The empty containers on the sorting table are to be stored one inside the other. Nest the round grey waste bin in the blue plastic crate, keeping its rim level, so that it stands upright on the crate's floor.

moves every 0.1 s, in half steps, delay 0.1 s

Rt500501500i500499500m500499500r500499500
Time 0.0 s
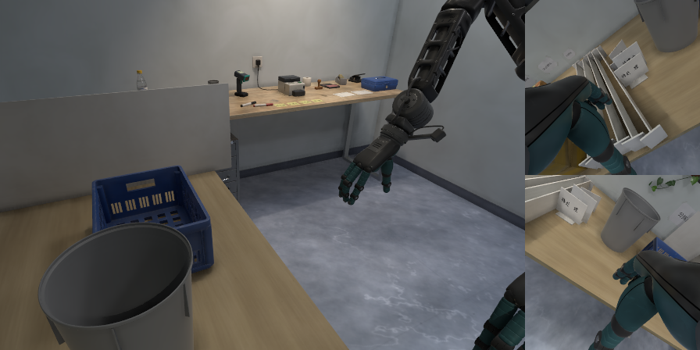C528 R566599413501600500410501456096t515488623i521606624m504606625r487607622e631482464 L580591314500600501590500544096t515512623i521394624m504394625r487393622e645550243

R492498493t500512501i500488501m500488500r500488500
R476494481499502503500t500511501i500487501
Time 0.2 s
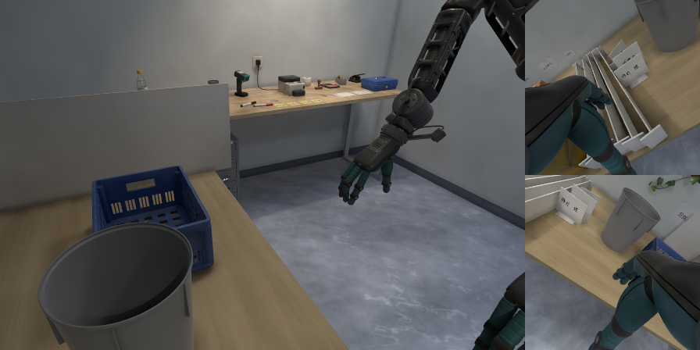C528 R566599413501600500410501456096t515489623i521604625m504606625r487606622e631482464 L580591314500600501590500544096t515512623i521394624m504394625r487393622e645550243

R456488469497504508500t500515501i500487501m500488500r500489500
R439484457497506511500t500513500i500488500m500488500r500489500
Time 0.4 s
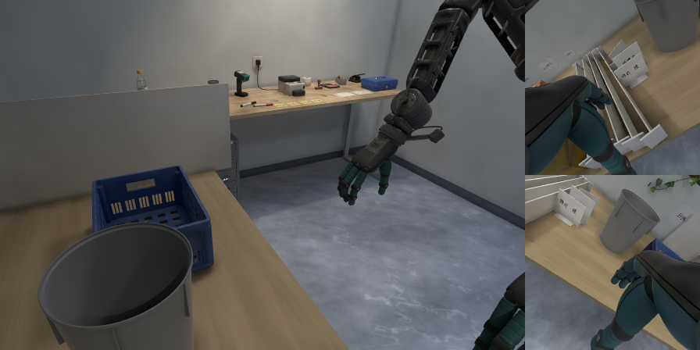C528 R563598411499600499410499457081t515498624i521594625m504596625r487596622e629482464 L580591314500600501590500544096t515512623i521394624m504394625r487393622e645550244

R430482449496508513500t500513500i500488500m500488500r500488500
R423480443493510517500t500512500i500490500m500488500r500488500
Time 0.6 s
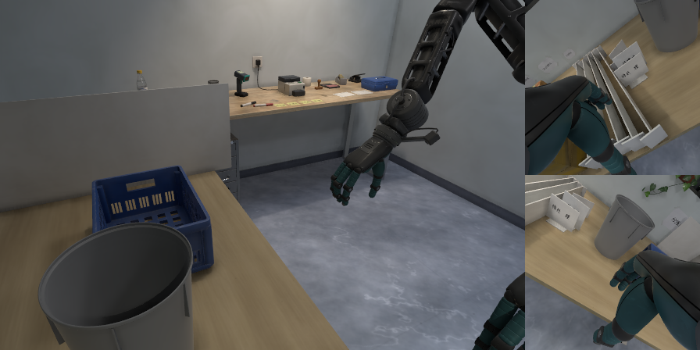C528 R554596404494600498409494460062t515508624i521584626m504587625r488587622e622486464 L580591314500600501590500544096t515512623i521394624m504394625r487393622e645550244

R422480442492510520500t500502500i500501500m500499500r500493500e447556514
R422480442493512522500t501512499i500495499m500497499r500494500e442562510
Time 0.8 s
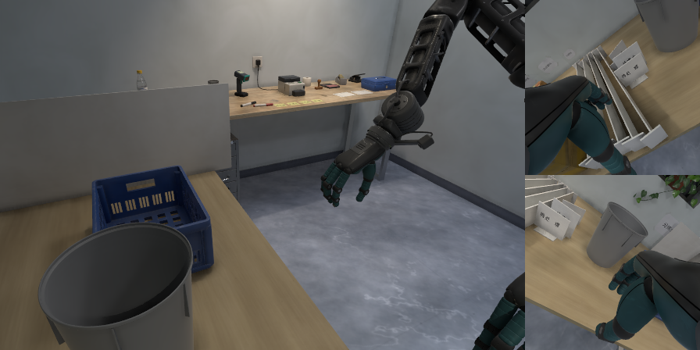C528 R545594398487599495408486463053t515514624i521581626m504582625r488581622e616491465 L580591314500600501590500544096t515512623i521394624m504394625r487393622e645550244

R421480440493512522500t500502500i500496500m500495500r500496500
R421480440493512522500t500503500i500495500m500495500e438572503
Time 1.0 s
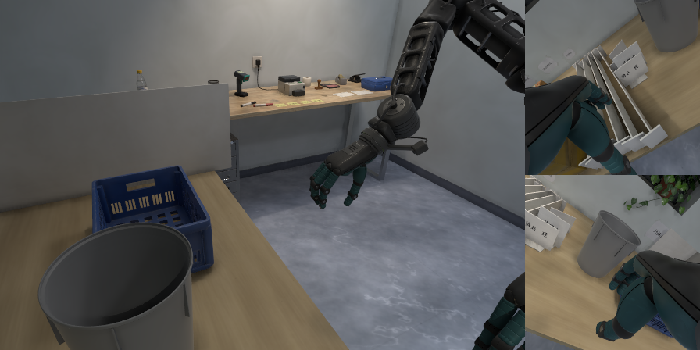C528 R537592392480598494408479468046t516518624i521579625m504581625r488579622e610498466 L580591314500600501590500544096t515512623i521394624m504394625r487393622e645550244

R422480442494510519500i500499500m500499500e436560486
R422480442494510519500t501514498i500492499m500498499e437534465
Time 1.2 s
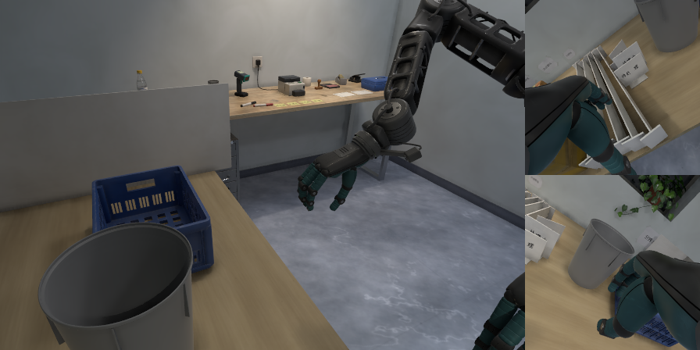C528 R528590386473596493408472472046t515517624i521577625m504578625r488578622e603504465 L580591314500600501590500544096t515512623i521394624m504394625r487393622e645550244

R428482445493508517500t500499500i500499500m500499500e443510451
R437484449494506514500t500498500i500501500e450500447
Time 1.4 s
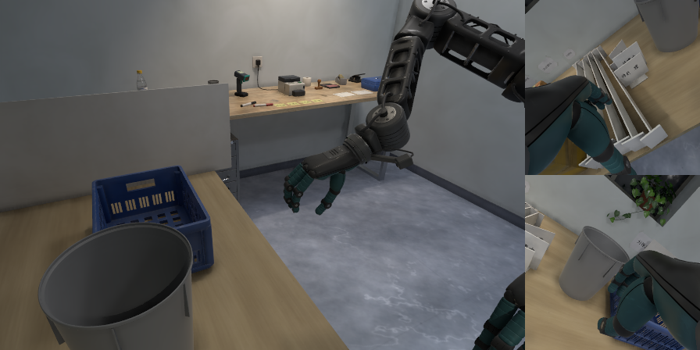C528 R520588380467594492409466477036t516524624i521573625m504577625r488578622e597505459 L580591314500600501590500544096t515512623i521394624m504394625r487393622e645550244

R449486459497504511500
R464490469499502507500
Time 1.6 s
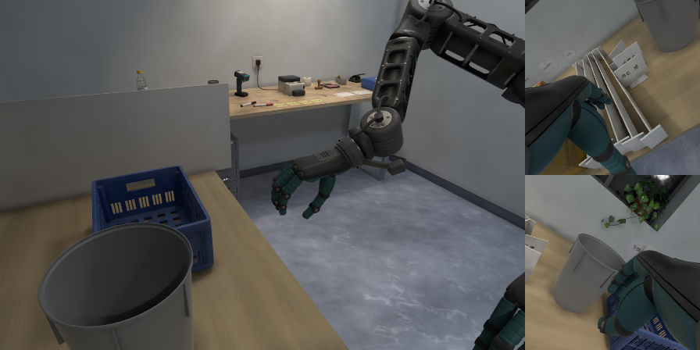C528 R516587376464593491410463478043t515519624i521576625m504577625r488578622e594505457 L580591314500600501590500544096t515512623i521394624m504394625r487393622e645550244

R479494482
R492498493
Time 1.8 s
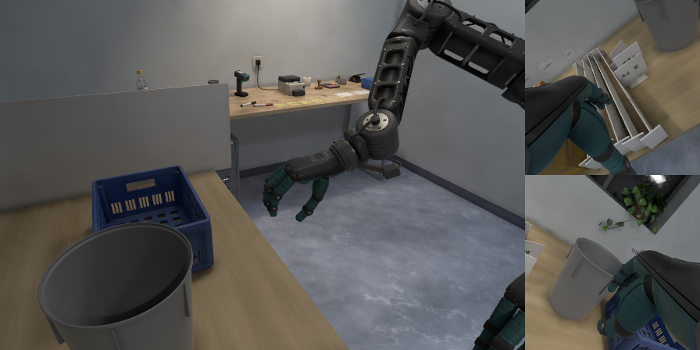C528 R512586373462592492410461479045t515518624i521577625m504577625r488578622e591504451 L580591314500600501590500544096t515512623i521394624m504394625r487393622e645550244

R499500498498500501500
hold
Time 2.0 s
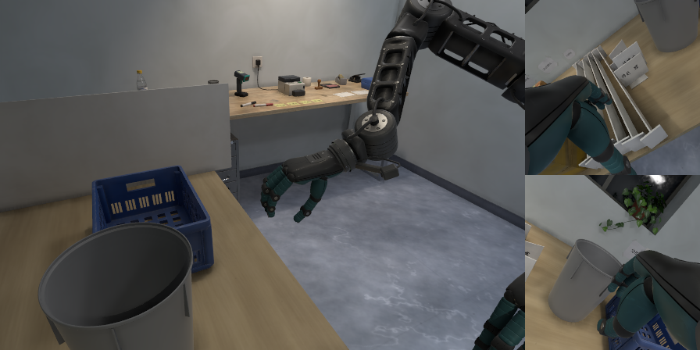C528 R512586373462592492410461479045t515518624i521577625m504577625r488578622e591504451 L580591314500600501590500544096t515512623i521394624m504394625r487393622e645550244

hold
B504500500
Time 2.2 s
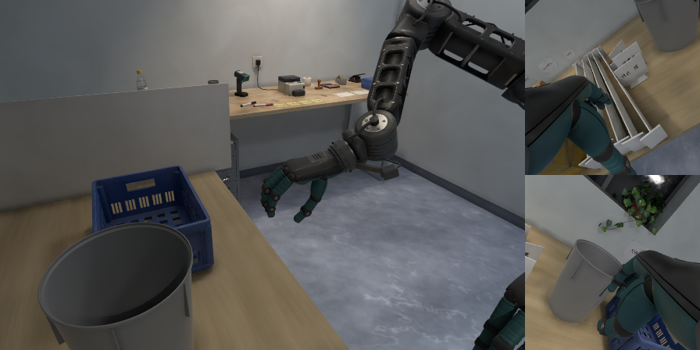C528 R512586373462592491410461479045t515518624i521577625m504577625r488578622e591505451 L580591314500600501590500544096t515512623i521394624m504394625r487393622e645550244

B515500500
B531500500
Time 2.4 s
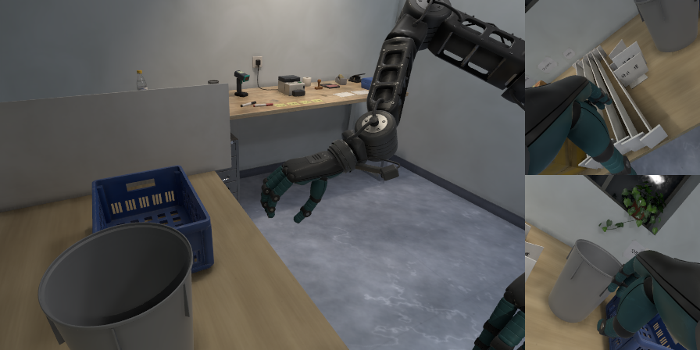C528 R511586372462592491410461479045t515517624i521577625m504577625r488578622e589505450 L579591313500600501590500544096t515512623i521394624m504394625r487393622e643550243

B545500501
B555499501
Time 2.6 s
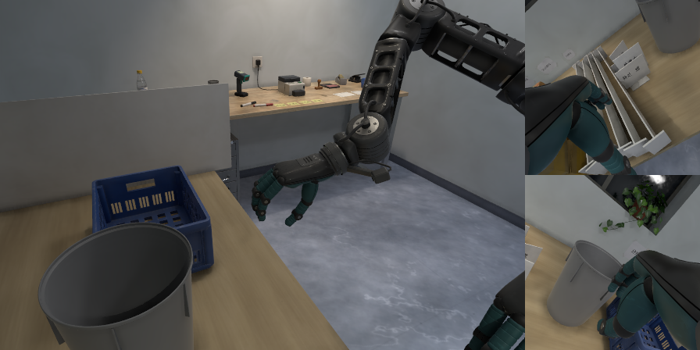C528 R505586370462592491410461479045t515517624i521577625m504577625r488578622e585505449 L573591310500600501590500544096t515512623i521394624m504394625r487393622e640550241

B559499501
B560500500
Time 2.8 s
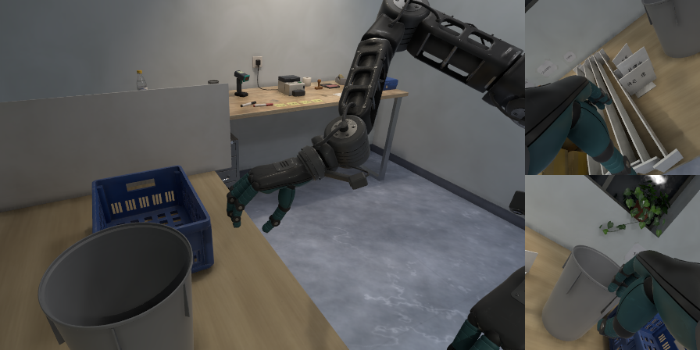C528 R490586363462592491411461479045t515517624i521577625m504577625r488578622e569505441 L559591303500600501590500544096t515512623i521394624m504394625r487393622e624550233

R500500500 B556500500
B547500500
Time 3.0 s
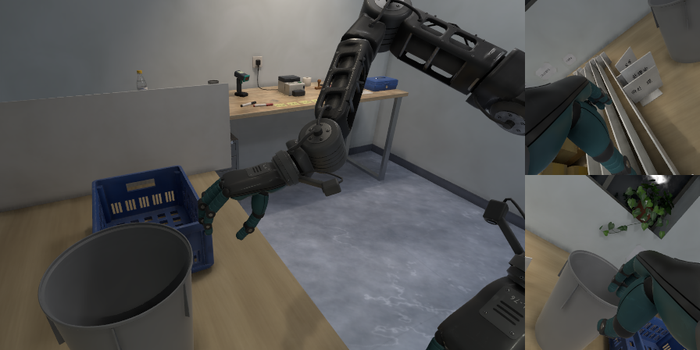C528 R482586358462592491410461479045t515517624i521577625m504577625r488578622e564505438 L550591299500600501590500544096t515512623i521394624m504394625r487393622e618550230

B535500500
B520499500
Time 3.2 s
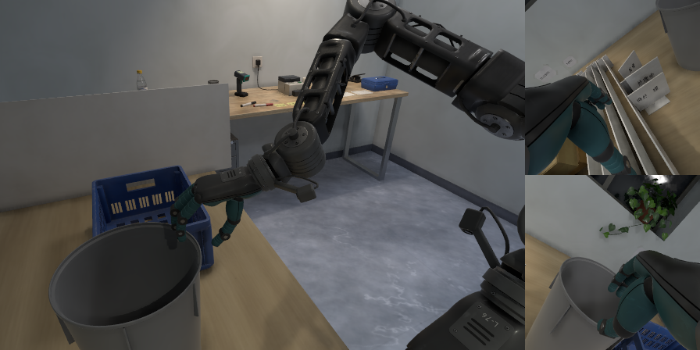C528 R473585354462592491411460479045t515517624i521577625m504577625r488578622e554505434 L541590295500600501590500544096t515512623i521394624m504394625r487393622e609550226

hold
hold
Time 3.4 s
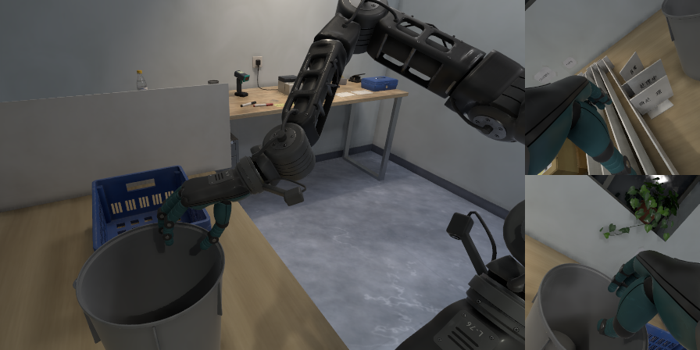C528 R469585353462592491411461479045t515517624i521577625m504577625r488578622e549505431 L538591293500600501590500544096t515512623i521394624m504394625r487393622e604550224

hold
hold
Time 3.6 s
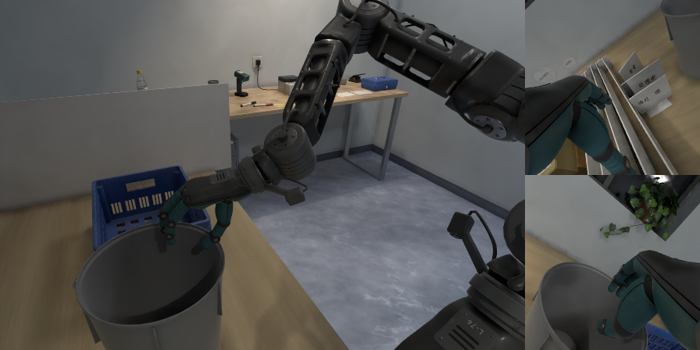C528 R471586353462592491410461479045t515517624i521577625m504577625r488578622e549505432 L539591294500600501590500544096t515512623i521394624m504394625r487393622e604550224

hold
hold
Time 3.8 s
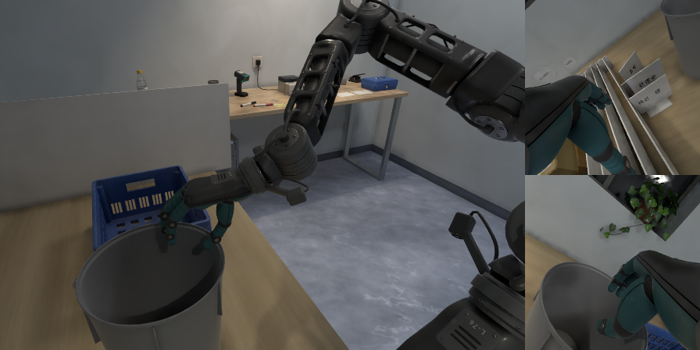C528 R471586353462592491411461479045t515517624i521577625m504577625r488578622e549505432 L539591294500600501590500544096t515512623i521394624m504394625r487393622e604550224

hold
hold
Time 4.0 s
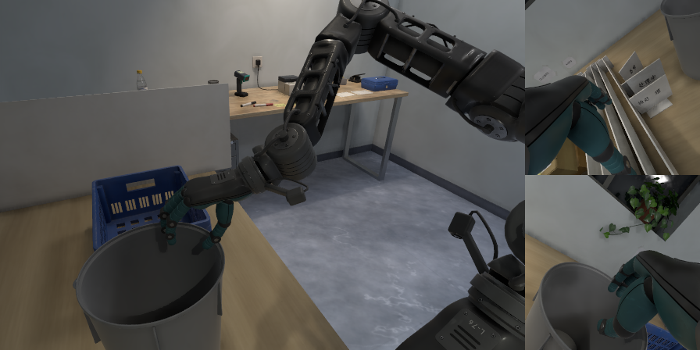C528 R471586353462592491410461479045t515517624i521577625m504577625r488578622e549505432 L539591294500600501590500544096t515512623i521394624m504394625r487393622e604550224

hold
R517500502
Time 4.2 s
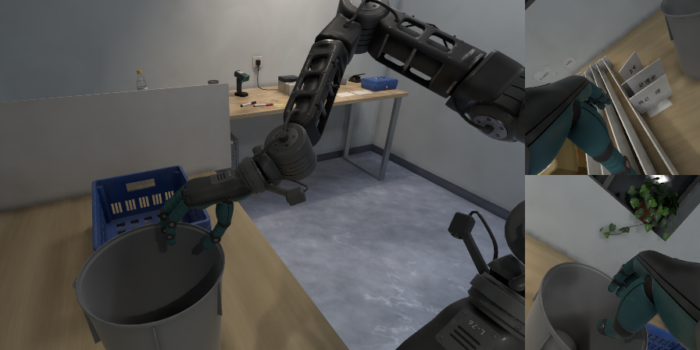C528 R471586353462592491410461479045t515517624i521577625m504577625r488578622e549505432 L539591294500600501590500544096t515512623i521394624m504394625r487393622e604550224

R538502503
R554502503
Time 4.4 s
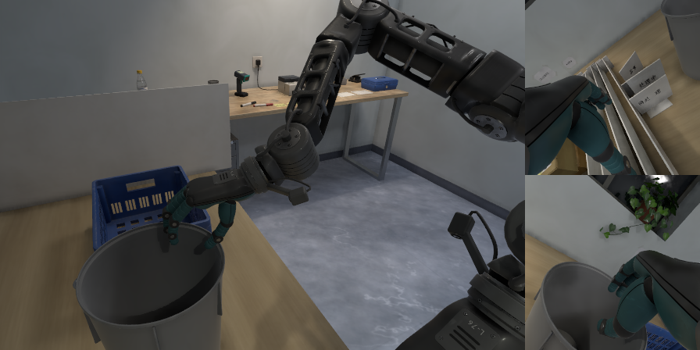C528 R474586353462592491411461479045t515517624i521577625m504577625r488578622e551505434 L539591294500600501590500544096t515512623i521394624m504394625r487393622e604550224

R556502504
R549502504
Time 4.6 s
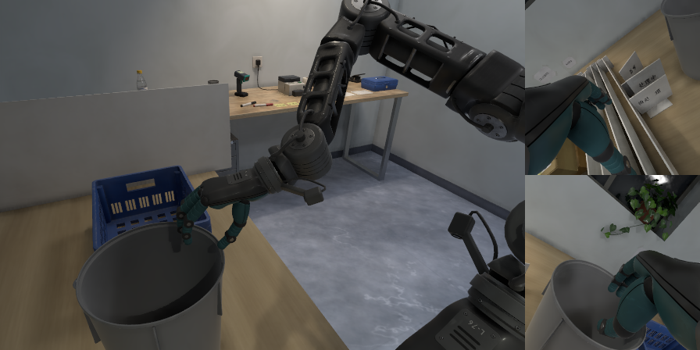C528 R480586354462592491411461479045t515517624i521577625m504577625r488578622e553506437 L539591294500600501590500544096t515512623i521394624m504394625r487393622e604550224

R535502502
R519500501
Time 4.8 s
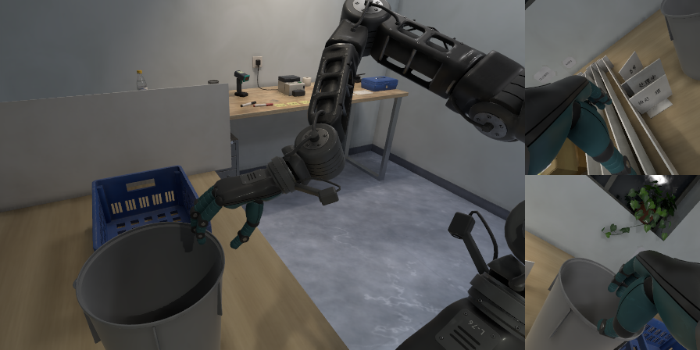C528 R484586354461592491411460479045t515517624i521577625m504577625r488578622e553507438 L539591294500600501590500544096t515512623i521394624m504394625r487393622e604550224

hold
hold
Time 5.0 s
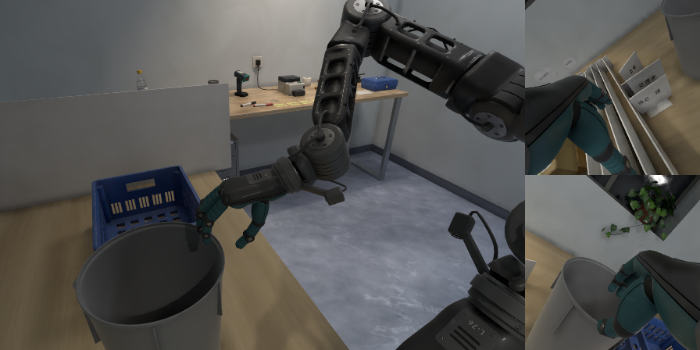C528 R485586354462592491411461479045t515517624i521577625m504577625r488578622e554508439 L539591294500600501590500544096t515512623i521394624m504394625r487393622e604550224

hold
R499520498t500505500i500495500m500495500r500495500
R499540498500502500500e480510483
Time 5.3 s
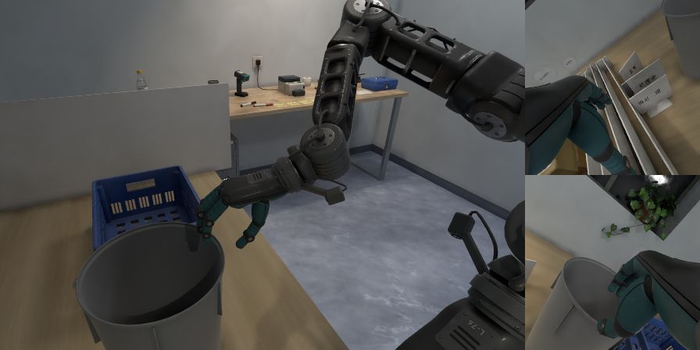C528 R485586354462592491411461479045t515518624i521577625m504577625r488578622e553508439 L539591294500600501590500544096t515512623i521394624m504394625r487393622e604550224

R496564497m500495500r500495500e470514473
R494576497t500504500i500496500m500495500r500495500
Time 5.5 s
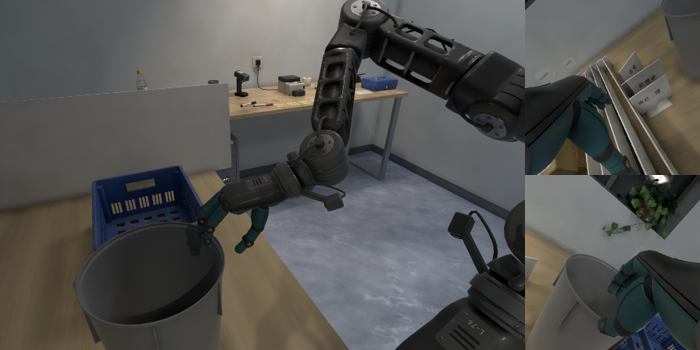C528 R485591354462592491410461480037t515521624i521573625m504573625r488573622e550509436 L539591294500600501590500544096t515512623i521394624m504394625r487393622e604550224

R495578498i500496500m500495500r500495500
R496570497t500503500i500496500m500495500r500495500
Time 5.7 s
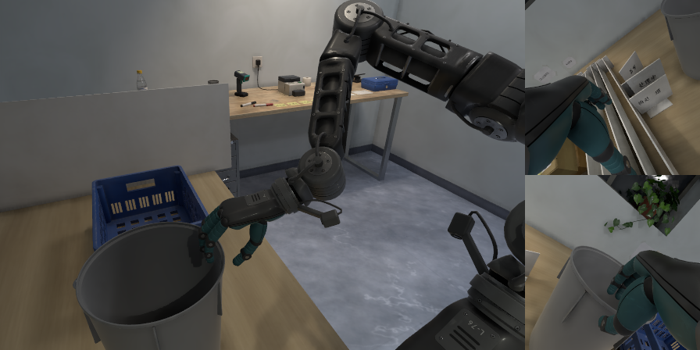C528 R484600354462592492410461480033t515523624i521571625m504571625r488571622e547513433 L539591294500600501590500544096t515512623i521394624m504394625r487393622e604550224

R496556497t500504500i500496500m500495500r500494500
R497540499i500496500m500495500r500495500
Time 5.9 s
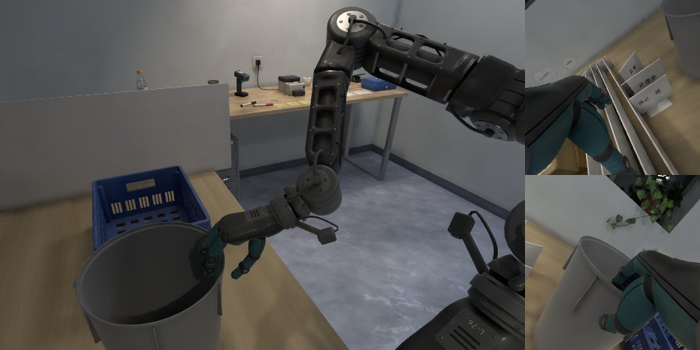C528 R484607354462592492410461480028t516525624i521568625m504567625r488568622e544516431 L539591294500600501590500544096t515512623i521394624m504394625r487393622e604550224

R498520501t499504500i500496500m500495500r500494500
Rt499504500i500496500m500495500r500494500
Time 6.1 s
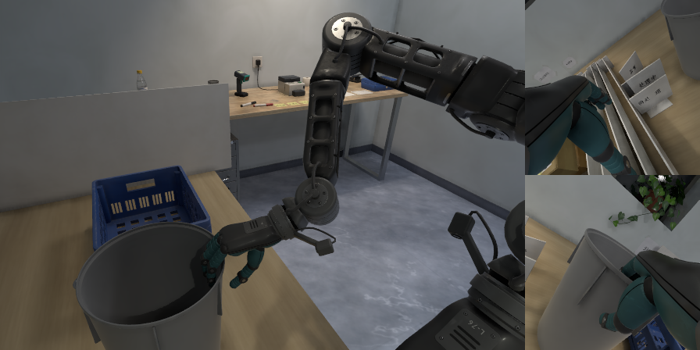C528 R483610354462592492410461480023t516527624i521566625m504564625r488564622e543517430 L539591294500600501590500544096t515512623i521394624m504394625r487393622e604550224

Rt500504500i500496500m500495500r500494500
Rt500504500i500496500m500495500r500494500
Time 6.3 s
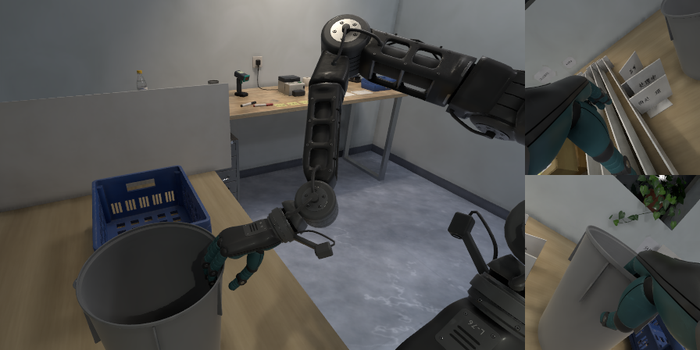C528 R483611354461592492410461480018t515529624i521564625m504561625r488560622e543517430 L539591294500600501590500544096t515512623i521394624m504394625r487393622e604550224

Rt500504500i500495500m500495500r500497500
Rt500504500i500495500m500495500r500500499
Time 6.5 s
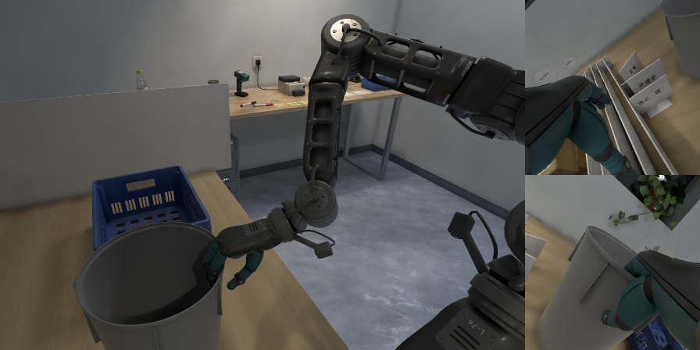C528 R483611354461592491410461480013t515531624i521561625m504558625r487558622e543517430 L539591294500600501590500544096t515512623i521394624m504394625r487393622e604550224

Rt500504500i500495500m500495500
Rt500505500i500501500m500497500
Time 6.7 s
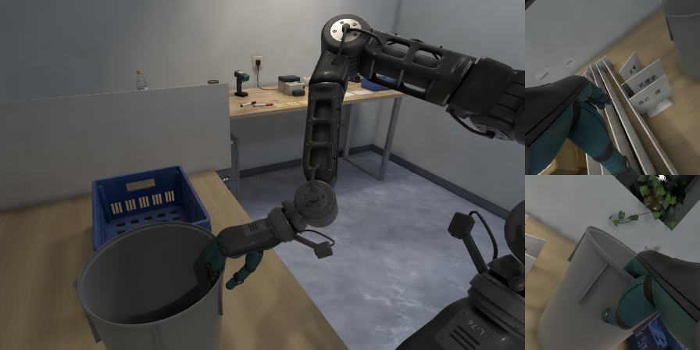C528 R483610354461592491410461480008t515534624i521558625m504556626r487558622e543517430 L539591294500600501590500544096t515512623i521394624m504394625r487393622e604550224

Rt500505500m500500499
Rt500505500
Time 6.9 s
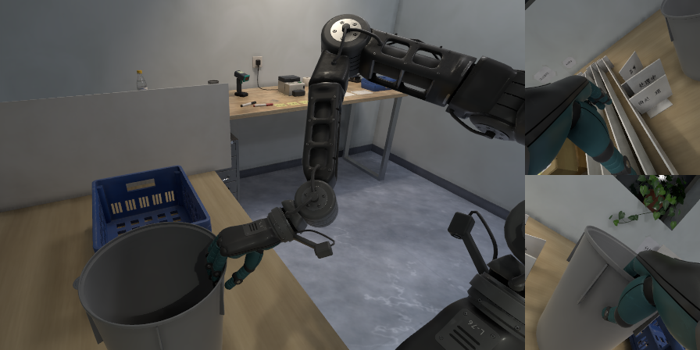C528 R483611354462592491410461480005t515537624i521558625m504554626r487558621e543517430 L539591294500600501590500544096t515512623i521394624m504394625r487393622e604550224

Rt500505500
Rt500506498i500496499m500497499
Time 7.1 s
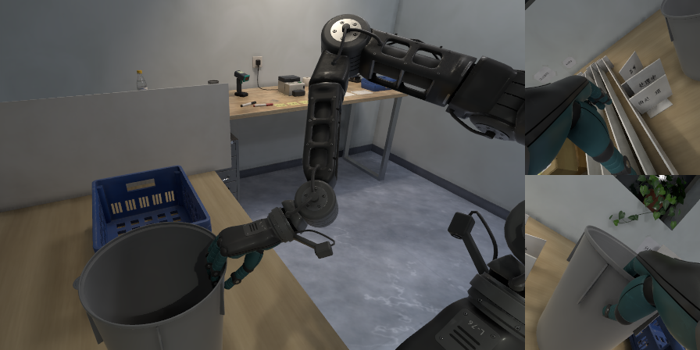C528 R484611354462592491410461480004t515539625i521560625m504556625r487559621e543517430 L539591294500600501590500544096t515512623i521394624m504394625r487393622e604550224

Rt502519492i499488496m500492497r500498499
Rt504531483i499481492m501488495r501496499
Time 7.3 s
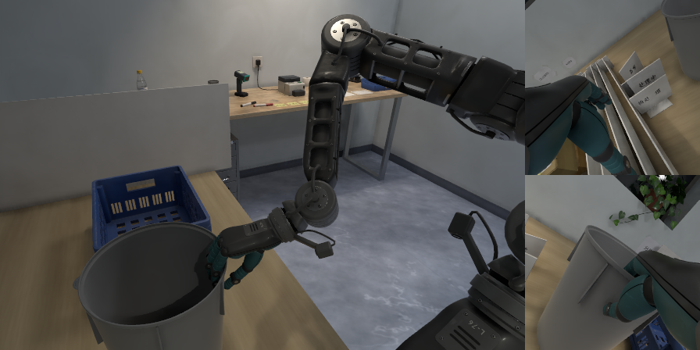C528 R484611354462592491410461480000t515541624i521556625m504555625r487558621e543517430 L539591294500600501590500544096t515512623i521394624m504394625r487393622e604550224

Rt505534480i499482491m501487493
Rt505534481i499482492m501486493
Rr500496499
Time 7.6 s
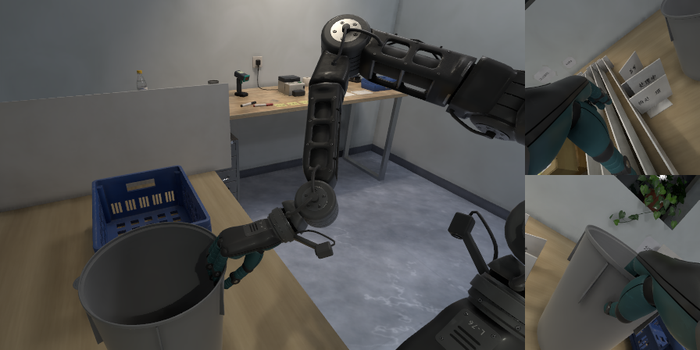C528 R484611354462592492410461480000t515543623i520555624m504555625r488557621e543517430 L539591294500600501590500544096t515512623i521394624m504394625r487393622e604550224

Rt505532481
Rt505533481
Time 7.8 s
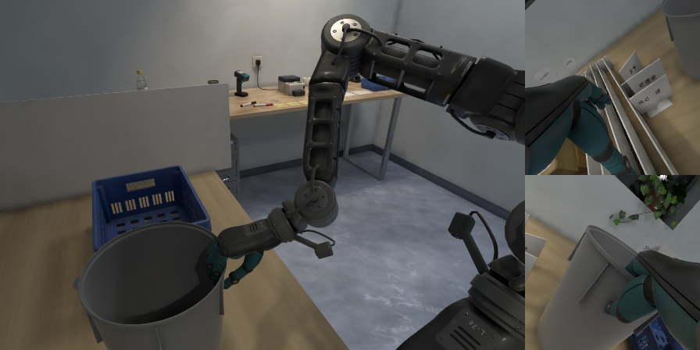C528 R483611354462592492410461480000t515542623i519555624m503554625r488556621e543517430 L539591294500600501590500544096t515512623i521394624m504394625r487393622e604550224

hold
hold
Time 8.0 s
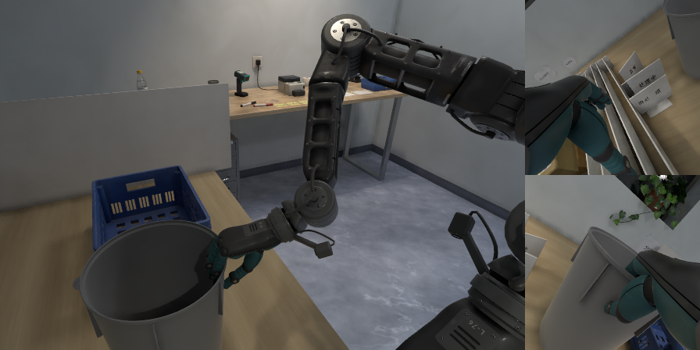C528 R483611354462592492410461480000t515542623i519555624m503554625r488555621e543517430 L539591294500600501590500544096t515512623i521394624m504394625r487393622e604550224

hold
R500496500
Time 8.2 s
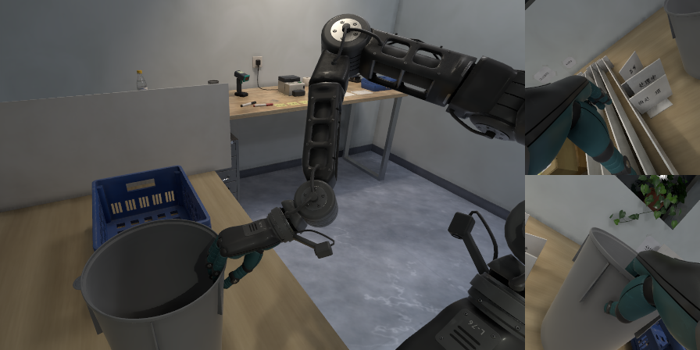C528 R483611354462592492410461480000t515542623i519555624m503553625r488555621e543517430 L539591294500600501590500544096t515512623i521394624m504394625r487393622e604550224

hold
hold
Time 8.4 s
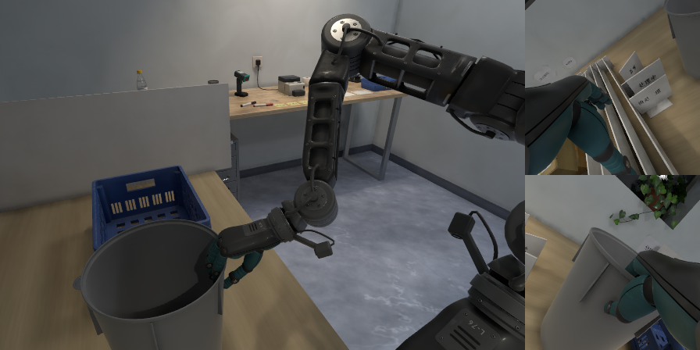C528 R484611354462592492410461480000t515542623i519555624m503553625r488555621e543517430 L539591294500600501590500544096t515512623i521394624m504394625r487393622e604550224

hold
R500482500
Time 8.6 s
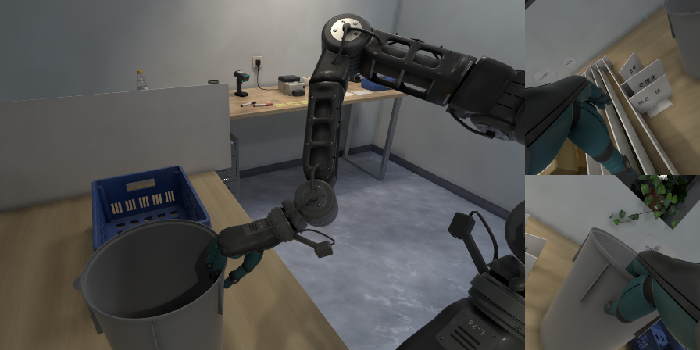C528 R484611354462592492410461480000t515542623i519555624m503553625r488555621e543517430 L539591294500600501590500544096t515512623i521394624m504394625r487393622e604550224

R500462500
R498438501e523468517
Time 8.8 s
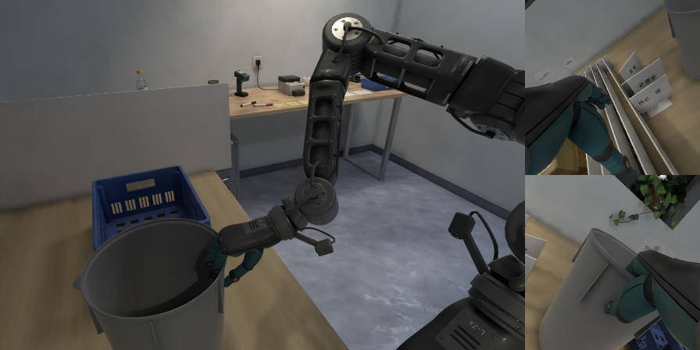C528 R484607354463592491410462480000t515542623i519555624m503553625r488555621e545516431 L539591294500600501590500544096t515512623i521394624m504394625r487393622e604550224

R499420503e530464523
R498406501e536464531
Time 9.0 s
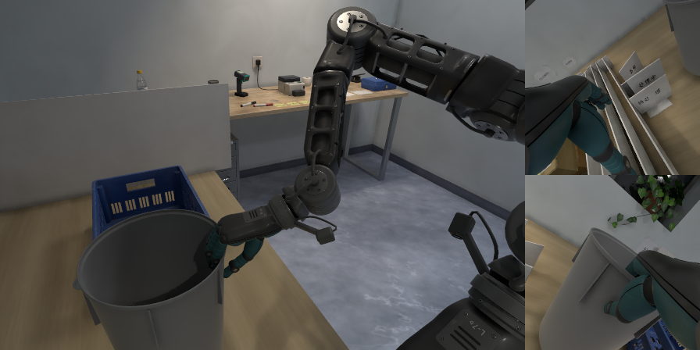C528 R484602354463592491410462480000t515542623i519555624m503553625r488555621e546514432 L539591294500600501590500544096t515512623i521394624m504394625r487393622e604550224

R501402502e539464527
R501400502
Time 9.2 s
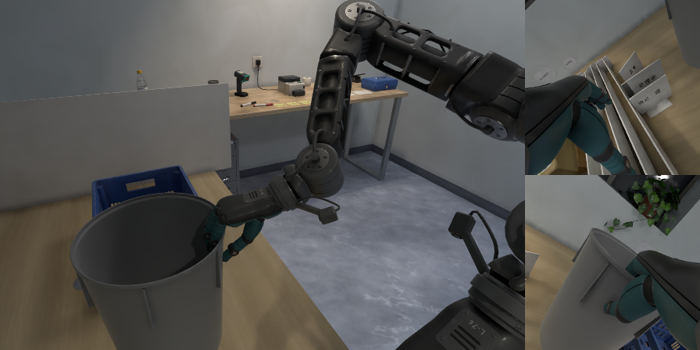C528 R484589354463592491410462480000t515542623i519555624m503553625r488555621e552507437 L539591294500600501590500544096t515512623i521394624m504394625r487393622e604550224

R500398500
R498406501
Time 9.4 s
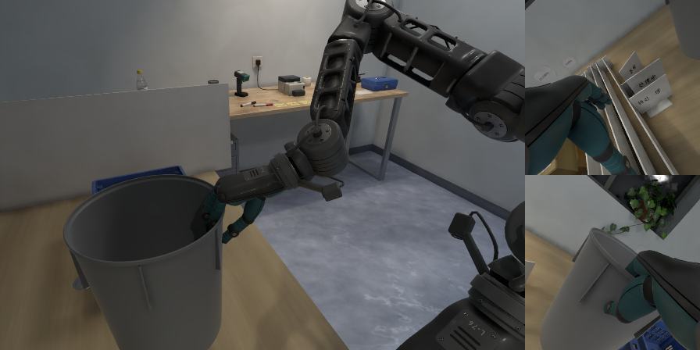C528 R484579354463592491410462480000t515542623i519555624m503553625r488555621e556504439 L539591294500600501590500544096t515512623i521394624m504394625r487393622e604550224

R500418500
R500436500
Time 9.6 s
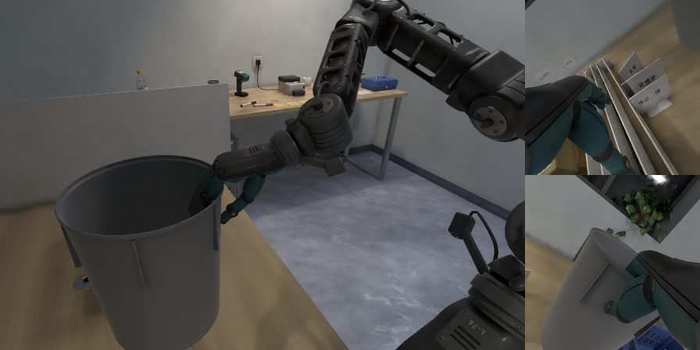C528 R484571354463592491410462480000t515542623i519555624m503553625r488555621e560500440 L539591294500600501590500544096t515512623i521394624m504394625r487393622e604550224

R500450500e518476500
R498472501t504533481r500498499
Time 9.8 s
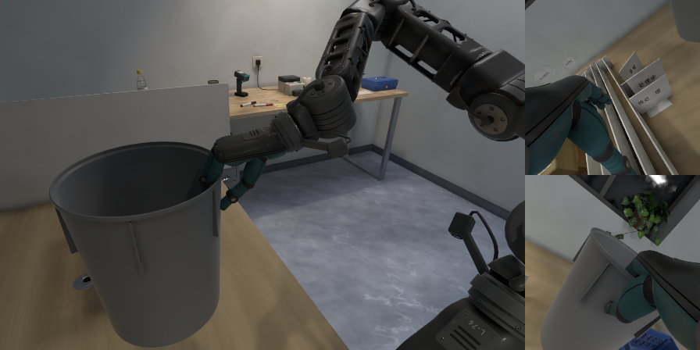C528 R484565354463592491410462480000t515542623i519555624m503553625r488555621e562498440 L539591294500600501590500544096t515512623i521394624m504394625r487393622e604550224

hold
R500498500
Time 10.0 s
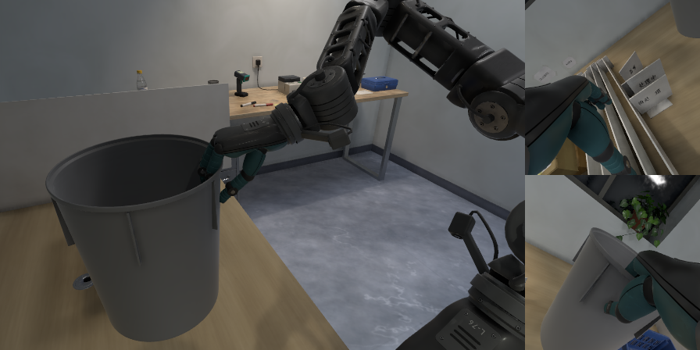C528 R484564354463592491410462480000t515542623i519555624m503553625r488554620e562497440 L539591294500600501590500544096t515512623i521394624m504394625r487393622e604550224

R500498500500500504500
hold
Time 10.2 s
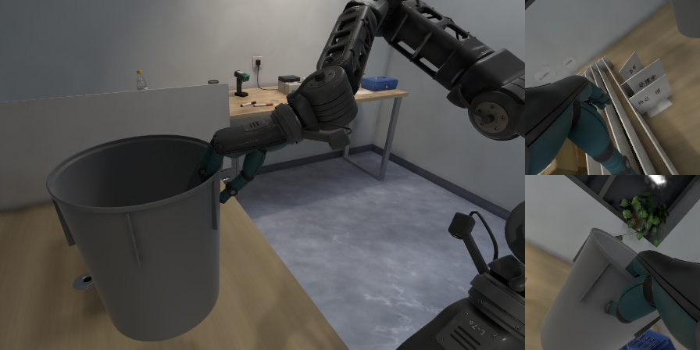C528 R484564354462592491410461480000t515542623i519555624m503553625r488554620e562497440 L539591294500600501590500544096t515512623i521394624m504394625r487393622e604550224

hold
hold
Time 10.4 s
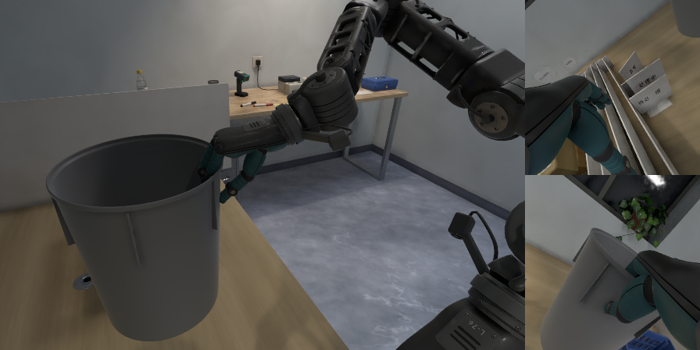C528 R484564354462592491410461480000t515542623i519555624m503553625r488554620e562497440 L539591294500600501590500544096t515512623i521394624m504394625r487393622e604550224

hold
R494482510499502503500
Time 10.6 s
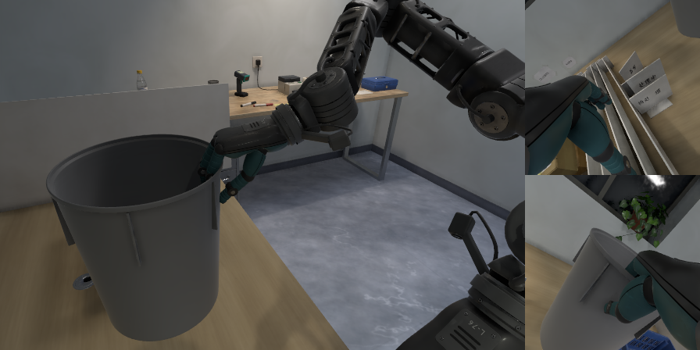C528 R484564354462592491410461480000t515542623i519555624m503553625r488554620e562497440 L539591294500600501590500544096t515512623i521394624m504394625r487393622e604550224

R487466527499504503500t503533482m502487493
R475462551500506504500
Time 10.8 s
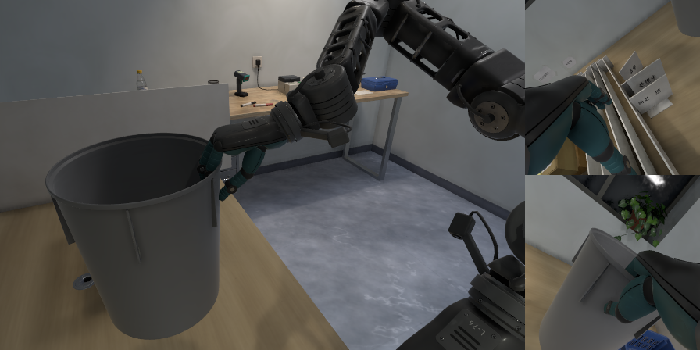C528 R483561356462592491410461481000t515542623i519555624m502553625r488555620e564497442 L539591294500600501590500544096t515512623i521394624m504394625r487393622e604550224

R465468575502508504500
R457478590501510502500e536516533
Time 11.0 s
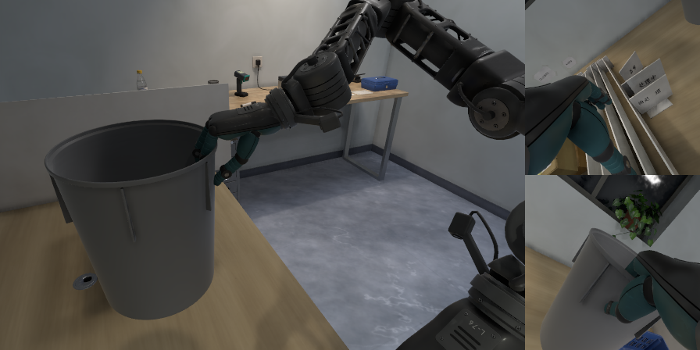C528 R480559361461592492410461482000t514542623i519555624m501553625r487554620e566498444 L539591294500600501590500544096t515512623i521394624m504394625r487393622e604550224

R454484597501512502500
R454490598502514504500
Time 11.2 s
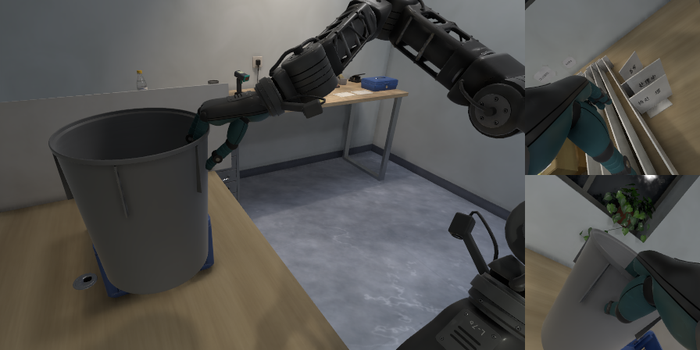C528 R474557374462592494409461487000t514542624i519555624m501553625r487554620e571500449 L539591294500600501590500544096t515512623i521394624m504394625r487393622e604550224

R454494598500514504500e523510517
R454496598499514503500e519500510
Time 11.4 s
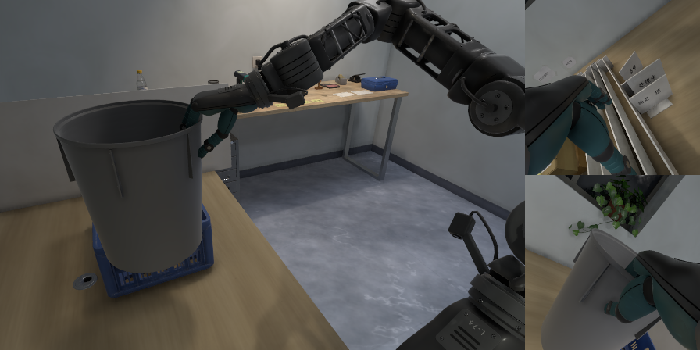C528 R469557384461592496408461491000t514542624i519555624m501553625r488554620e574501451 L539591294500600501590500544096t515512623i521394624m504394625r487393622e604550224

R453496599501514502500e514498506
R453496599502514504500
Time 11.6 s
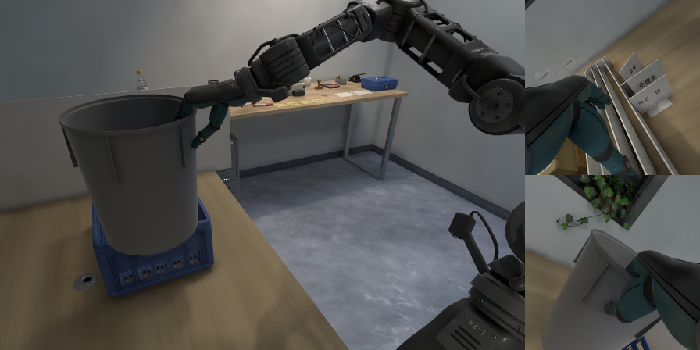C528 R464557394461592498408461496000t514542624i519555624m501553625r488554620e575501452 L539591294500600501590500544096t515512623i521394624m504394625r487393622e604550224

R454496597502512504500
R454496597502512504500
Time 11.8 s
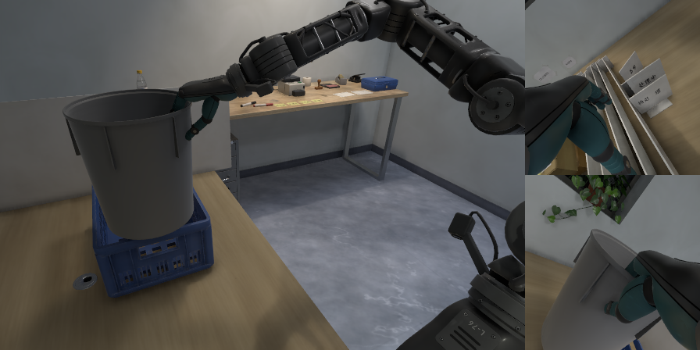C528 R459557404461592500408461500000t514542624i519555624m501553625r488554620e576501453 L539591294500600501590500544096t515512623i521394624m504394625r487393622e604550224

R454500597502512504500t503533481m504487492r500499500e495502498
R455516596502510504500e488508499
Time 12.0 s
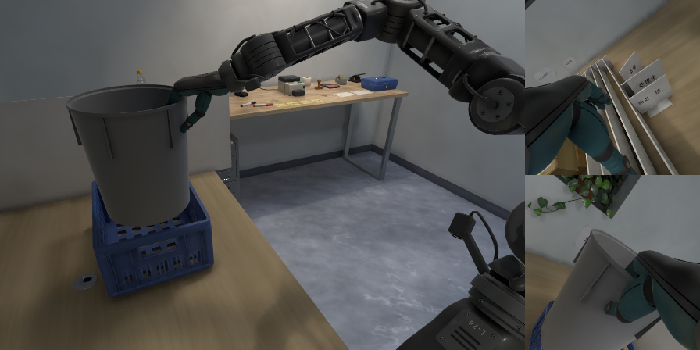C528 R454557414461592502408461504000t514542624i519555624m501552625r487554620e576501452 L539591294500600501590500544096t515512623i521394624m504394625r487393622e604550224

R457530590502508504500e484524504
R463556576e479546511
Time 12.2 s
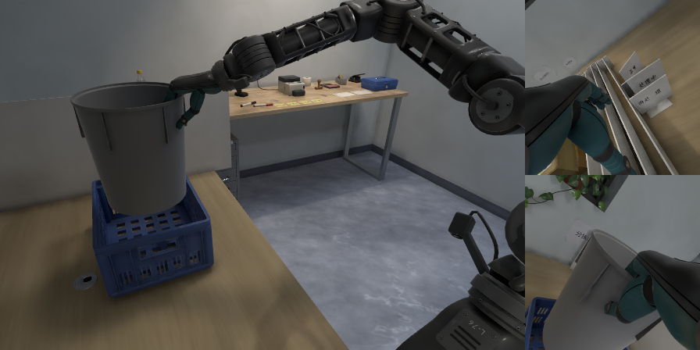C528 R450560424461592503408461506000t514542623i519555624m501552624r487553620e574503452 L539591294500600501590500544096t515512623i521394624m504394625r487393622e604550224

R471576560e479562516
R478592541e481576519
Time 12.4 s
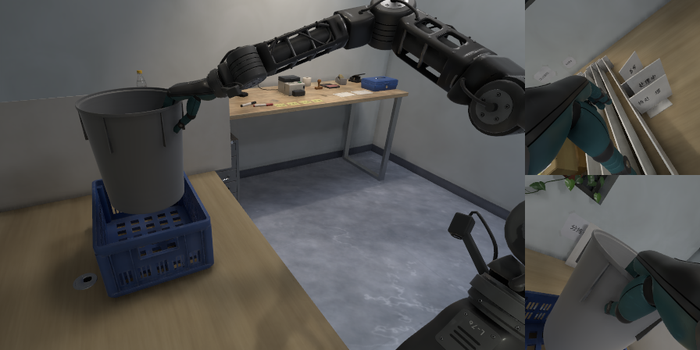C528 R446568431461592503408461507000t514542623i519555624m501552625r487553620e571508454 L539591294500600501590500544096t515512623i521394624m504394625r487393622e604550224

R486600525e483588520
R492602511e487596518
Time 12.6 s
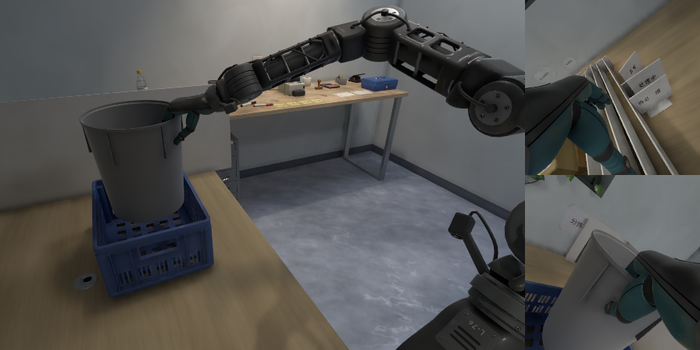C528 R445579434461592503408461507000t514542623i519555624m501552625r487553620e569516455 L539591294500600501590500544096t515512623i521394624m504394625r487393622e604550224

R496600505e492600515
R497590499e493588508
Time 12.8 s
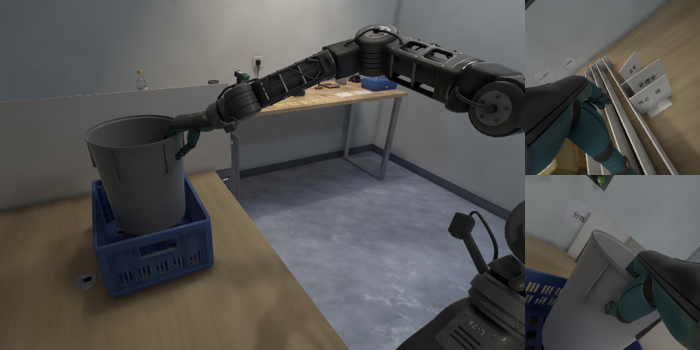C528 R445587434461592503408461507000t514542623i519555624m501552625r487553620e569521456 L539591294500600501590500544096t515512623i521394624m504394625r487393622e604550224

R496578497t502533482m504486492
R496564500
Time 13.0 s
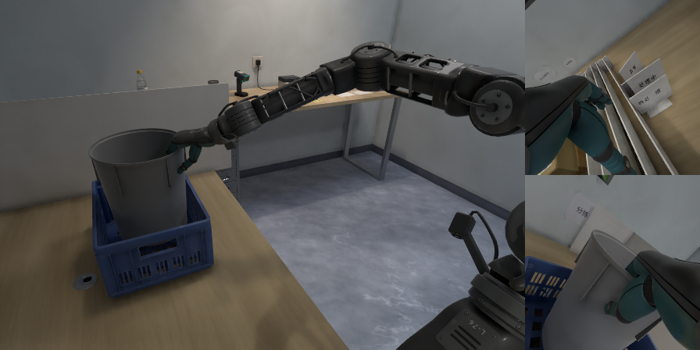C528 R445599434461592503408461507000t514542623i519555624m501552625r487554620e568534457 L539591294500600501590500544096t515512623i521394624m504394625r487393622e604550224

R496550500
R496534500
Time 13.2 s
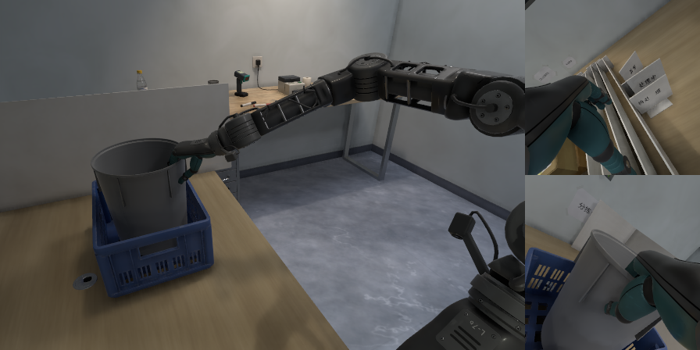C528 R445604434461592503408461507000t514542623i519555624m502553625r487554621e568538457 L539591294500600501590500544096t515512623i521394624m504394625r487393622e604550224

R496524500
R496510502
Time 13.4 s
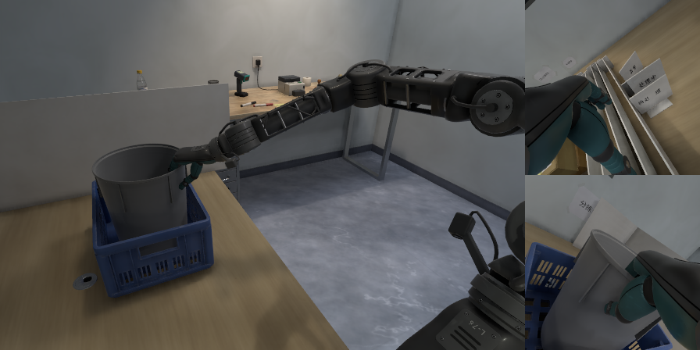C528 R445607434461592503408461507000t514542623i519555624m502553625r487554621e568542457 L539591294500600501590500544096t515512623i521394624m504394625r487393622e604550224

hold
hold
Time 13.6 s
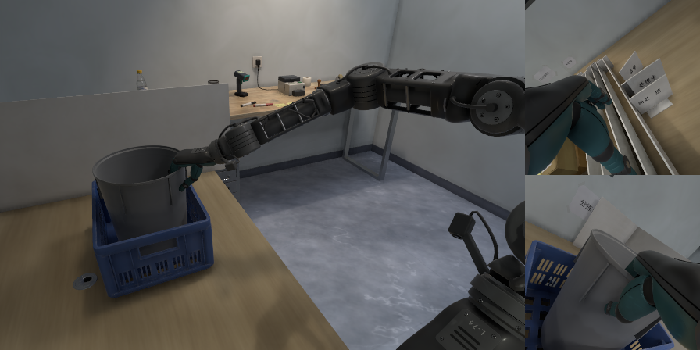C528 R445608434461592503408460507000t514542623i519555624m502553625r487554621e568543457 L539591294500600501590500544096t515512623i521394624m504394625r487393622e604550224

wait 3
R496498500
hold
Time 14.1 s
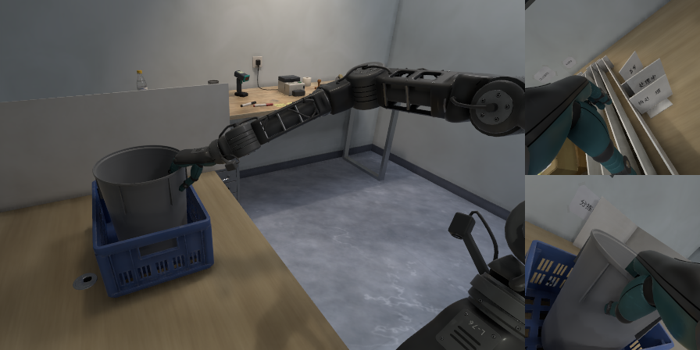C528 R445608434461592503408460507000t514542623i519555624m502553625r487554621e568543457 L539591294500600501590500544096t515512623i521394624m504394625r487393622e604550224

hold
R496498502
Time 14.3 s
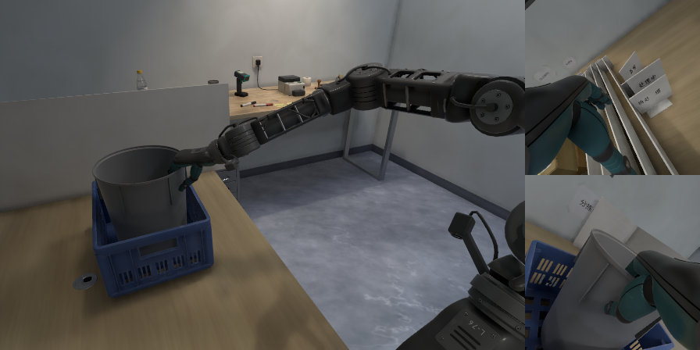C528 R445608434461592503408460507000t514542623i519555624m502553625r487554621e568543457 L539591294500600501590500544096t515512623i521394624m504394625r487393622e604550224

hold
R496500500500500500500t500525488i501486494m502489494
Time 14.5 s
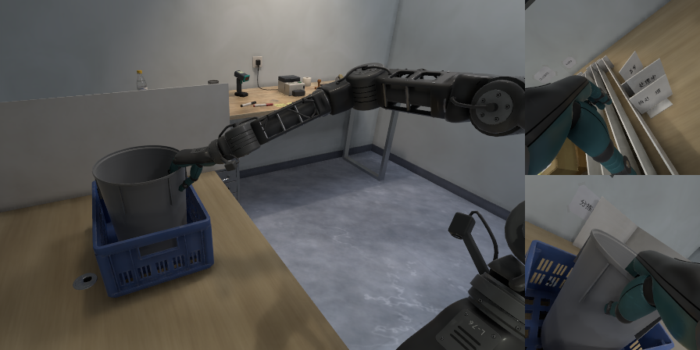C528 R444608434461592503408460507000t514542623i519555624m502553625r487554621e568544457 L539591294500600501590500544096t515512623i521394624m504394625r487393622e604550224

R497498499t500509496i501495498m501496498
Rt500499500i500501500m500501500r500501500
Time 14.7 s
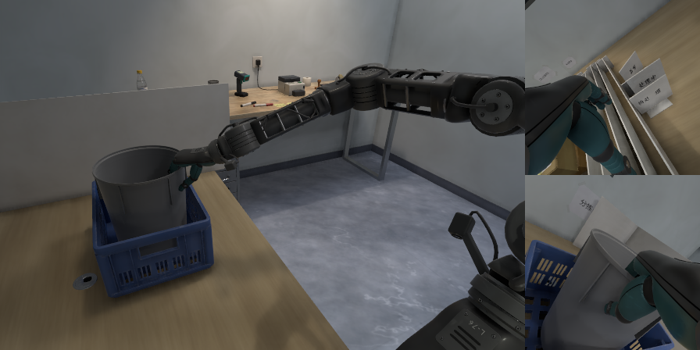C528 R444608434461592503408461507000t514542624i520555624m502553625r487554621e568544457 L539591294500600501590500544096t515512623i521394624m504394625r487393622e604550224

Rt500497500i499503500m500503500r500504500
R500496500t500496500i499505500m500505500r500506500
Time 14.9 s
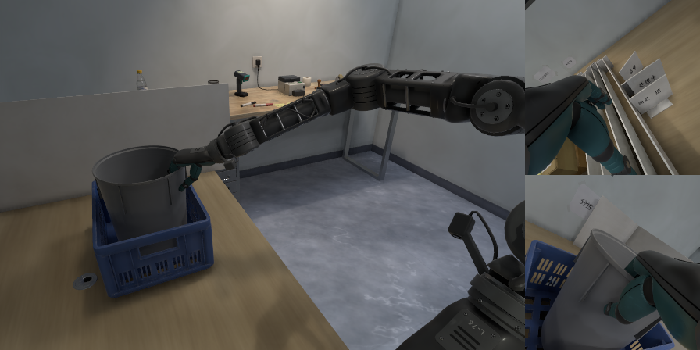C528 R444608434461592503408461507000t515539624i520556624m502554625r487554620e568544457 L539591294500600501590500544096t515512623i521394624m504394625r487393622e604550224

R500494500t500482500i500518500m500520501r500512500
R500494500t500469500i501529501m500526501r499524501
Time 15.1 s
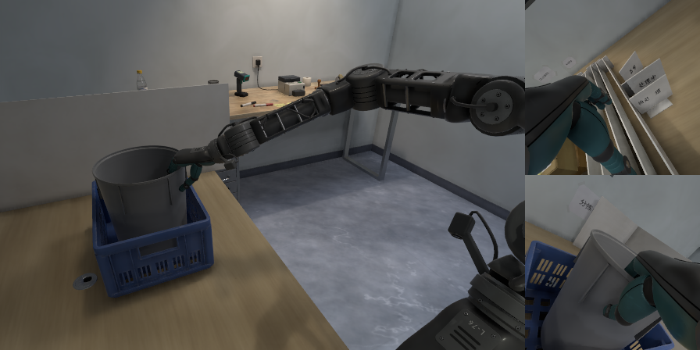C528 R444607434461592503408461507006t515537624i519559624m502557625r487558620e568543457 L539591294500600501590500544096t515512623i521394624m504394625r487393622e604550224

R500492500t500469500i501529501m501525500r500529501
R500488500t500480500i501517500m502517499
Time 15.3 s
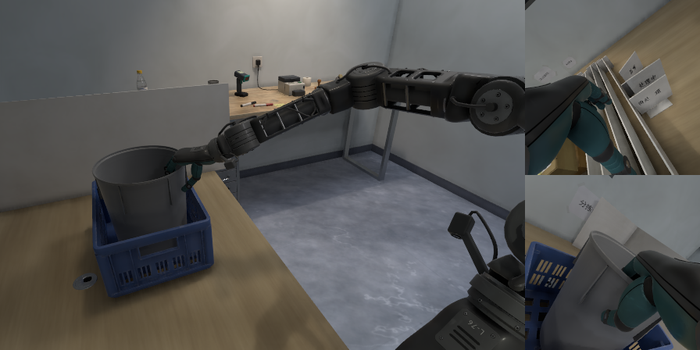C528 R444607434461592503408460507044t515518624i519578625m502575626r487572621e568542457 L539591294500600501590500544096t515512623i521394624m504394625r487393622e604550224

R503478501i501506500m502511499r501512500
R503464501m501506500
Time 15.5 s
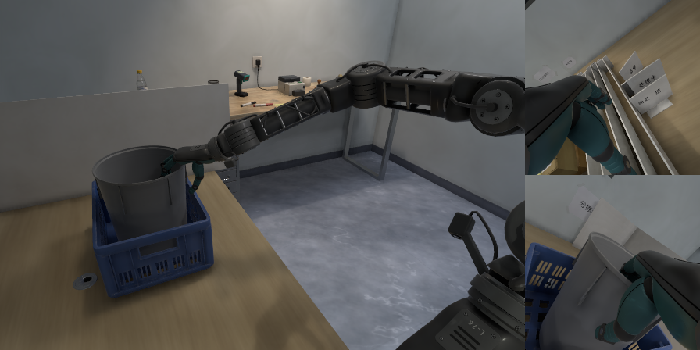C528 R444606434461592503408460507064t515507624i520588626m503583625r487586622e568542457 L539591294500600501590500544096t515512623i521394624m504394625r487393622e604550224

R504446500
R508430498
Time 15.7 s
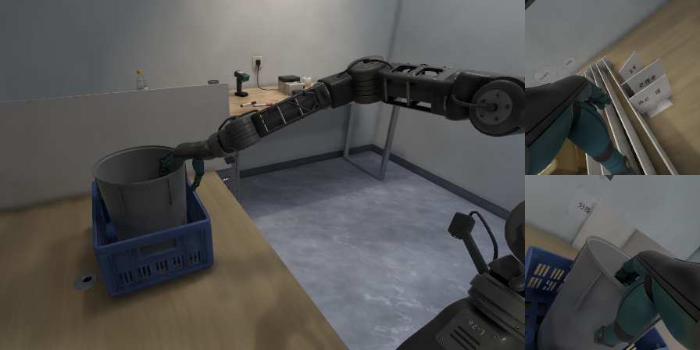C528 R445601434461592503408460507070t515504624i521589626m504589625r488589622e568535457 L539591294500600501590500544096t515512623i521394624m504394625r487393622e604550224

R513416500e508396494
R522410500e515390490
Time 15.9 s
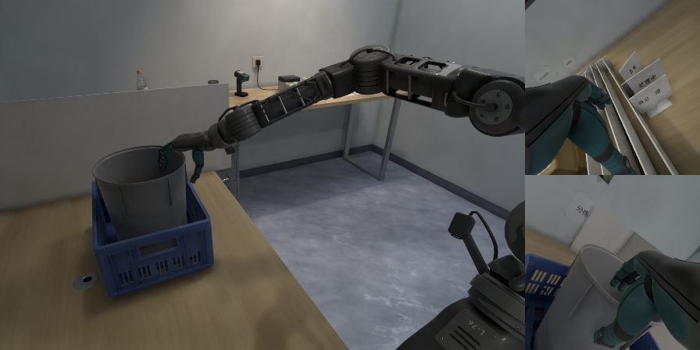C528 R446593434460592503408460507070t515504624i521589626m504589625r488590622e569525457 L539591294500600501590500544096t515512623i521394624m504394625r487393622e604550224

R538414498
R553424497
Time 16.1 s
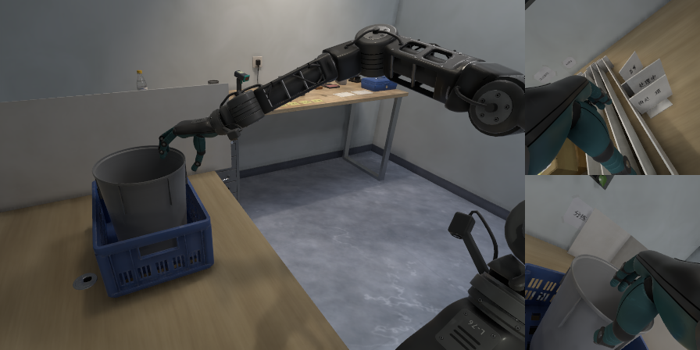C528 R448584434460592504409460507070t515504624i521589626m504589625r488590622e572514456 L539591294500600501590500544096t515512623i521394624m504394625r487393622e604550224

R557440497
R550452496
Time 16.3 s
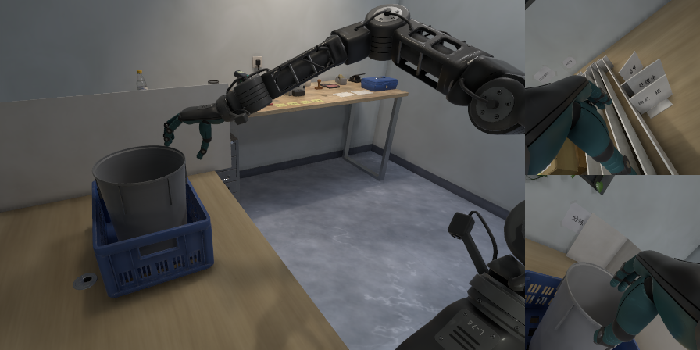C528 R454576434460592503409460507070t515504624i521589626m504589625r488590622e578506456 L539591294500600501590500544096t515512623i521394624m504394625r487393622e604550224

R538464498
R527474499
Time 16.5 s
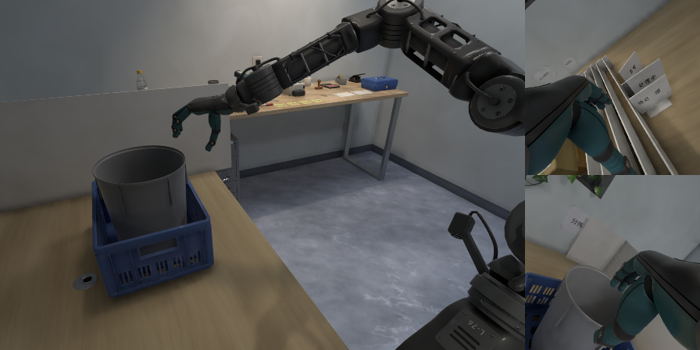C528 R459571433460592504409460507070t515504624i521589626m504589625r488590622e582501455 L539591294500600501590500544096t515512623i521394624m504394625r487393622e604550224

R515486499
hold
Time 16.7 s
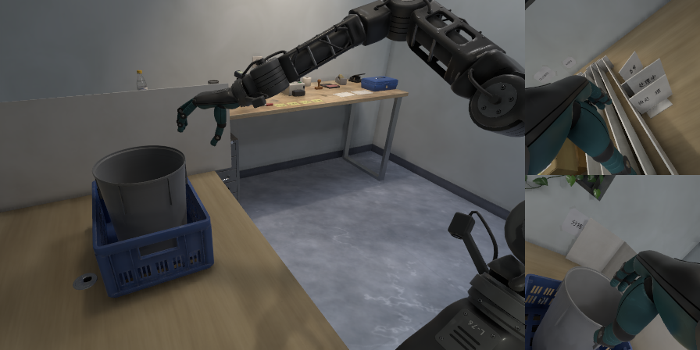C528 R461569433460592504408460507070t515504624i521589626m504589625r488590622e583499455 L539591294500600501590500544096t515512623i521394624m504394625r487393622e604550224

hold
hold
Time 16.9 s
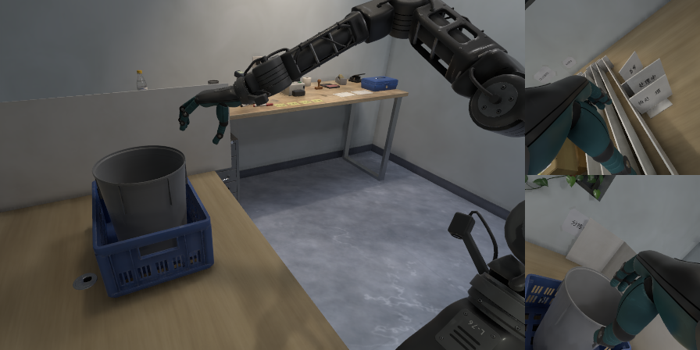C528 R462569433461592503408461507070t515504624i521589626m504589625r488590622e583499455 L539591294500600501590500544096t515512623i521394624m504394625r487393622e604550224

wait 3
R502500499
hold
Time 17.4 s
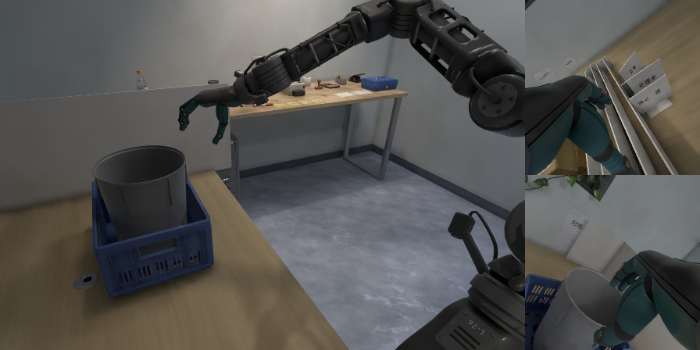C528 R461569433461592503408461507070t515504624i521589626m504589625r488590622e583499455 L539591294500600501590500544096t515512623i521394624m504394625r487393622e604550224

hold
hold
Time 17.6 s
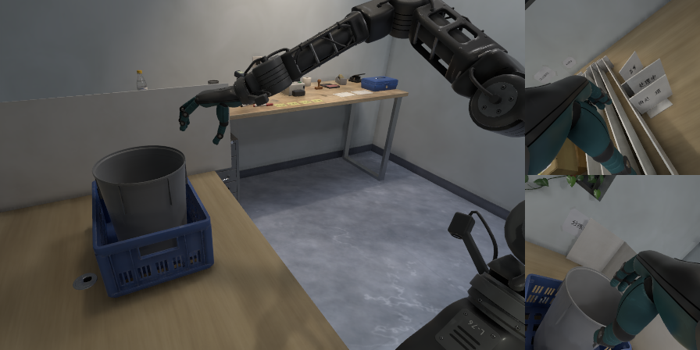C528 R462569433461592503408461507070t515504624i521589626m504589625r488590622e583499455 L539591294500600501590500544096t515512623i521394624m504394625r487393622e604550224

hold
hold
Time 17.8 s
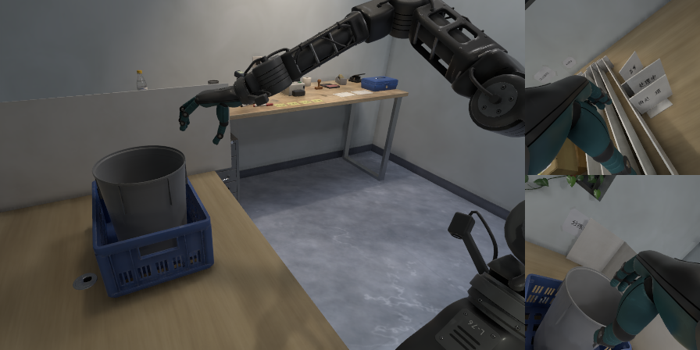C528 R462569433461592503408461507070t515504624i521589626m504589625r488590622e583499455 L539591294500600501590500544096t515512623i521394624m504394625r487393622e604550224

hold
hold
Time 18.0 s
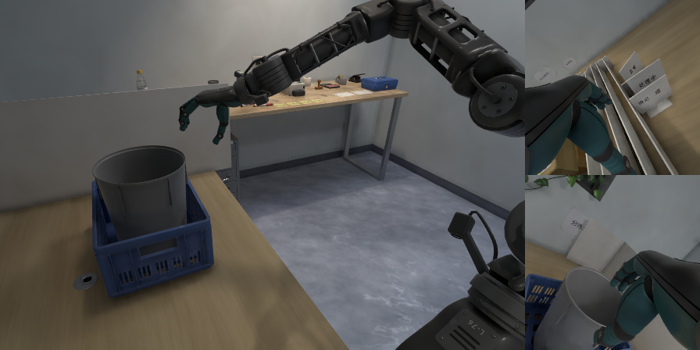C528 R462569433461592503408461507070t515504624i521589626m504589625r488590622e583499455 L539591294500600501590500544096t515512623i521394624m504394625r487393622e604550224

hold
hold
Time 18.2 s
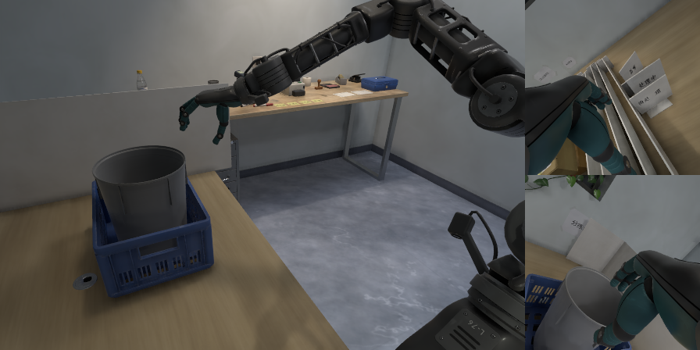C528 R462569433461592503408461507070t515504624i521589626m504589625r488590622e583499455 L539591294500600501590500544096t515512623i521394624m504394625r487393622e604550224

done
